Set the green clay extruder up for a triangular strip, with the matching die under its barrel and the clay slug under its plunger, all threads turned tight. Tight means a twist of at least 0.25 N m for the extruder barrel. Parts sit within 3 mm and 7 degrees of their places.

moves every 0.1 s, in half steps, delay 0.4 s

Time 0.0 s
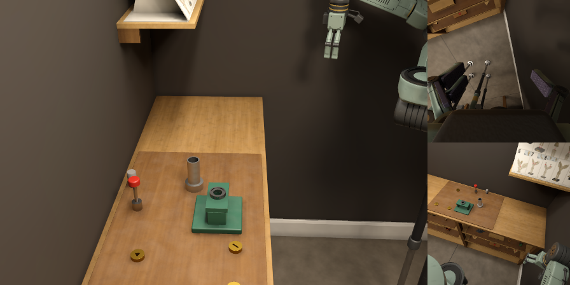C531 R604642635500600500536500593120e683615607

hold
B503502503
B512507510
B523515521
B534523531
B543530539
B549534543
B552536546
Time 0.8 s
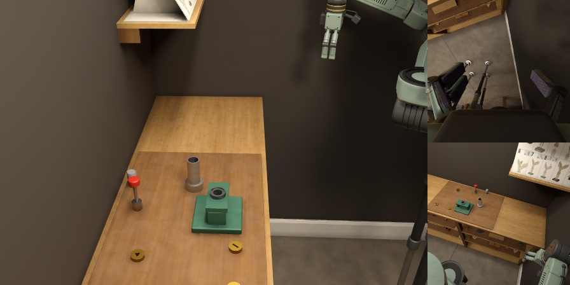C531 R595642632499600500534500594120e675615606

B552535547
B550534546
B546531542
B537525533
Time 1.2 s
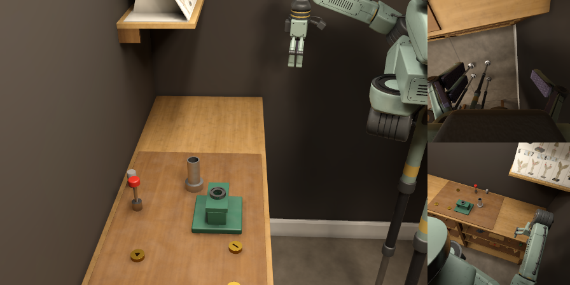C531 R558642612500600500522500598120e640615596

B527518525
B516511515
hold
hold
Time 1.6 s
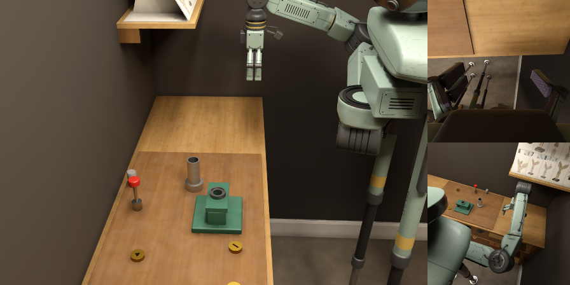C531 R523643589500600500509500600120e607615583

hold
hold
hold
hold
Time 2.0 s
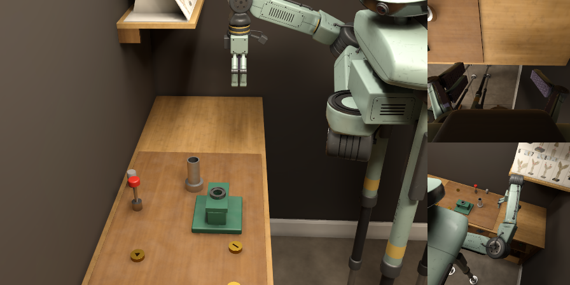C531 R517642583500600500507500600120e600615580

R497504487500500500460
R491510468500500500460
R481520439500500500460
R472526418500500500460e482492500
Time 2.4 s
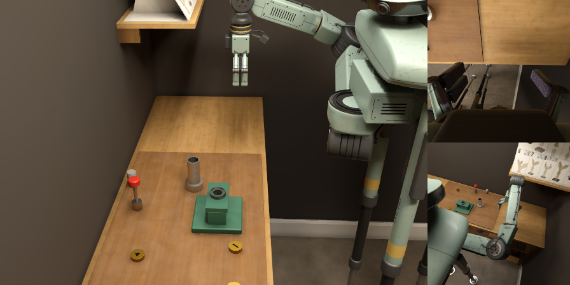C531 R517642584500600500507500600120e601615580

R466530405500500500460e470486500
R463532402500500500460e460486501
R458534396499500501460e446492503
R456532400497500500465e428516513
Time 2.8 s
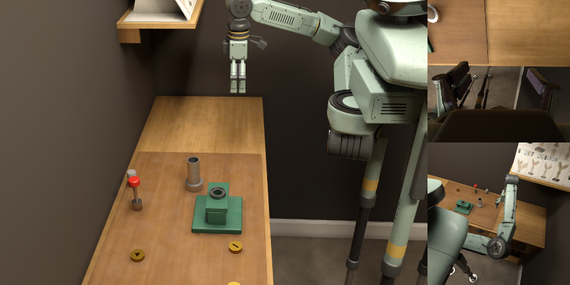C531 R513646572500600500507500600100e598614580

R453532402e416516511
R450532402e416500499
R449532401e414486488
R448530402e410490483
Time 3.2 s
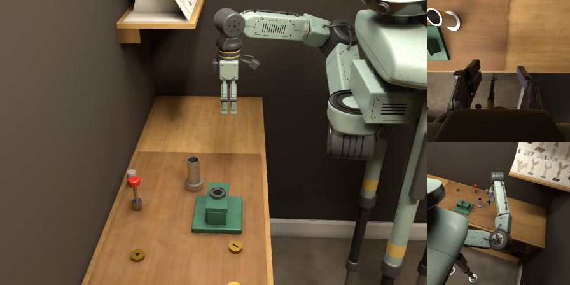C531 R506652553500600501507499600068e591612581

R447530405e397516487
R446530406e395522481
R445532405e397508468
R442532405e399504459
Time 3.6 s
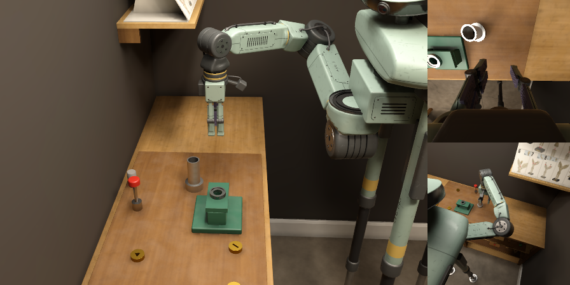C531 R494660530501600500507500600047e568612580

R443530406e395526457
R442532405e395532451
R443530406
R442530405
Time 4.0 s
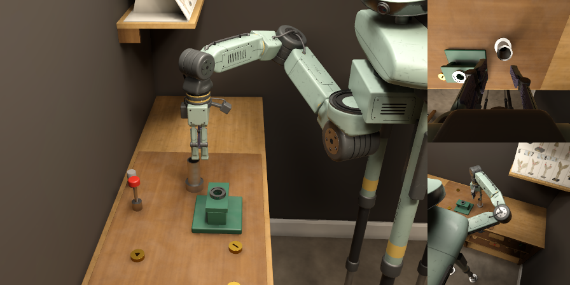C531 R484666512501600500507500600047e551615576

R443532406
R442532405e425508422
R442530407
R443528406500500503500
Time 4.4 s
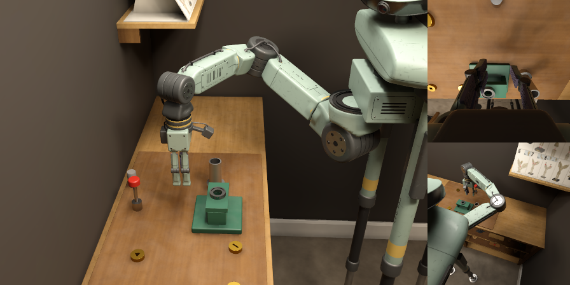C531 R472672492501600500507500600047e529619565

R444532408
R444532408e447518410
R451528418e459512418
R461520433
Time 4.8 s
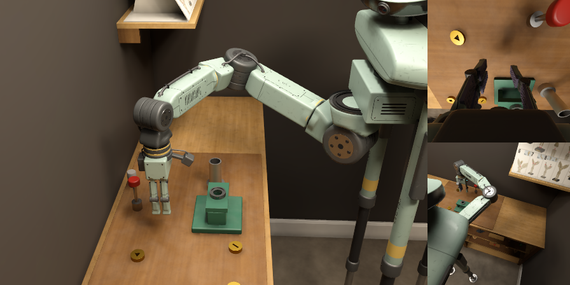C531 R460679472501600500507500600047e513621548

R473514454
R483508475
R491504490
hold
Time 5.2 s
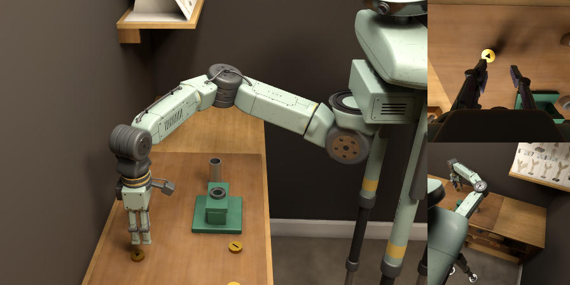C531 R450685453501600501507499600047e502625529

hold
R500500500
hold
hold
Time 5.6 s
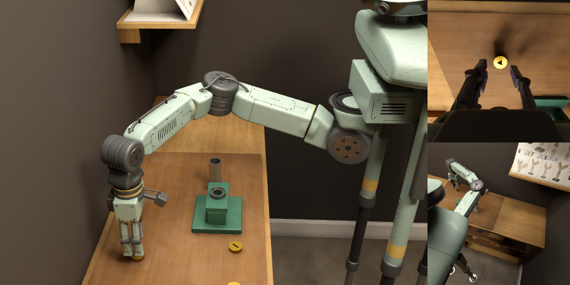C531 R447687448500600500507500600047e499627522

hold
R498512504
R498524507
R500532506
R501532501
R500528500
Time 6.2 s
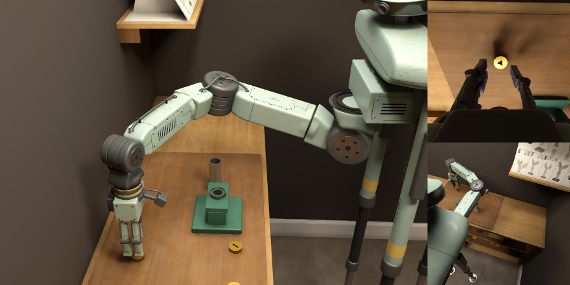C531 R447687448500600500507500600047e499627522

R499522499500500500479
R500512500
R500506500
hold
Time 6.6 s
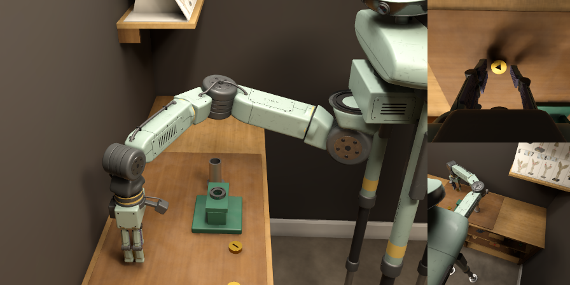C531 R447693449500600500507500600047e498631523

hold
hold
R500486500e503488500
R505470503e505478503
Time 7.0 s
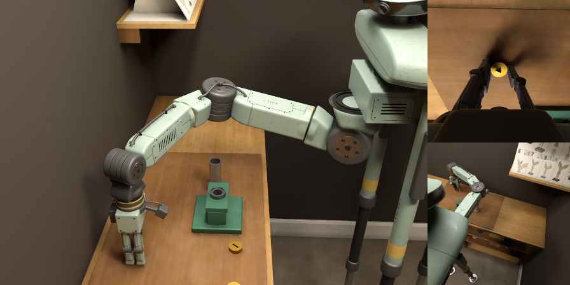C531 R447696449500600500507500600033e498632524

R524452518e516466524
R549444534
R565444549
R577448557
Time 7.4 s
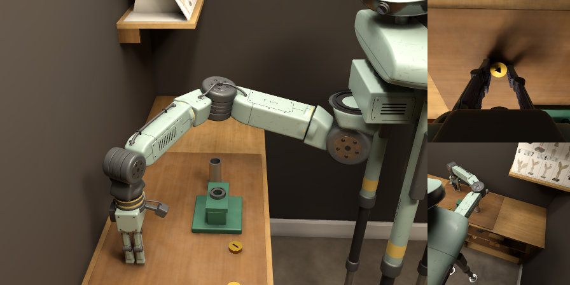C531 R447693449500600500507500600032e498630524

R582456559e550466574
R583458560
R584460562
R586464563
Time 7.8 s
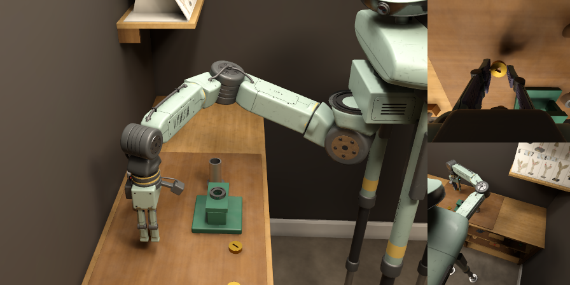C531 R458683457499600500507500600032e503624533

R586468560e564482566
R586470560e570484564
R573476552e562490552
R558484544e551498543
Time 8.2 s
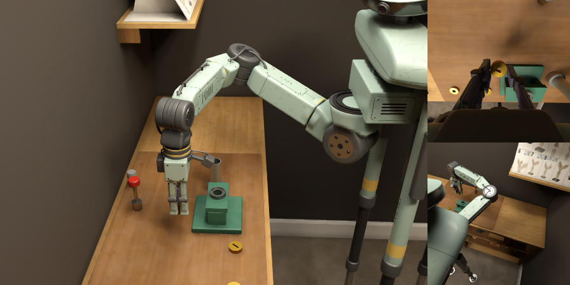C531 R475674469499600500507500600032e515618549

R539494529e534502529
R523500517e519502515
R512502508
hold
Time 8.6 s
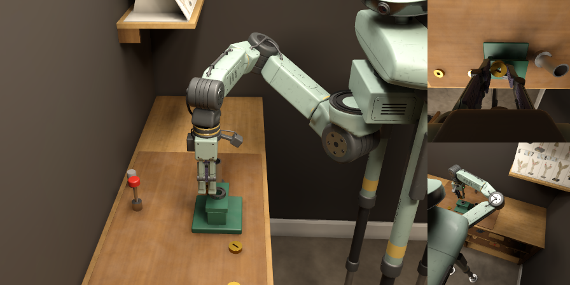C531 R492669481499600500507500600032e529615562

hold
hold
hold
hold
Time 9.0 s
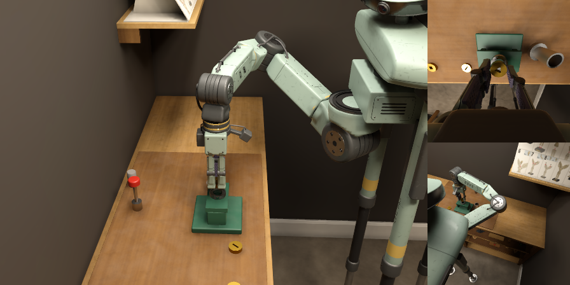C531 R496668485500600500507500600032e534615566

hold
R500508500
R501518501
R501524501
R501522501
R500518500
R500514500
R500510500
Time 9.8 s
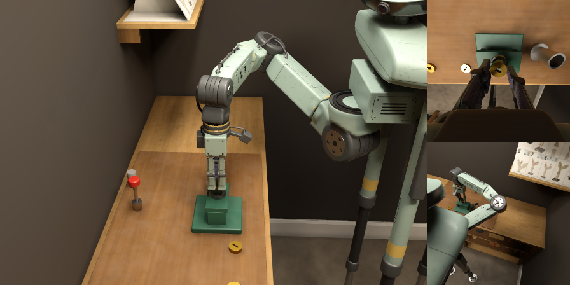C531 R496670485500600500507500600032e534616567

R500506500
R500504500
hold
hold
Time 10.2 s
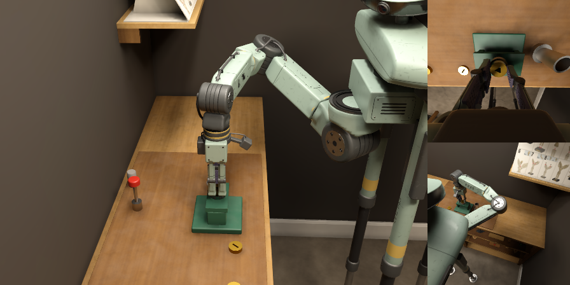C531 R497674485500600500507500600032e533618567

R500502500500500500513
hold
hold
hold
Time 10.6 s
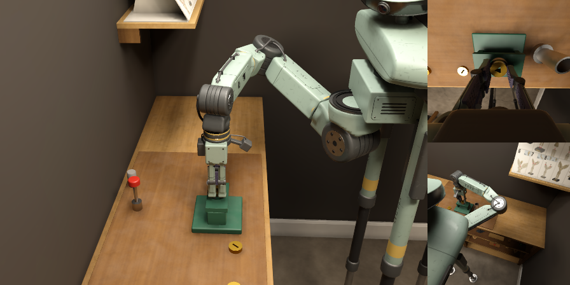C531 R497675485500600500507500600032e533619567

hold
hold
hold
hold
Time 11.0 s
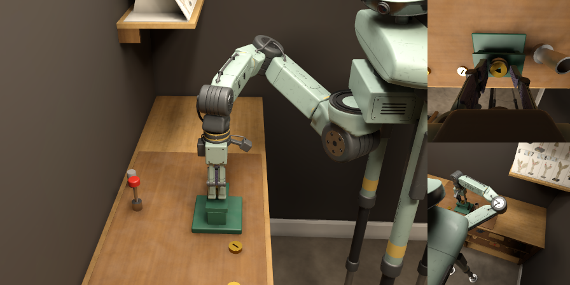C531 R497676485500600500507500600045e533619567

R500496500500492500523
R500492500500484500500
R500486500500474500500
R500482503500466500500e500502500
R500476508500462500500
R499474520500462500500
R498478531500464500500
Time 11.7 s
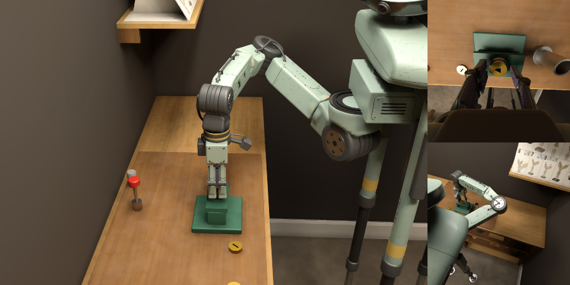C531 R497675485500600500501500600050e533619568

R498482542500464500500
R499486547501464499500
R499488549501464499500e534506523
R497492551500464500500e546488521
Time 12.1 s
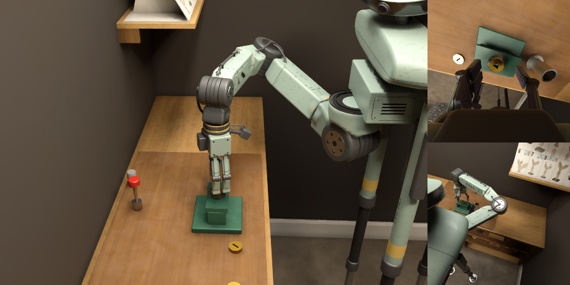C531 R496670487500600500476500597068e534621569

R497492551500464500500e543494521
R497494548500462500500e537500518
R497496545500462500500e536494513
R498496540501464501500e530498513
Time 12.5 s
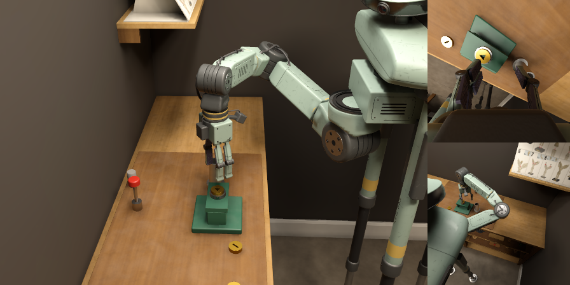C531 R496667496500600500451500587068e539625574

R499496535501464501500e528496510
R498498531500462500500e528490507
R500498527501462499500e519498507
R499498520501464499500e508510506
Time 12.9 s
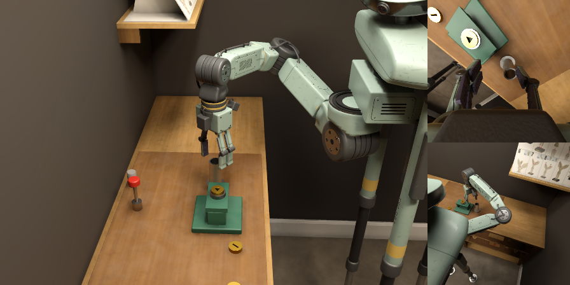C531 R495665507500600499429501570068e548624578

R498500515500464500500e510504505
R499498511500472500500e511490501
R501498507500480500500e513484499
R500500503500488500500
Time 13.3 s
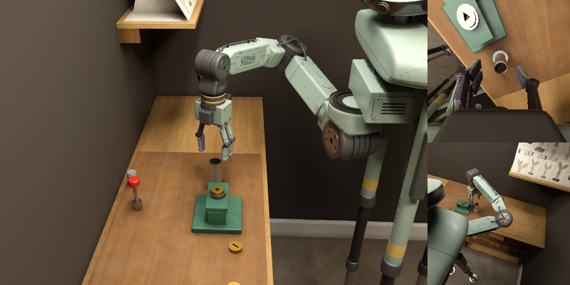C531 R495665514500600500411500546068e553624580

hold
hold
hold
hold
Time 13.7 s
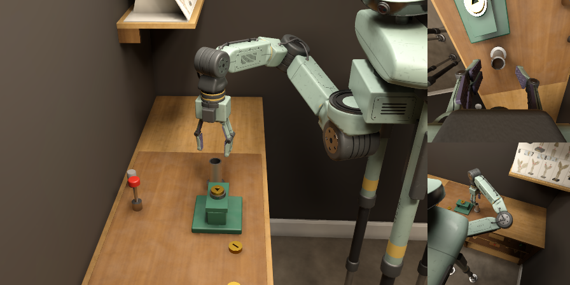C531 R495664516500600500404500529068e555623580

R503516500
R504532502
R503554500e505522509
R501570499e502528509
R501580499e501536510
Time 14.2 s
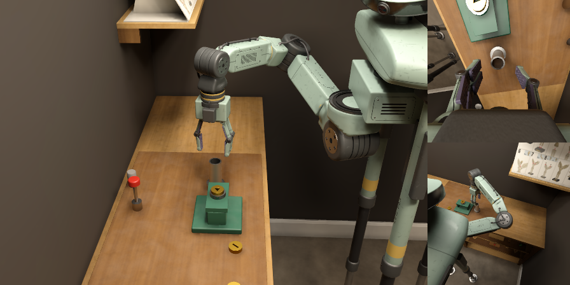C531 R495665516500600500404500527068e555623580

R500578500e501536510
R500574500
R500566500
R500552500
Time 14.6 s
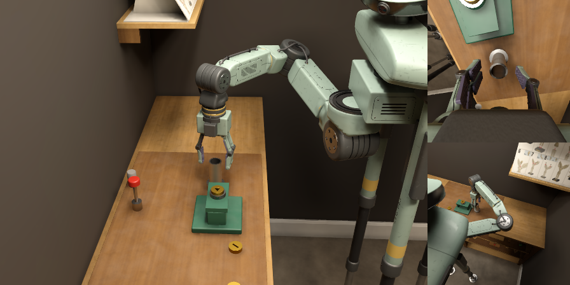C531 R496680516500600500404500527068e556629582

R500534500501500501472
R500514500
R500506500
hold
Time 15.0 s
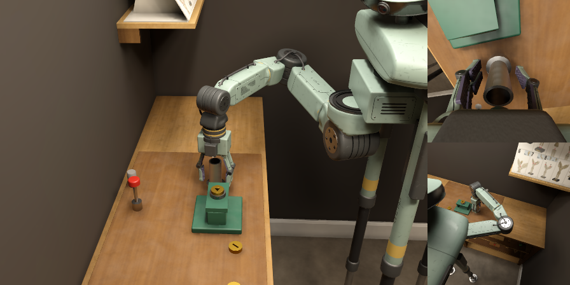C531 R496693516501600500404501527068e555635583

hold
hold
R500492500500492500500
R500482500500484500500
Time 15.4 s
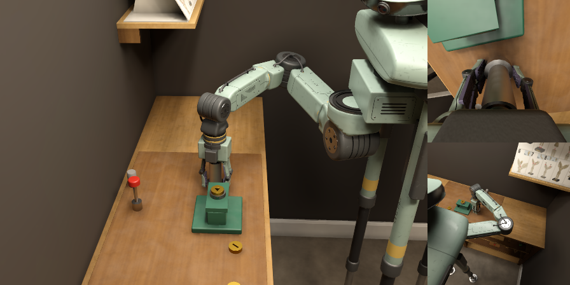C531 R496696516500600500404500527052e555637584

R500466500500476500500
R500450500500468500500e501482499
R501434499500464500500e500470494
R500424494499464499500e498468494
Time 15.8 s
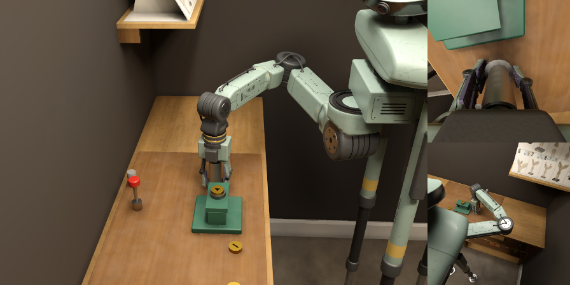C531 R496694516500600500402500522052e555637584

R500424482499464499500
R500428467500462500500
R501440451500462500500
R501450441500464500500
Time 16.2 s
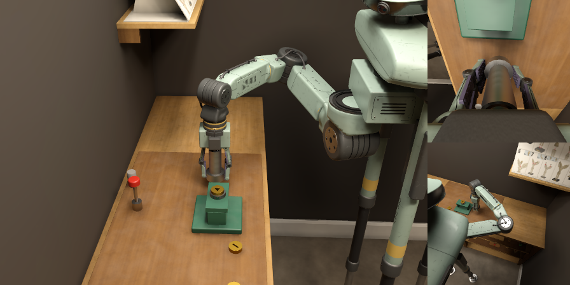C531 R496684516500600500400500501052e556634583

R501460432500466500500e445470466
R503468428500466500500e446470463
R503476431500470500500
R501482438500478500500
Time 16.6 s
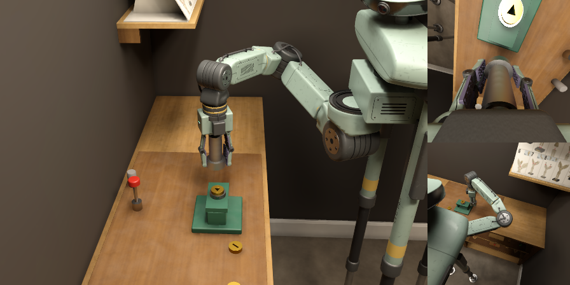C531 R496669508500600500404500474052e550628580

R500490449
R501492459
R502496472
R501498483
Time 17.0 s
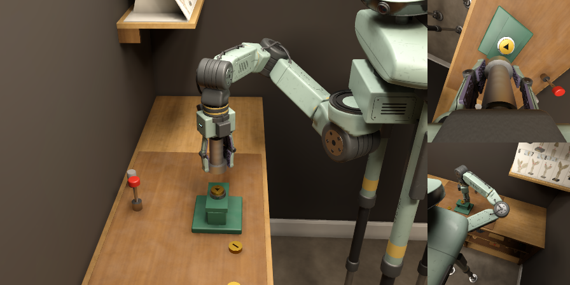C531 R496663494500600501412500452052e538623572

hold
hold
R500498500
R500498500500498500500
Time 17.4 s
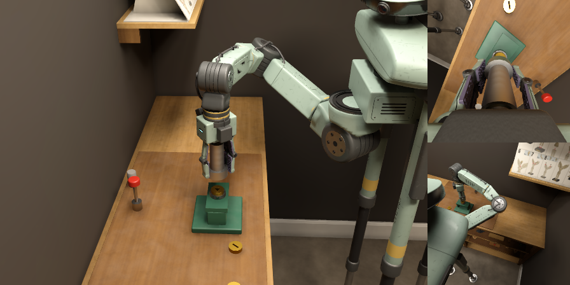C531 R497662486500600501413500450052e531620567

hold
hold
hold
R500512500e503498500
R500526500
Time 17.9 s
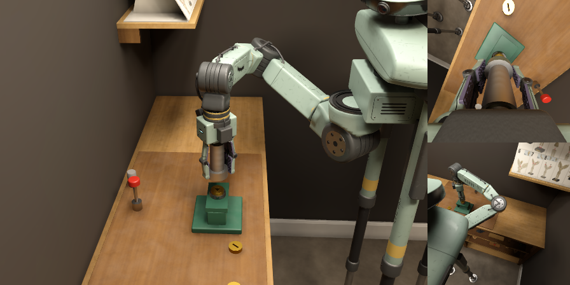C531 R497661485500600500413500450052e531620566

R500540500
R501546499
R500540500
R500530500
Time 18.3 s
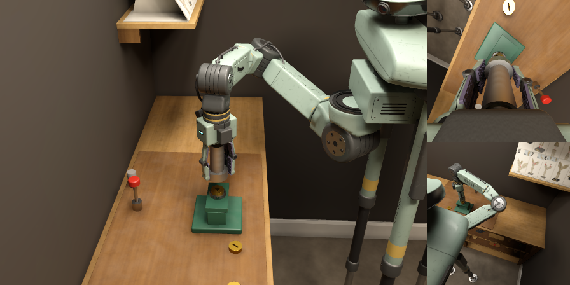C531 R497663485500600501414500450052e531620566

R500518500e503502503
R500514500
R500512500
R500510500
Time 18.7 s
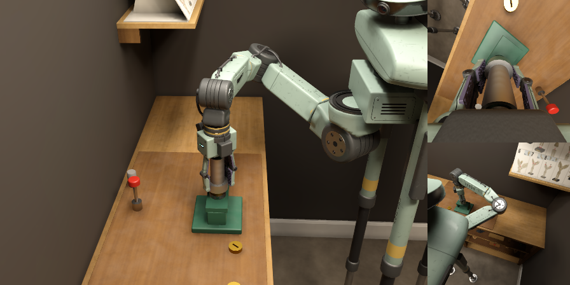C531 R497673485500600500414500450052e530626568

R500506500
hold
hold
R500500500
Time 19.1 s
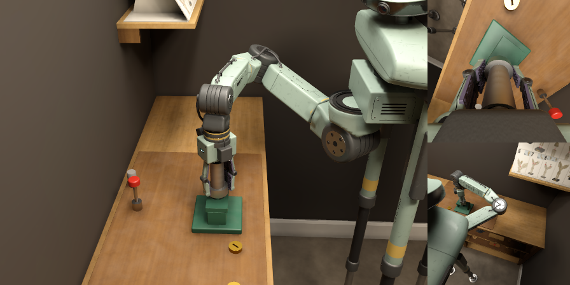C531 R497675485500600500414500450052e530626568

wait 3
R500502500500522500500
R500502500500548500500
R500504500500576500500e516466499
R500504500500594500500
R500504500499606501500e514476501
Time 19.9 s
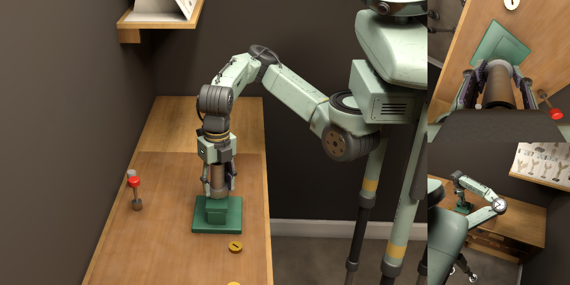C531 R497675485500600500413500451052e530626568

R500504500499608501500e508488500
R500504500500608500500e501500501
R500504500500608500500e503498500
R500504500500606500500e500502500
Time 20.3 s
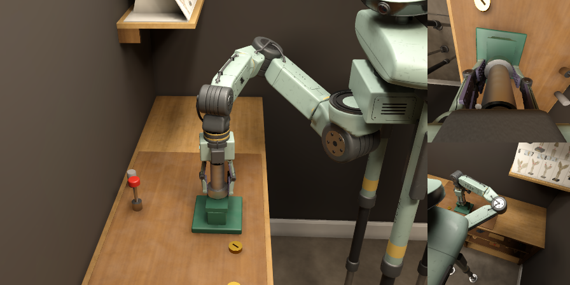C531 R497675485500600500400500506052e532620568

R500504500500608500500e500498500
R500504500500608500500e499502501
R500504500500608500500e500500500
R500504500500608500500e500504500
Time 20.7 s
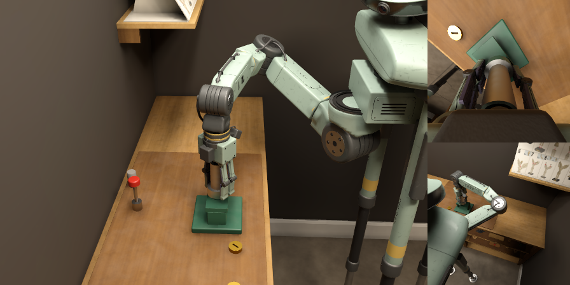C531 R497675485500600500433500574052e533618567

R500504500500608500500e500502500
R500504500500608500500e496512501
R500502500500610500500e500500500
R499502501500608500500e499506501
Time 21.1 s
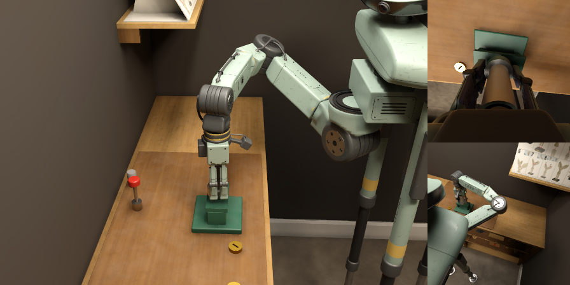C531 R497676485500600500506500600052e534618568

R500502503500604500500
R500502503500586500500
R501504501500564500511
R501504501500540500500
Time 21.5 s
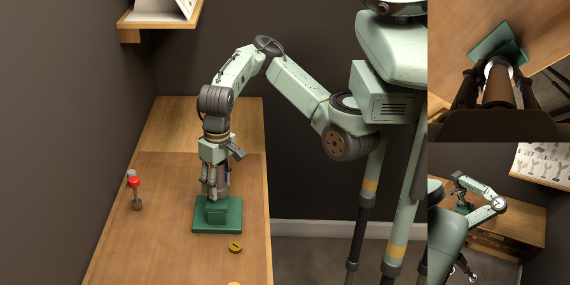C531 R497676485500600500575500567052e533619568

R501502501500522500500
hold
hold
R497500500500500500500
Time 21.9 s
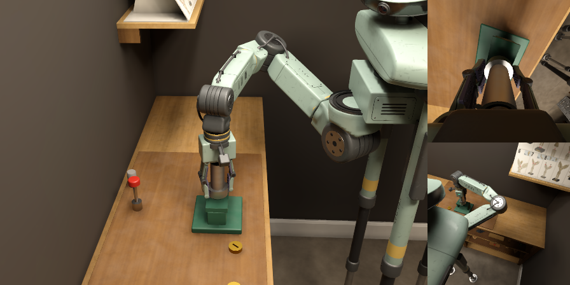C531 R497676485500600500599500517054e535616567

hold
R500500500
hold
hold
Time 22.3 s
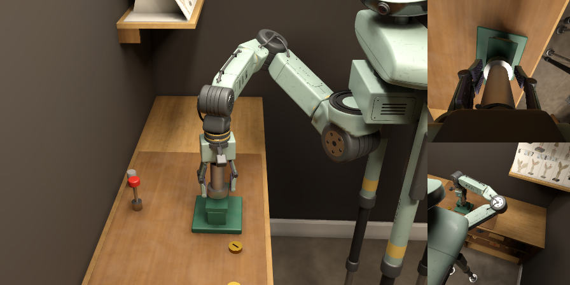C531 R497676485500600500599500511063e536614567

hold
R500500500500478500500
R500500500500452500500
R500502500500426500500
R500502500500404500500
R500500500500396500500
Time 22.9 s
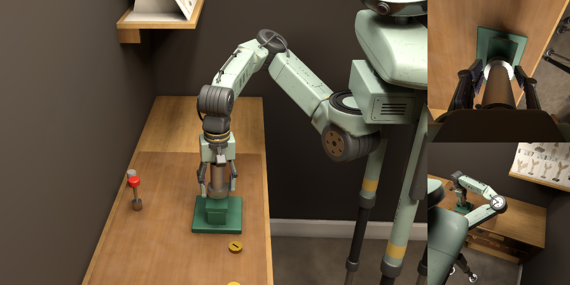C531 R497676485500600500599500512063e536614567

R499500499500392500500e480544502
R500500500501392501500
R501500499501392501500e490518498
R500500500500392500500e497502497
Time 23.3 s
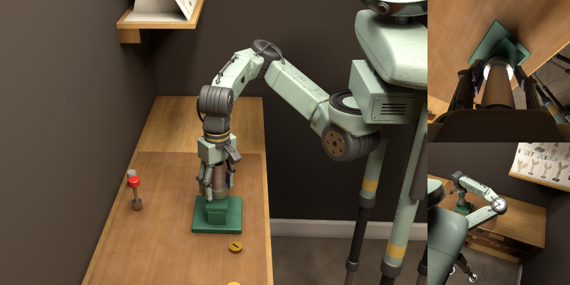C531 R497676485500600499576500565063e532622568

R500500500501392499500e496504498
R500500500500392500500e500500500
R500500500500394500500e497506500
R500500500500392500500e503492500
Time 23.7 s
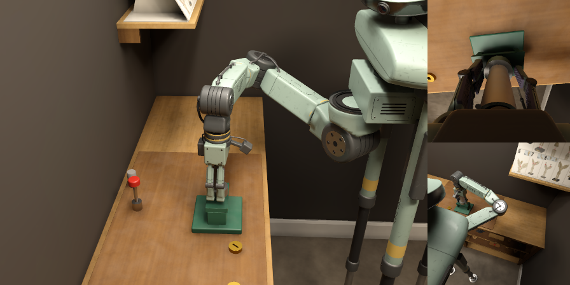C531 R497676485500600500509500600063e529630568

R500502500500394500500e499502499
R499500501501390501500e500498500
R500500500500394500500e500500500
R500500500500394500500e503492500
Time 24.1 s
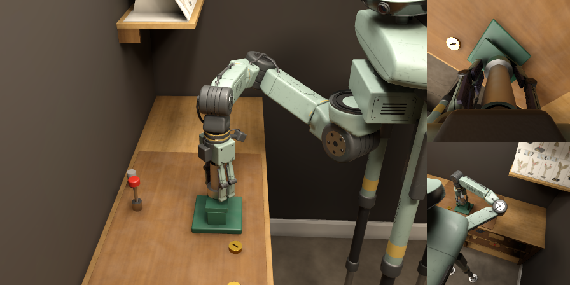C531 R497676485500600500436500577063e529631568

R500500500500392500500e501500501
R500500500500392500500e497506500
R500500500500392500500e501500501
R500500500500394500500e497508500
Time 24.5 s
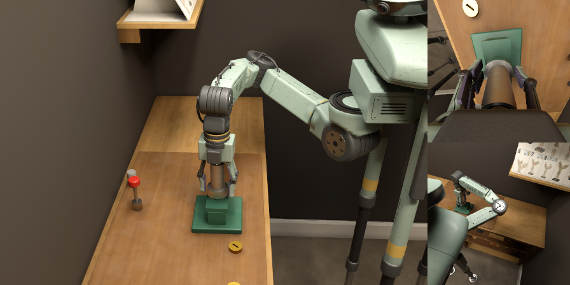C531 R497676485500600500400500509063e529630568

R500500500500394500500e501494499
R500500500500392500500e500500500
R500500500500392500500e501498501
R500500500500392500500e500500500
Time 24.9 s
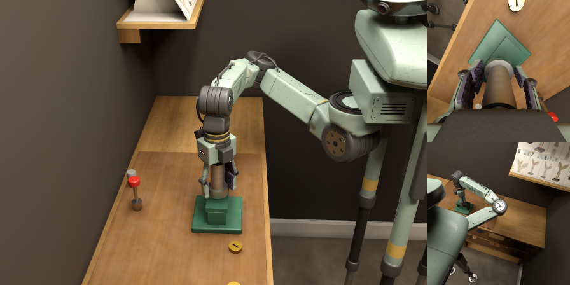C531 R497676485500600500424500436063e529630568

R500500500500392500500e503492500
R500500500500392500500e501498501
R500500500500398500500
R500500500500416500500e490526498
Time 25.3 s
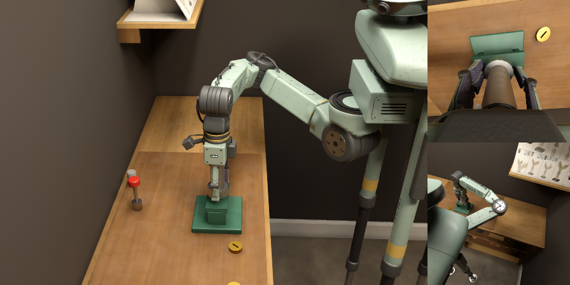C531 R497676485500600500491500400063e528631568

R500500500500436500482
R500500500500460500500
R500500500500478500500
hold
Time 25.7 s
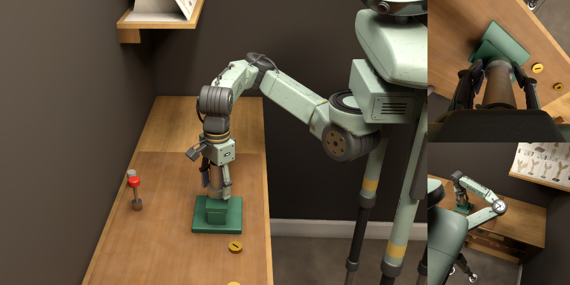C531 R497676485500600500562500421063e528632568

hold
hold
hold
R500500500500522500500e505488503
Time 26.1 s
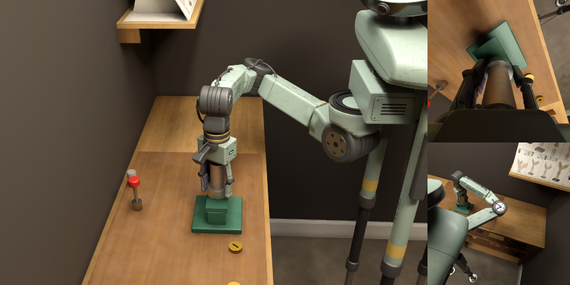C531 R497676485500600500580500440053e527636568

R500500500500546500500
R500500500500576500500e513466502
R500500500500596500500
R500500500500606500500e518454500
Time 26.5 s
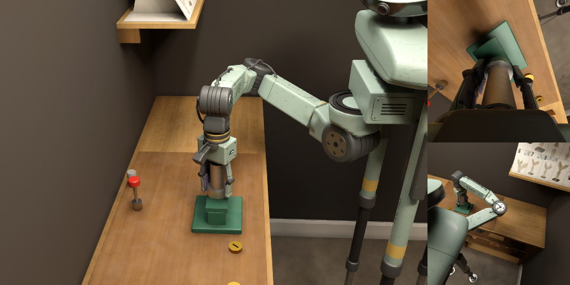C531 R497676485500600500579500439052e527636568

R499500501500606500500
R499500501500606500500e520450496
R499500501500606500500
R499500501500606500500e509480498
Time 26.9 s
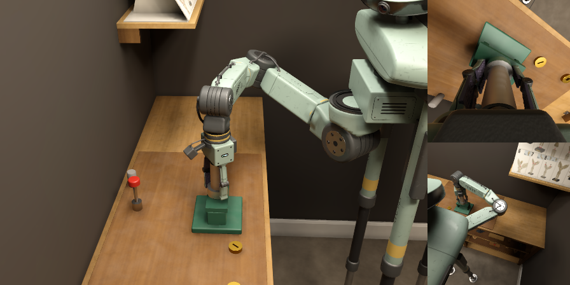C531 R497676485500600500532500405052e529630568

R501500501500608500500
R501500501500610500500e499506501
R501500501500610500500
R501500501500608500500e497506500
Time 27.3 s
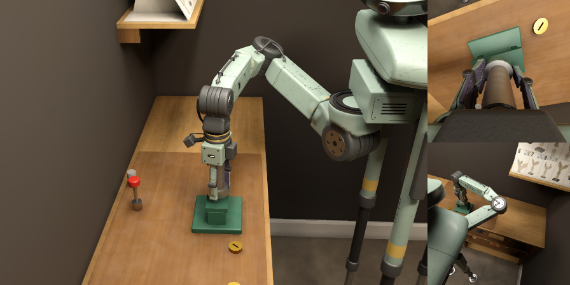C531 R497676485500600500457500410052e533620568

R501500501500606500500
R501500501500606500500e497506500
R501500501500606500500
R501500501500608500500e497506500
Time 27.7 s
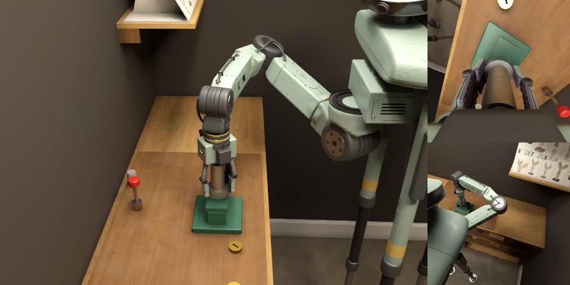C531 R497676485500600500405500468052e533619568

R501500501500606500500
R501500501501606499500e497504500
R501500501501606499500e499498499
R501500501500608500500e496508498
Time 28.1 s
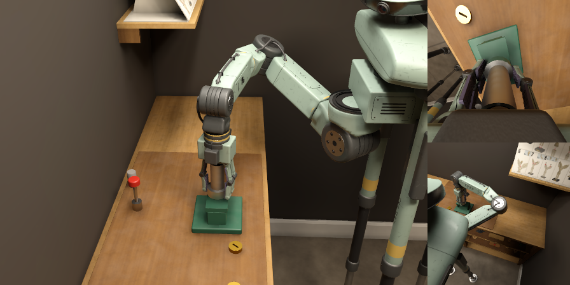C531 R497676485500600500410500544052e534618568

R501500501500606500500
R501500501500608500500e499506501
R501500501500608500500
R500500500500608500500e497504500
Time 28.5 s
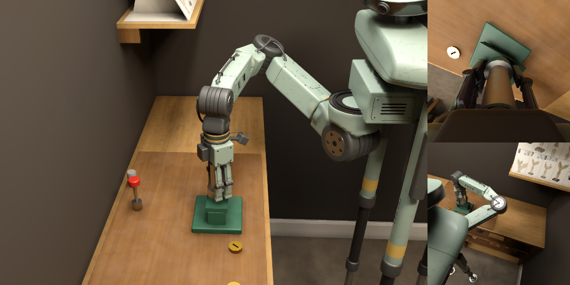C531 R497676485500600500467500594052e533618567

R500500500500606500500e500500500
R500500500500606500500e497508503
R500500500500606500500
R500500500500586500500
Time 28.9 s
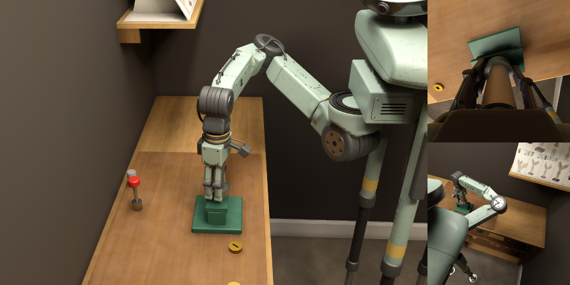C531 R497676485500600500544500590052e534618567

R500500500500564500510
R500500500500538500500
R500500500500522500500
hold
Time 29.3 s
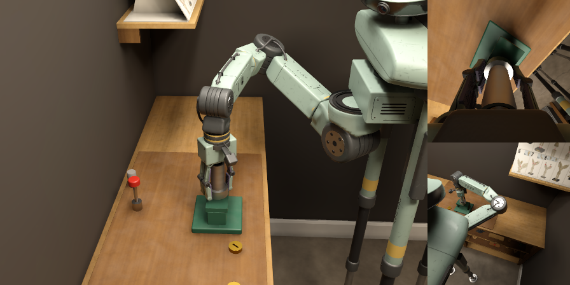C531 R497676485500600500594500535052e534618567

hold
hold
hold
hold
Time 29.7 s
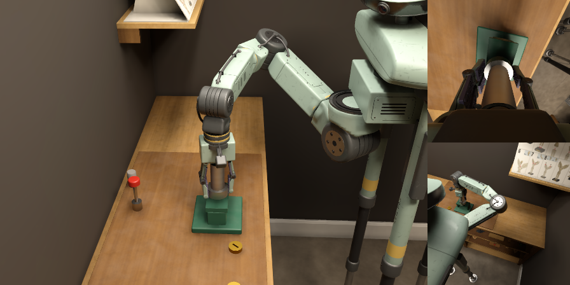C531 R497676485500600500599500510052e535614567

hold
R500500500500478500500
R500500500500454500500
R500500500500426500500
R500500500500406500500
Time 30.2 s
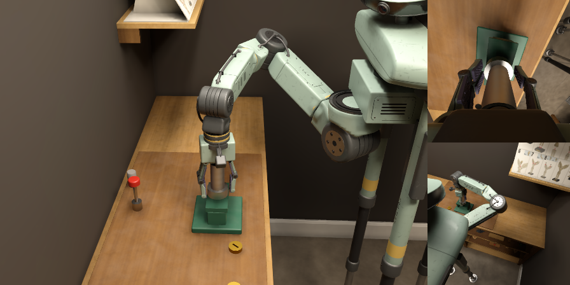C531 R497676485500600500599500510063e535614567

R500500500500396500500
R500500500500394500500e481546503
R500500500500394500500
R500500500500394500500e485536498
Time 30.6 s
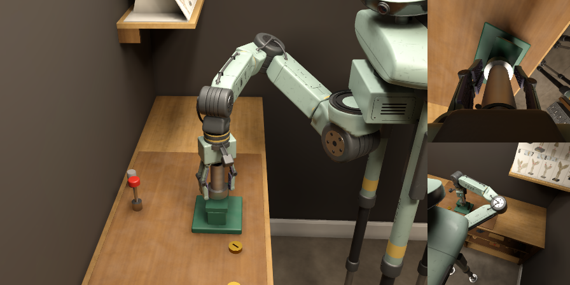C531 R497676485500600500591500540062e533619568

R500502500500392500500e496508498
R500500500501394501500e499500499
R500500500501392501500e500498500
R500500500500392500500e499502499
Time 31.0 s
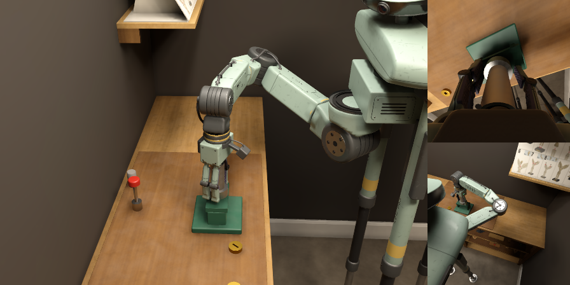C531 R497676485500600500539500592062e529629568

R500500500501396499500e497504500
R500500500500394500500e500496497
R500500500500392500500e501494499
R501500501500392500500e505492503
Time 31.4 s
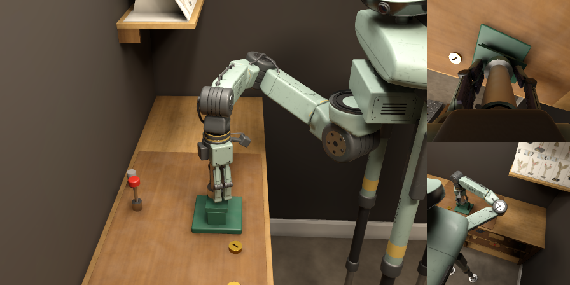C531 R497677485500600500453500588062e529631568

R500500500500394500500e497508500
R500500500500394500500e501494499
R500500500500394500500e499500499
R500500500500392500500e500498500
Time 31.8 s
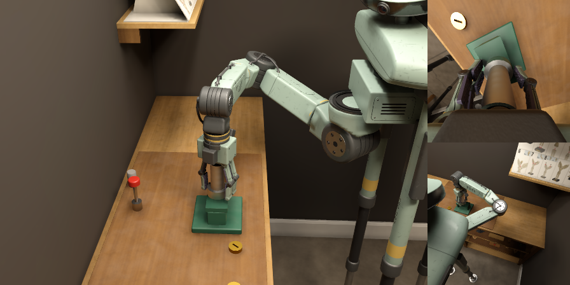C531 R497676485500600500408500539062e529631568

R499500499500392500500e499500499
R500500500500394500500e499502499
R500500500500392500500e500500500
R500500500500392500500e497508500
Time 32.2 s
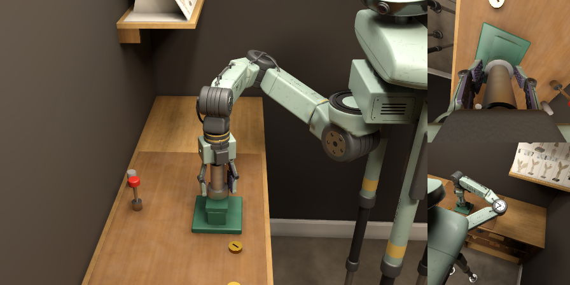C531 R497676485500600500407500464062e529630568

R500500500500394500500e501494499
R500500500500394500500e500500500
R501500501500392500500e501500501
R500500500500398500500e500500500
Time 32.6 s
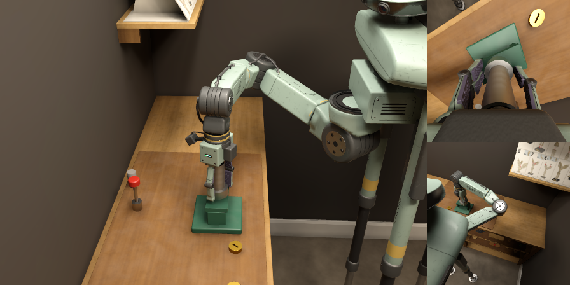C531 R497676485500600500460500408062e528631568

R500500500500416500500
R500500500500436500482e494516500
R500500500500462500500
R500500500500480500500
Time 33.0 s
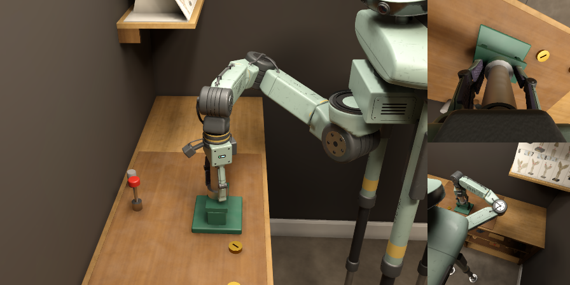C531 R497676485500600500536500407062e528631568

R500500500500492500500
hold
hold
R500500500500522500500
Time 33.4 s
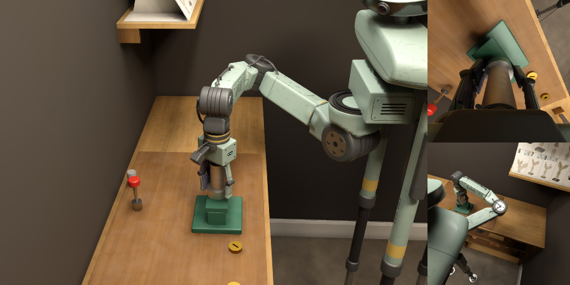C531 R497676485500600500575500434055e528633568

R500500500500546500500e507482502
R500500500500574500500e513468502
R500500500500596500500e517458501
R500500500500604500500
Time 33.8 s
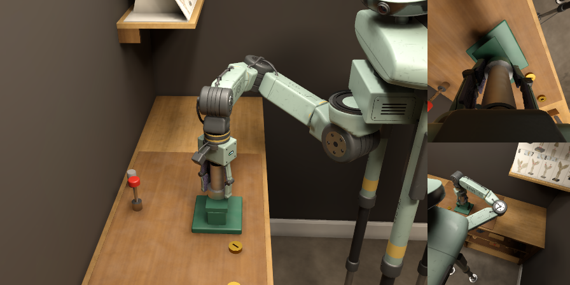C531 R497676485500600500578500437052e527634568

R500500500500608500500e520454498
R500500500500606500500
R500500500500606500500e511472498
R499500501500606500500e506484498
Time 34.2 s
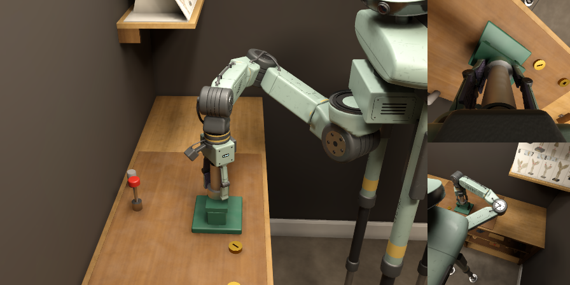C531 R497676485500600500538500408052e530628568

R500500500500606500500e501498501
R501500501500608500500e501500501
R501500501500608500500e500502500
R501500501500606500500e501498499
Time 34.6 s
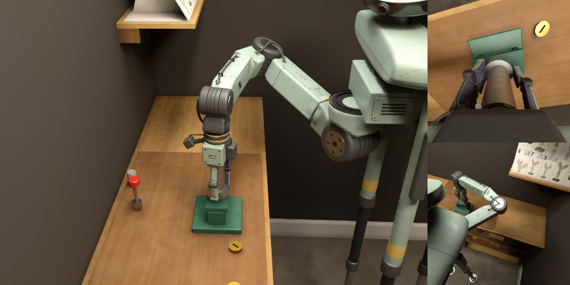C531 R497676485500600500462500407052e533620568

R501500501500606500500e500502500
R501500501500606500500e500500500
R501500501500606500500e499506501
R501500501500606500500e500502500
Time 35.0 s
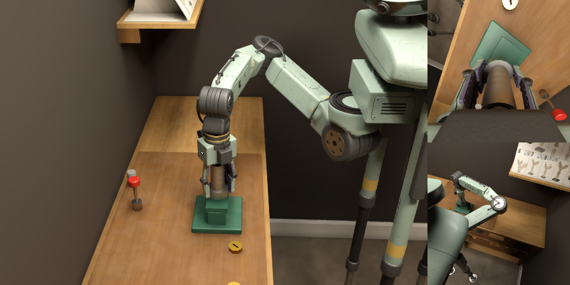C531 R497677485500600500408500461052e533619568

R501500501500608500500e500502500
R501500501500606500500e501496499
R501500501500606500500e500502500
R501500501500608500500e500498497
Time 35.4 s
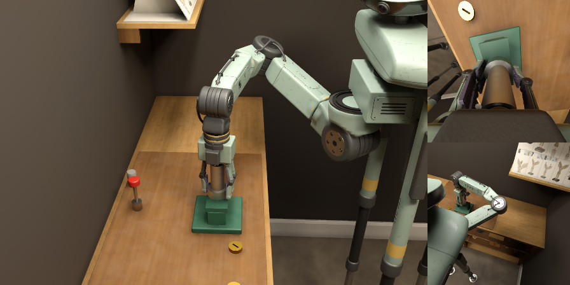C531 R497677485500600500407500537052e533619568

R501500501500606500500e503492497
R501500501500606500500e501496499
R501500501500608500500e497510503
R501500501500608500500e497506500
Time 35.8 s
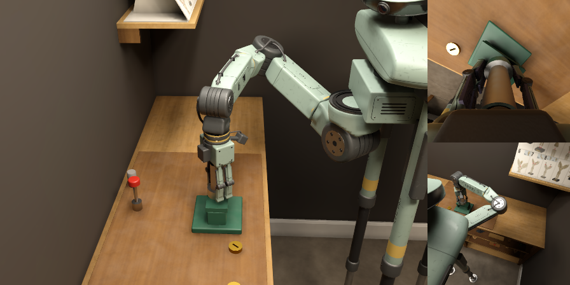C531 R497677485500600500460500592052e533619568

R500500500500608500500
R500500500500606500500e501494499
R500500500500602500500
R500500500500584500500
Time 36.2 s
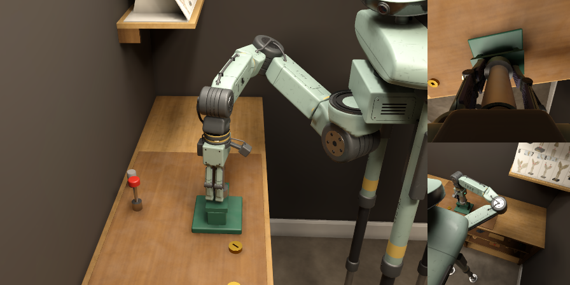C531 R497677485500600500536500593052e533619568

R500500500500564500511
R500500500500540500500e503492497
R500500500500522500500e497508503
hold
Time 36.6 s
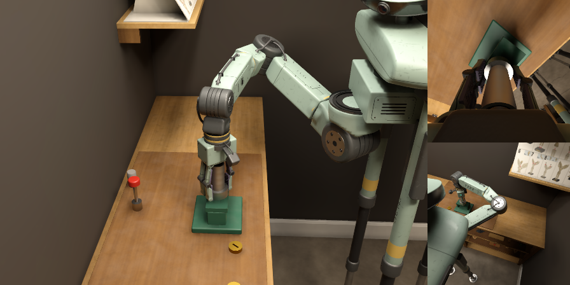C531 R497677485500600500591500543052e534618567

hold
hold
hold
hold
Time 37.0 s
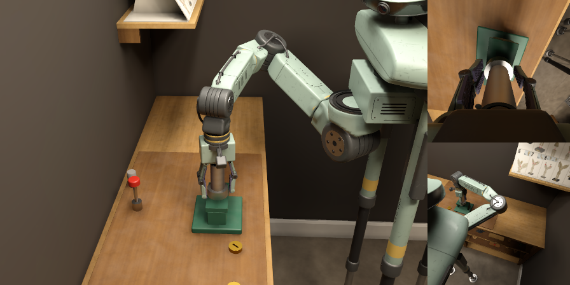C531 R497677485500600500599500510063e535615567

R500500500500478500500
R500500500500454500500
R500500500500424500500
R500500500500404500500
R500500500500396500500e483546505
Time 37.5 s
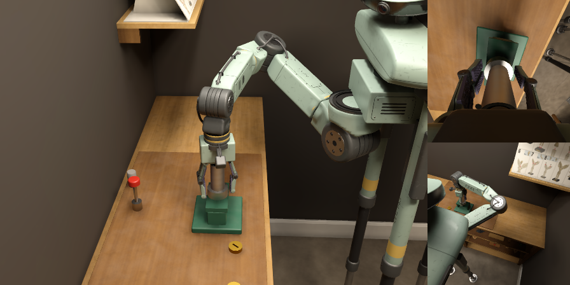C531 R497677485500600500599500511063e535616567

R500500500500392500500
R500500500500390500500e483542499
R499502499500394500500e492514497
R500500500500392500500e497502497
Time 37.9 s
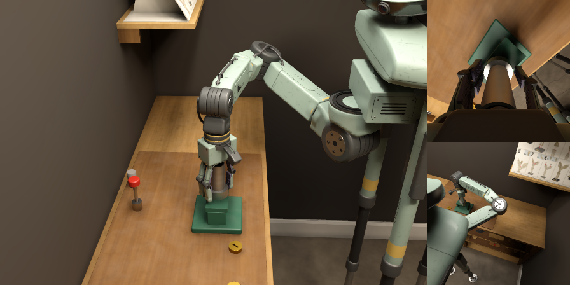C531 R497677485500600500577500564063e532623568

R500500500501392501500e497506500
R500500500500394500500e499500499
R500500500501392499500e496504498
R500500500500392500500e501494499
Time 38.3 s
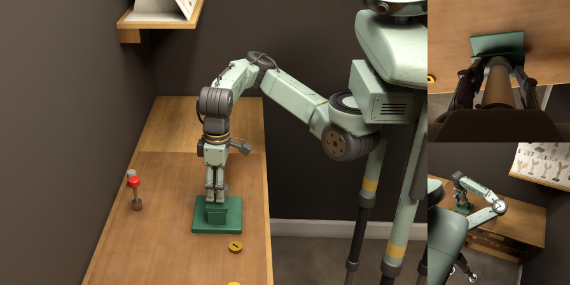C531 R497677485500600500509500600063e529631568

R500500500500394500500e500500500
R501500501500392500500e503494500
R500500500500392500500e500500500
R500500500500392500500e497506500
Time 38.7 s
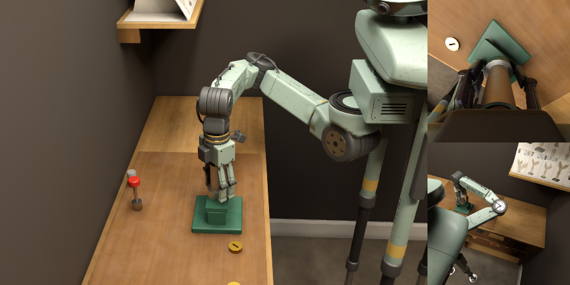C531 R497677485500600500436500577063e528631568

R500500500500392500500e500500500
R500500500500394500500e500500500
R500500500500390500500e503492500
R500500500500392500500e497502497
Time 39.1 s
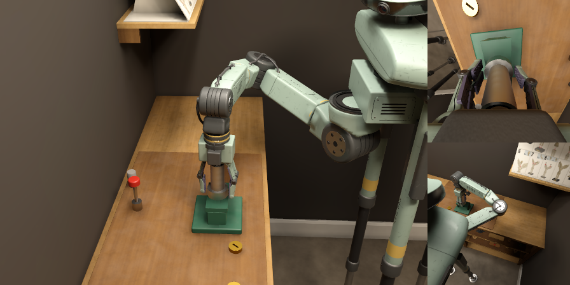C531 R497677485500600500400500508063e529631568

R500500500500392500500e503494500
R500500500500392500500e500502500
R500500500500390500500e501498501
R500500500500392500500e500500500
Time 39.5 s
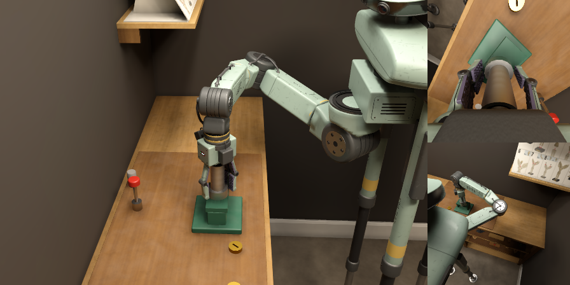C531 R497677485500600500424500435063e528631568

R500500500500392500500e499506501
R500500500500394500500e501500501
R500500500500396500500e497506500
R500500500500412500500
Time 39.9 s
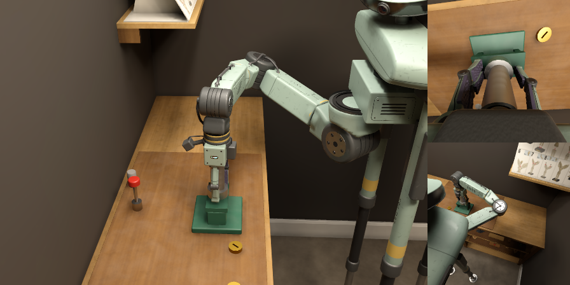C531 R497677485500600500493500400063e528631568

R500500500500436500482e492524500
R500502500500462500500
R500500500500480500500
R500500500500490500500
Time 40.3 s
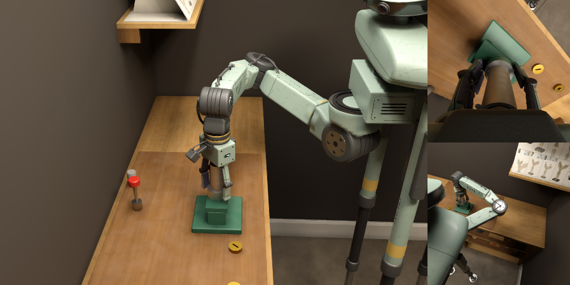C531 R497677485500600500563500422063e528631568

hold
hold
R500500500500502500492
hold
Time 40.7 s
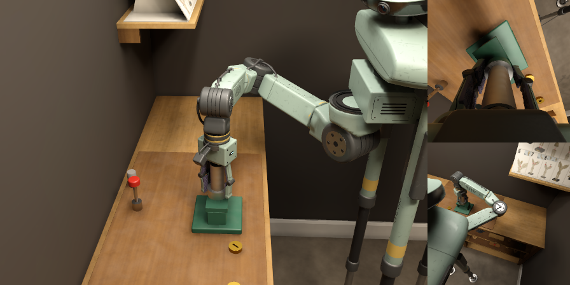C531 R497677485500600500581500441053e527635568

hold
R500500500500522500500
R500500500500550500500e508476500
R500500500500578500500
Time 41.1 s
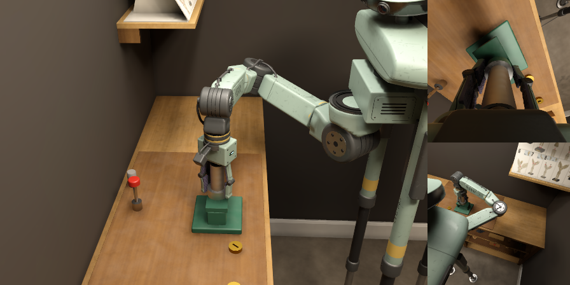C531 R497677485500600500581500441052e527636568

R500500500500600500500e517456501
R500500500500610500500
R500500500500612500500e520450498
R499500501500612500500
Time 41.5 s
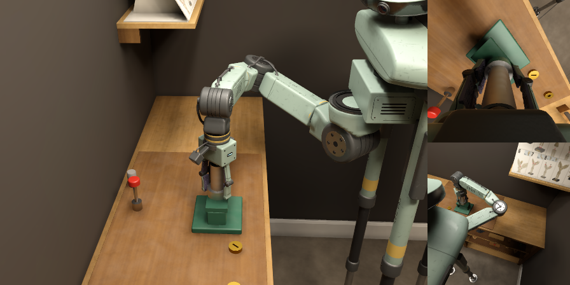C531 R497677485500600500564500423052e528634568

R499500501500612500500
R499500501500614500500e507484499
R499500501500614500500
R499500501500614500500e501498501
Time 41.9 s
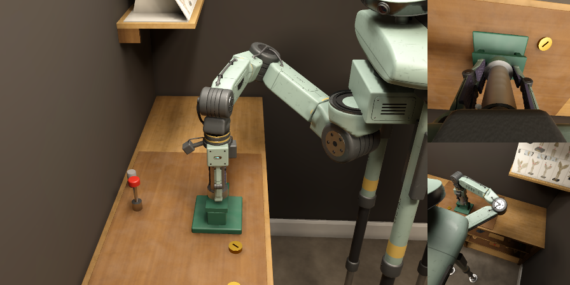C531 R497677485500600500490500400052e531624568

R499500501500614500500e503496500
R500500503501614501500e499506501
R500500503501612501500e496510501
R500500503500614500500e500506503
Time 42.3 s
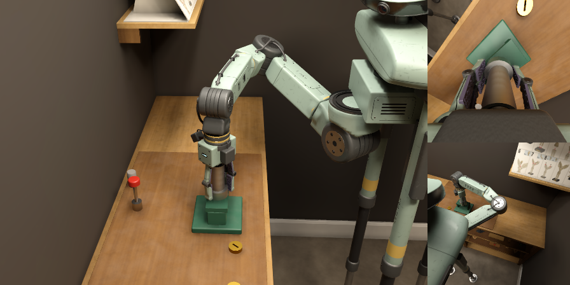C531 R497677485500600500421500439052e533619567

R501500501500612500500e501500501
R501500501500614500500e503496500
R501500501501612499500e500500500
R501500501501612499500e500496497
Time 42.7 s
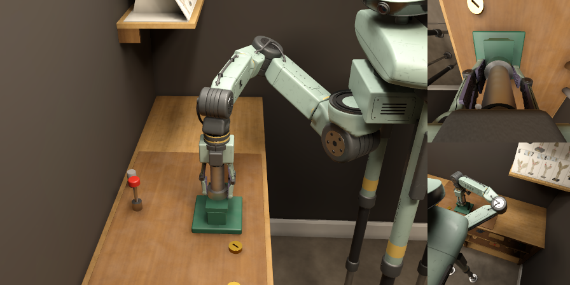C531 R497677485500600500402500518052e533619568

R501500501500614500500e497508500
R501500501500612500500e501500501
R501500501500612500500e499504501
R503500500500612500500e501494499
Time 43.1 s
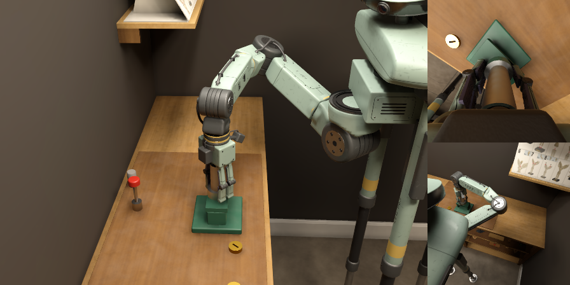C531 R496677485500600500447500585052e533619568

R503500500500612500500e497506500
R503500500500616500500
R501500501499610499500e500502500
R500500500499594499500e499504501
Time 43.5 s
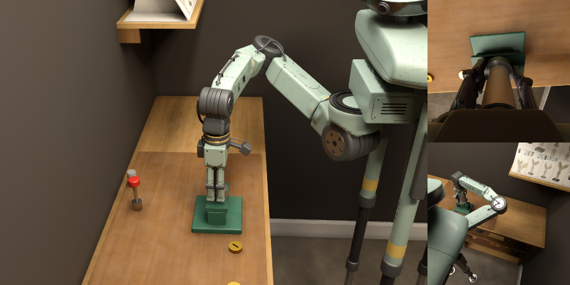C531 R496677485500600500525500597052e533619568

R500500500500572500500
R498500504501540501492
R498500504500518500500
R500500503
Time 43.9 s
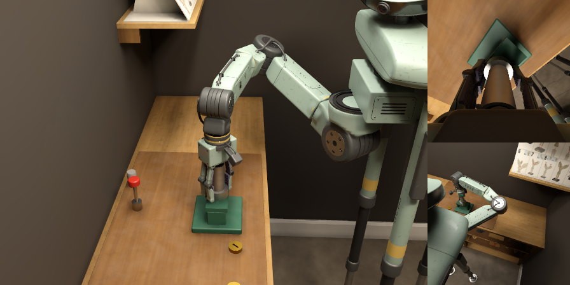C531 R497677485500600500586500551052e534619568

hold
hold
hold
R500500503503504500510
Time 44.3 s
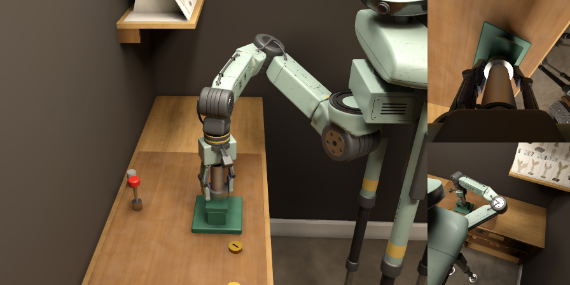C531 R497677485500600499596500530053e534618568

hold
R500500500500502500500
hold
hold
hold
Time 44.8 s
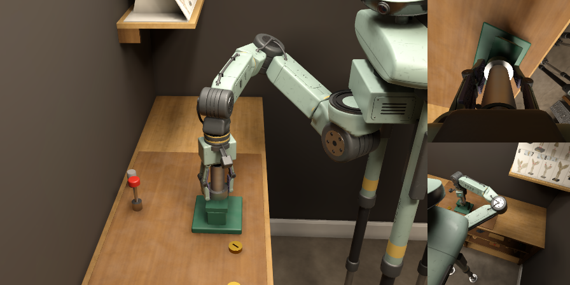C531 R497677485500600500596500528056e534618568

R500484500501494501500
R500466500503486500500
R501438501503476500500
R501416501504470502500
R500404500504466502500
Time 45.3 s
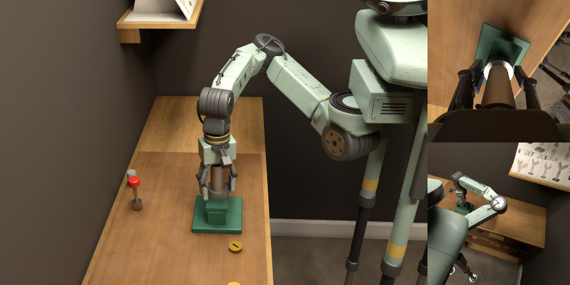C531 R497677485500600500596500528063e534618568

R497414503504466502500
R475442517504466502500
R449474532505468503479e492508497
R424504544505468503500e489522502
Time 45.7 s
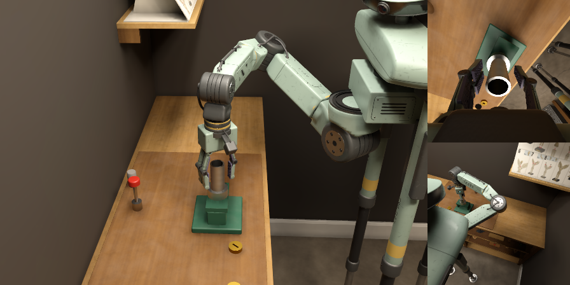C531 R497665485499600502591500542063e534614566

R412522552505466503500e484536506
R409532554503466503500e483542507
R408538556504466504500e485542508
R408542556504466504500e493522504
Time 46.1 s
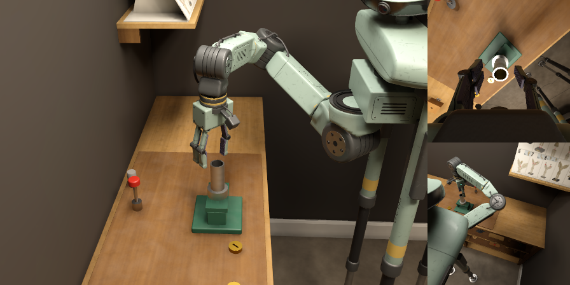C531 R492652489496600504578500563062e533613565

R408542556502466506500e499508501
R409540554502468506500e493516501
R409542554504468507500e485528498
R410544553504466507500e482534498
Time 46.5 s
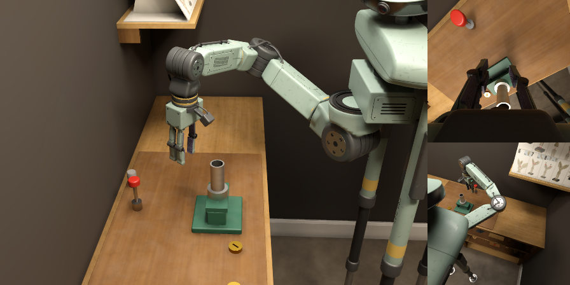C531 R470659501493600505557500582042e529622566

R413542550501466507500e479536495
R422538545501468507500e481530493
R437534537501468507500e489524497
R456522526501474507500e493516498
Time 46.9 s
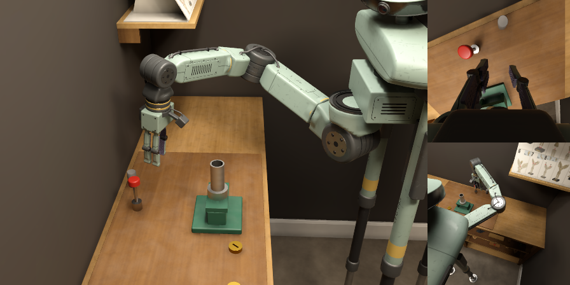C531 R451668512489599505536500593042e526627565

R472514517501482504500e497514500
R487506506501490504500
hold
hold
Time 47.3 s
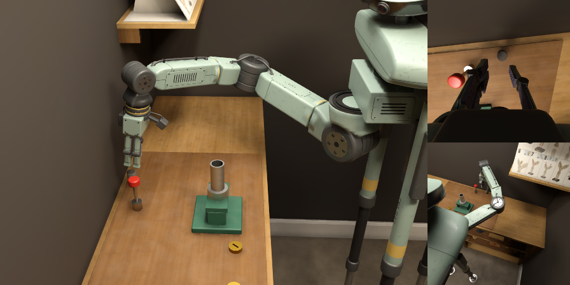C531 R438674520485599502515500599042e523631564

R500500500500500500500
hold
hold
R503514500
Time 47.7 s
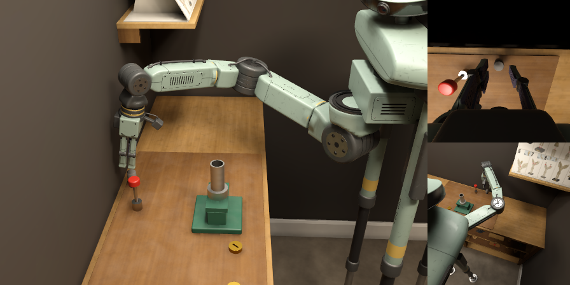C531 R434676523483598501507500600042e523633564

R504528502
R503538503
R501538501
R501532499
R500524500500500500478
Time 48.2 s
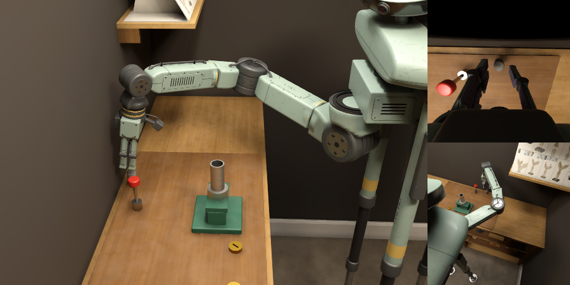C531 R434678523483598501507500600042e523634564

R500514500
hold
R500502500
hold
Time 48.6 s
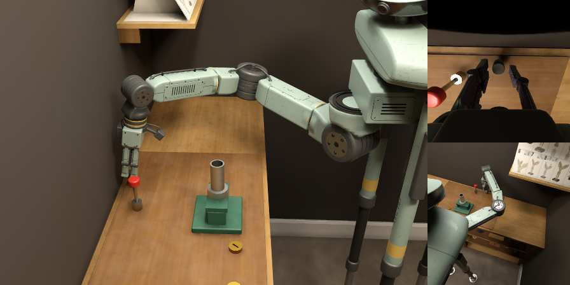C531 R435685523483598501507500600042e523638565

hold
R500486500
R503470497e500480497
R516444488e507462499
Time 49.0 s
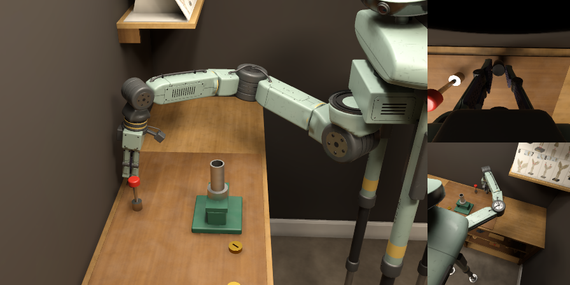C531 R435687523483598501507500600026e523639566

R535426479
R553418469
R565424461
R572430457e522462507
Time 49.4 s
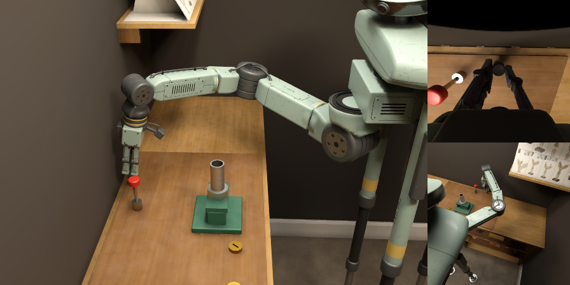C531 R435683522483598501507500600025e523638565

R576434453e524460506
R579436451e524458503
R579440451e521460500
R584442450
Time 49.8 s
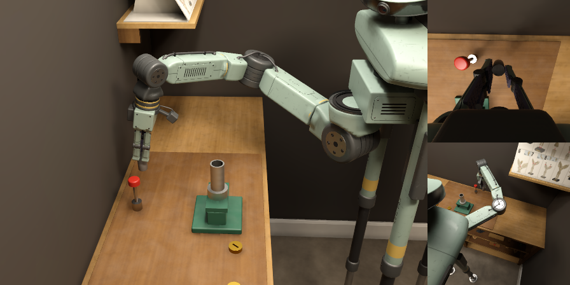C531 R449664514482598501507500600025e529627567

R582446451
R582448448
R585452448e516462491
R587456447e518458490
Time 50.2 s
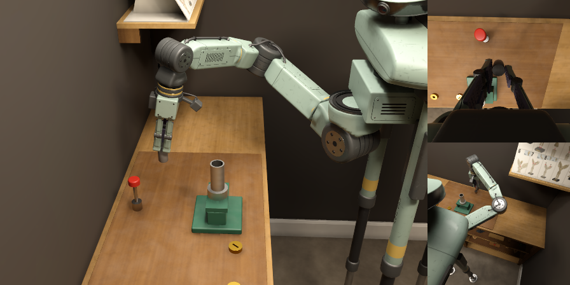C531 R463653505482598502507500600025e533621568

R584464450
R576476453
R562492461
R541504474
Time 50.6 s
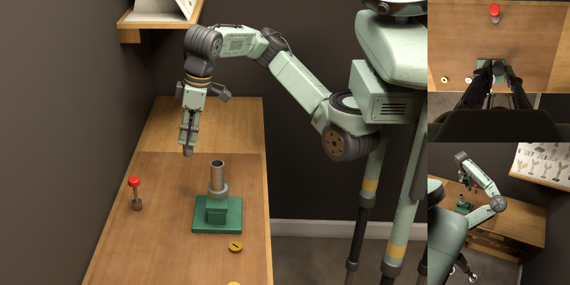C531 R481642495482598502507500600025e536613567

R521512487
R507512496
hold
R500500500
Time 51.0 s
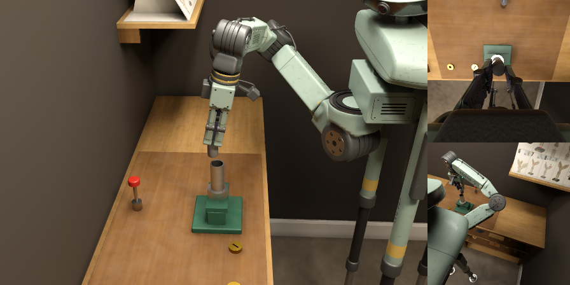C531 R496638486482598502507500600025e538607565

hold
hold
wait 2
R500502500
R499506501
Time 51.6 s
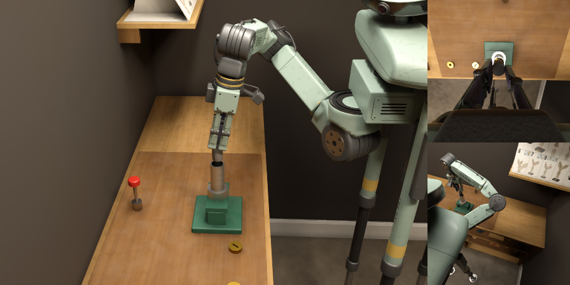C531 R498640485483598501507500600025e538607565

R499510501
R500510500
R500510500
R500510500
R500512500
R500510500
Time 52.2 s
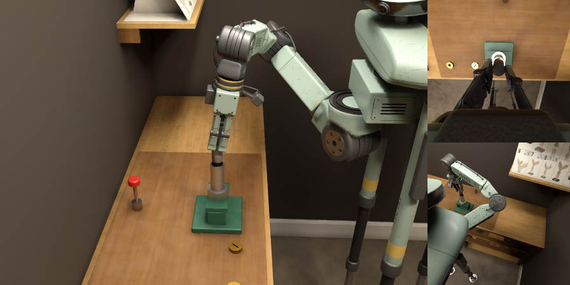C531 R497641485483598501507500600025e538608565

R500508500
hold
hold
hold
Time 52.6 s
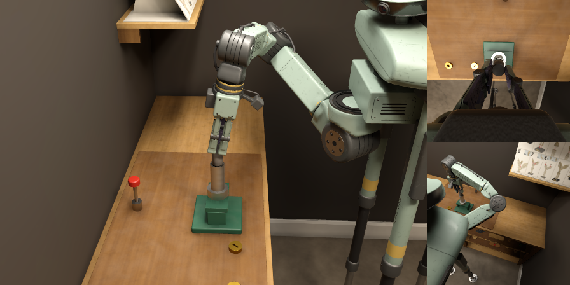C531 R497644485483598501507500600025e538609566

R500508500e504498502
R500520500
R500528500
R500532500
R500530500
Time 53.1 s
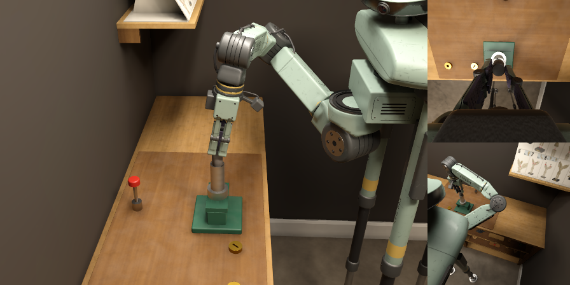C531 R497644485483598501507500600025e538610566

R500522500
R500512500
hold
hold
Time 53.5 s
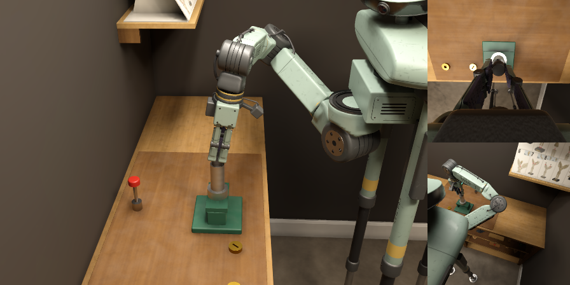C531 R497650485483598501507500600025e538611567

hold
R500500500500500500515
hold
hold
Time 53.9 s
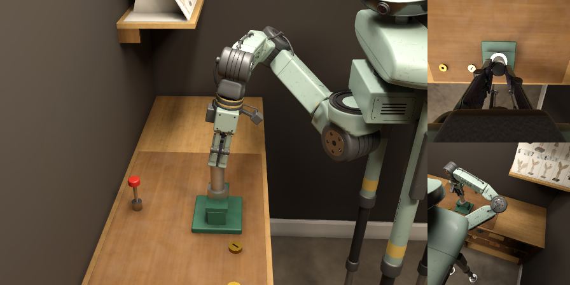C531 R497653485483598501507500600025e538613567

hold
hold
hold
hold
hold
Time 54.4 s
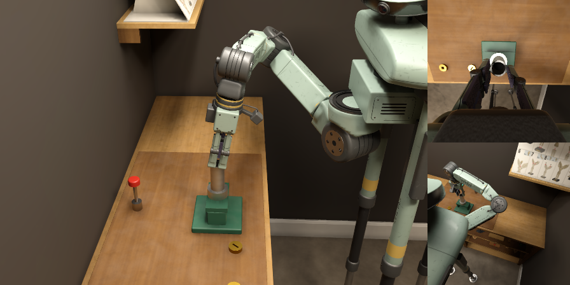C531 R497653485483598501507500600038e538613567

R500488500499500499506
R493478501500500497500
R466478506500500494500
R436490512500500494500e478500485
R414504515499500493500e471506483
R405516517500500494500e464514481
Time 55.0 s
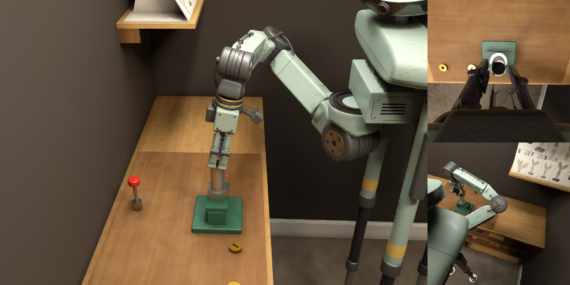C531 R497652485483599501507500600041e538613567

R404524518500500494500e460520479
R403526520500500494500e459522478
R404528518500500494500e458522473
R405530517499500496500e458522471
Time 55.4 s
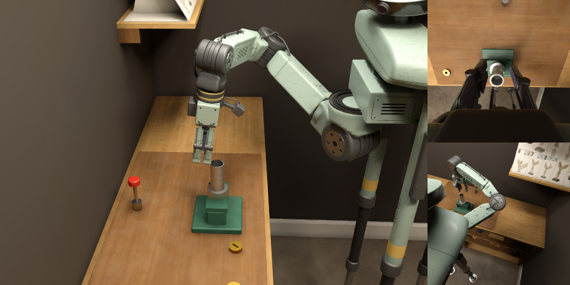C531 R485650487488599501507500600046e533612564

R405532517499500496500e458522468
R408532517500500497500e455522462
R424528514502500496500e462518464
R438524512502500496500e468516467
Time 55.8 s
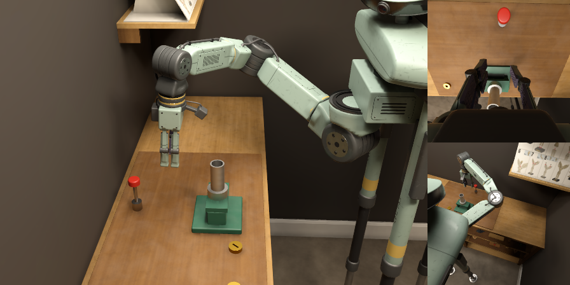C531 R465655491493600500507500600046e524617559

R458516507500500497500e479510476
R474510504499500499500
R489504502
hold
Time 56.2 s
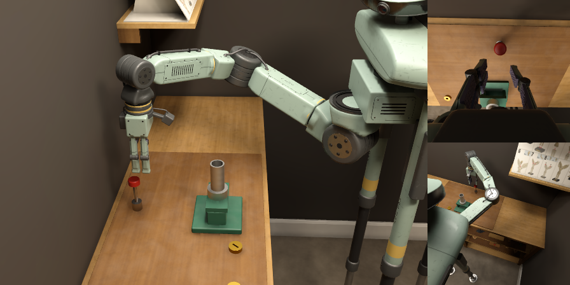C531 R447661494498600500507500600046e515621551

hold
hold
hold
R500510500
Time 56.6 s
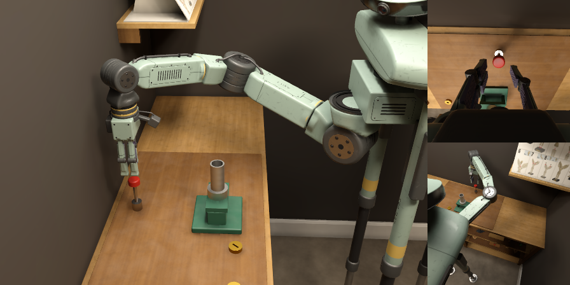C531 R441663495500600500507500600046e512623547

R501524499
R501534499
R500536500
R499532501
R501528501
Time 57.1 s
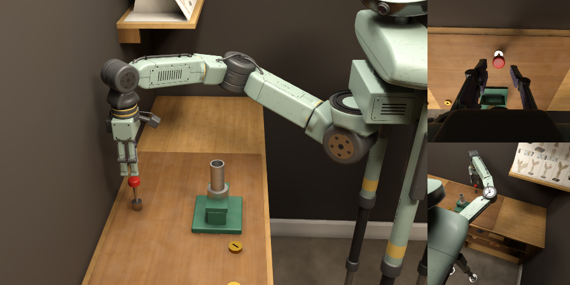C531 R441664495500600500507500600046e512623548

R501524501e502504506
R500520500500500500474
R499512499
R500506500
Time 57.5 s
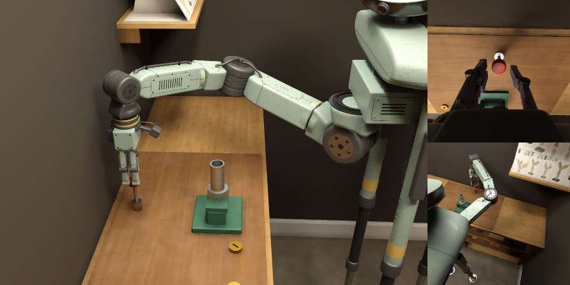C531 R441671495500600500507500600046e511627549

R500502500
hold
hold
R500486500
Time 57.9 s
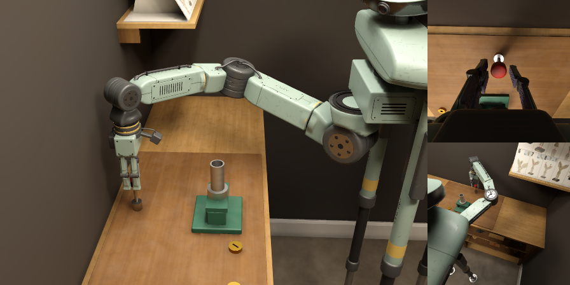C531 R441676495500600500507500600036e512629550

R504470499
R523444496
R542424493
R557416489e526454511
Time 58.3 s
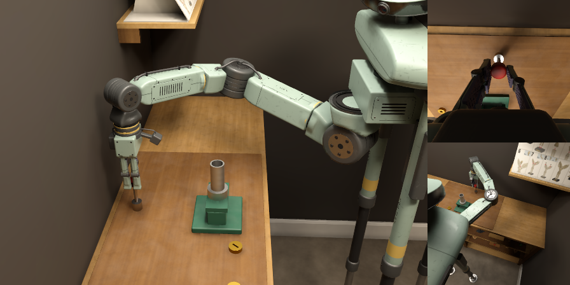C531 R441676495500600500507500600031e512629550

R569418487e530450513
R576418486e533452513
R579420486e532456512
R580422485e532458509
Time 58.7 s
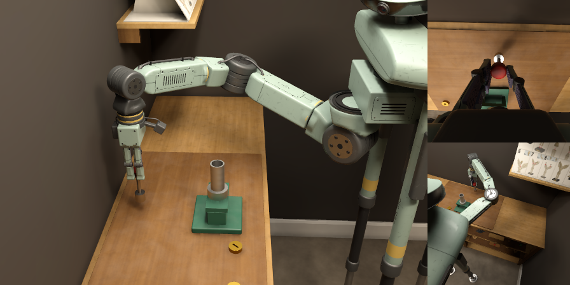C531 R445665495499600500507500600030e514624551

R582424484e534460508
R583428485e532462506
R586432485e534462505
R587438484e535464506
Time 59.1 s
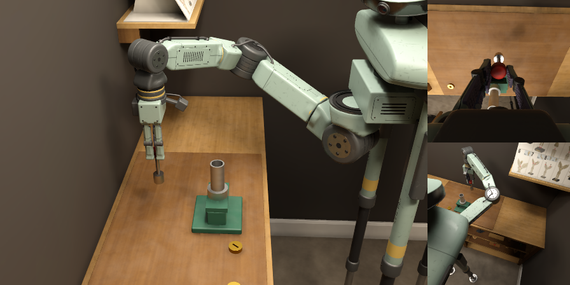C531 R460648492499600500507500600030e521614554

R589446483e535468506
R580468485e529478509
R564494488
R539512492500500497500
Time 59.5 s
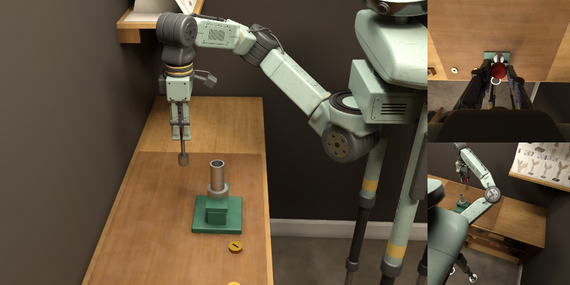C531 R478633489499600500507500600030e528606556

R517518495
R504512499
hold
hold
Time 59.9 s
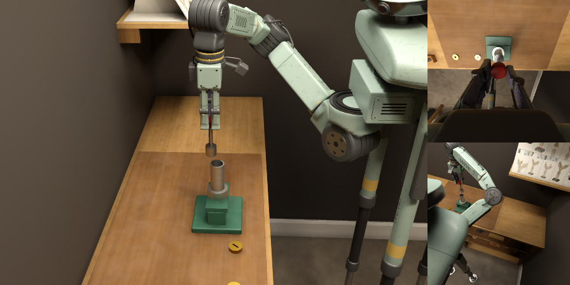C531 R495626486499600500507500600030e535602558

hold
hold
hold
hold
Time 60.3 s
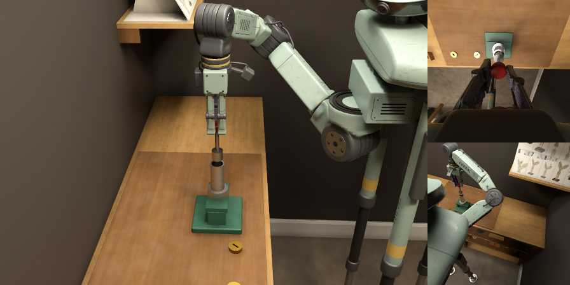C531 R497629485500600500506500600030e535603559

R500502500
R499506499
R499508499
R500508500
R500508500
R500510500
R500510500
R500510500
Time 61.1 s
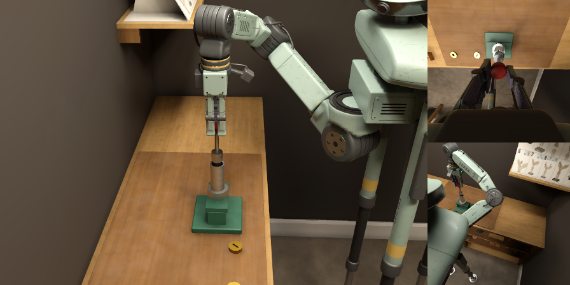C531 R497630485500600500506500600030e535603559

R500506500
hold
hold
R500508500
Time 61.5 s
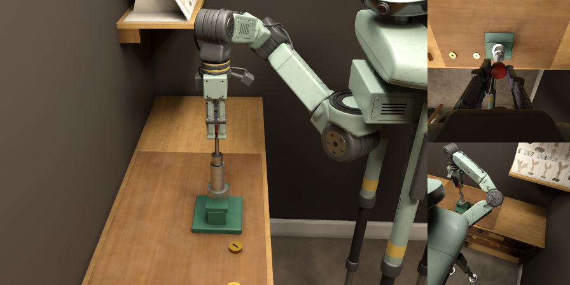C531 R497632485500600500506500600030e534604560

R500516500
R499522501
R499524501
R500528500
R500528500
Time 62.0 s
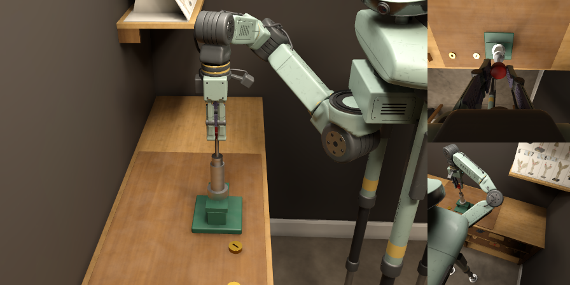C531 R497633485500600500506500600030e534605560

R500526500e504506507
R500522500
hold
hold
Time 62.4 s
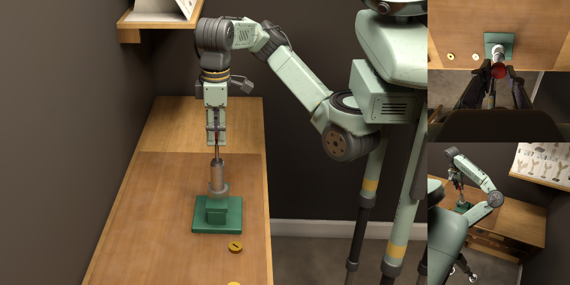C531 R497637485500600500507500600030e534607561

hold
hold
hold
R500506500500500500515
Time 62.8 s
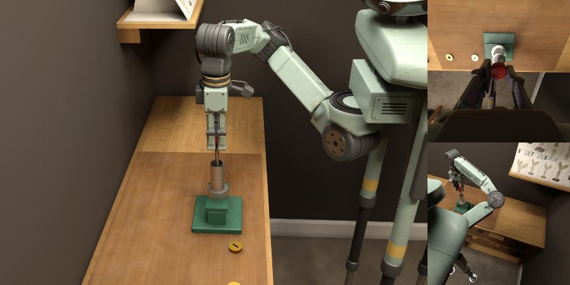C531 R497640485500600500507500600030e534607562

R500500500
hold
R500496500
hold
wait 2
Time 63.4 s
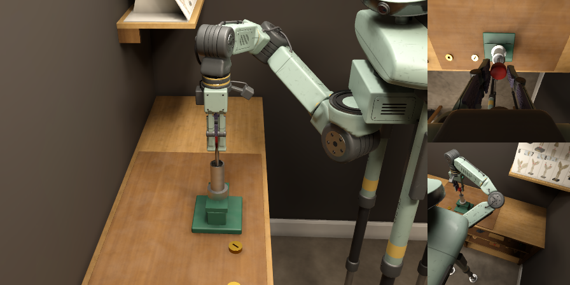C531 R497640485500600500507500600041e535607562

R500488500
R500474500500500500524
R500452500
R500436500
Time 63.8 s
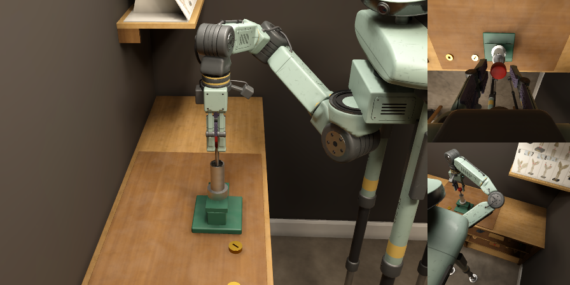C531 R497640485500600500507500600046e535607562

R500432500
R501442499e505470479
R501460499e505476485
R500476500e502486490
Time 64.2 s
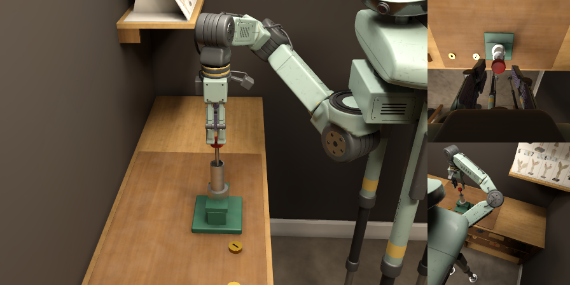C531 R497632485500600500507500600055e535605561

R500488500
hold
hold
hold
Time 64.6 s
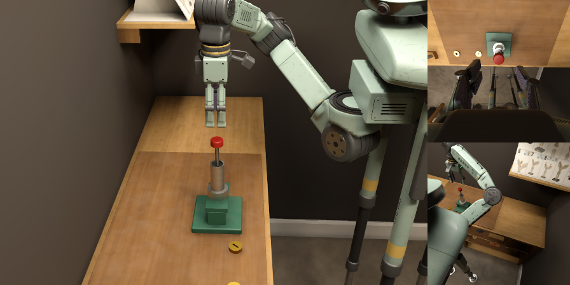C531 R497621485500600500507500600070e535600557

hold
hold
hold
hold
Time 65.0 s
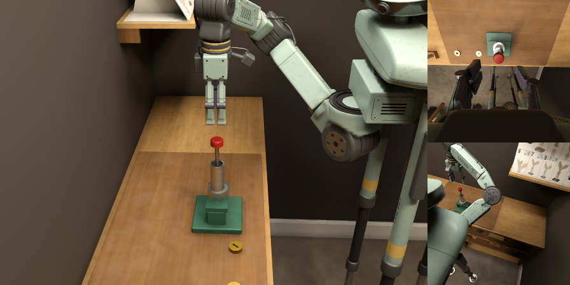C531 R497621485500600500507500600069e536599556

hold
hold
hold
hold
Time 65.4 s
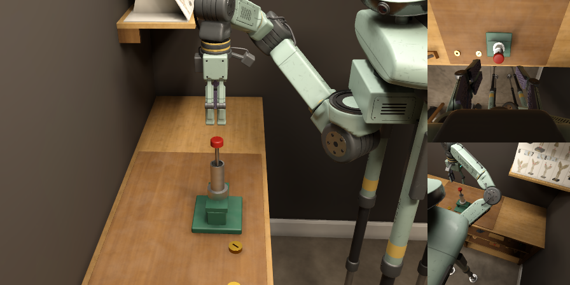C531 R497621485500600500507500600069e536599557

done
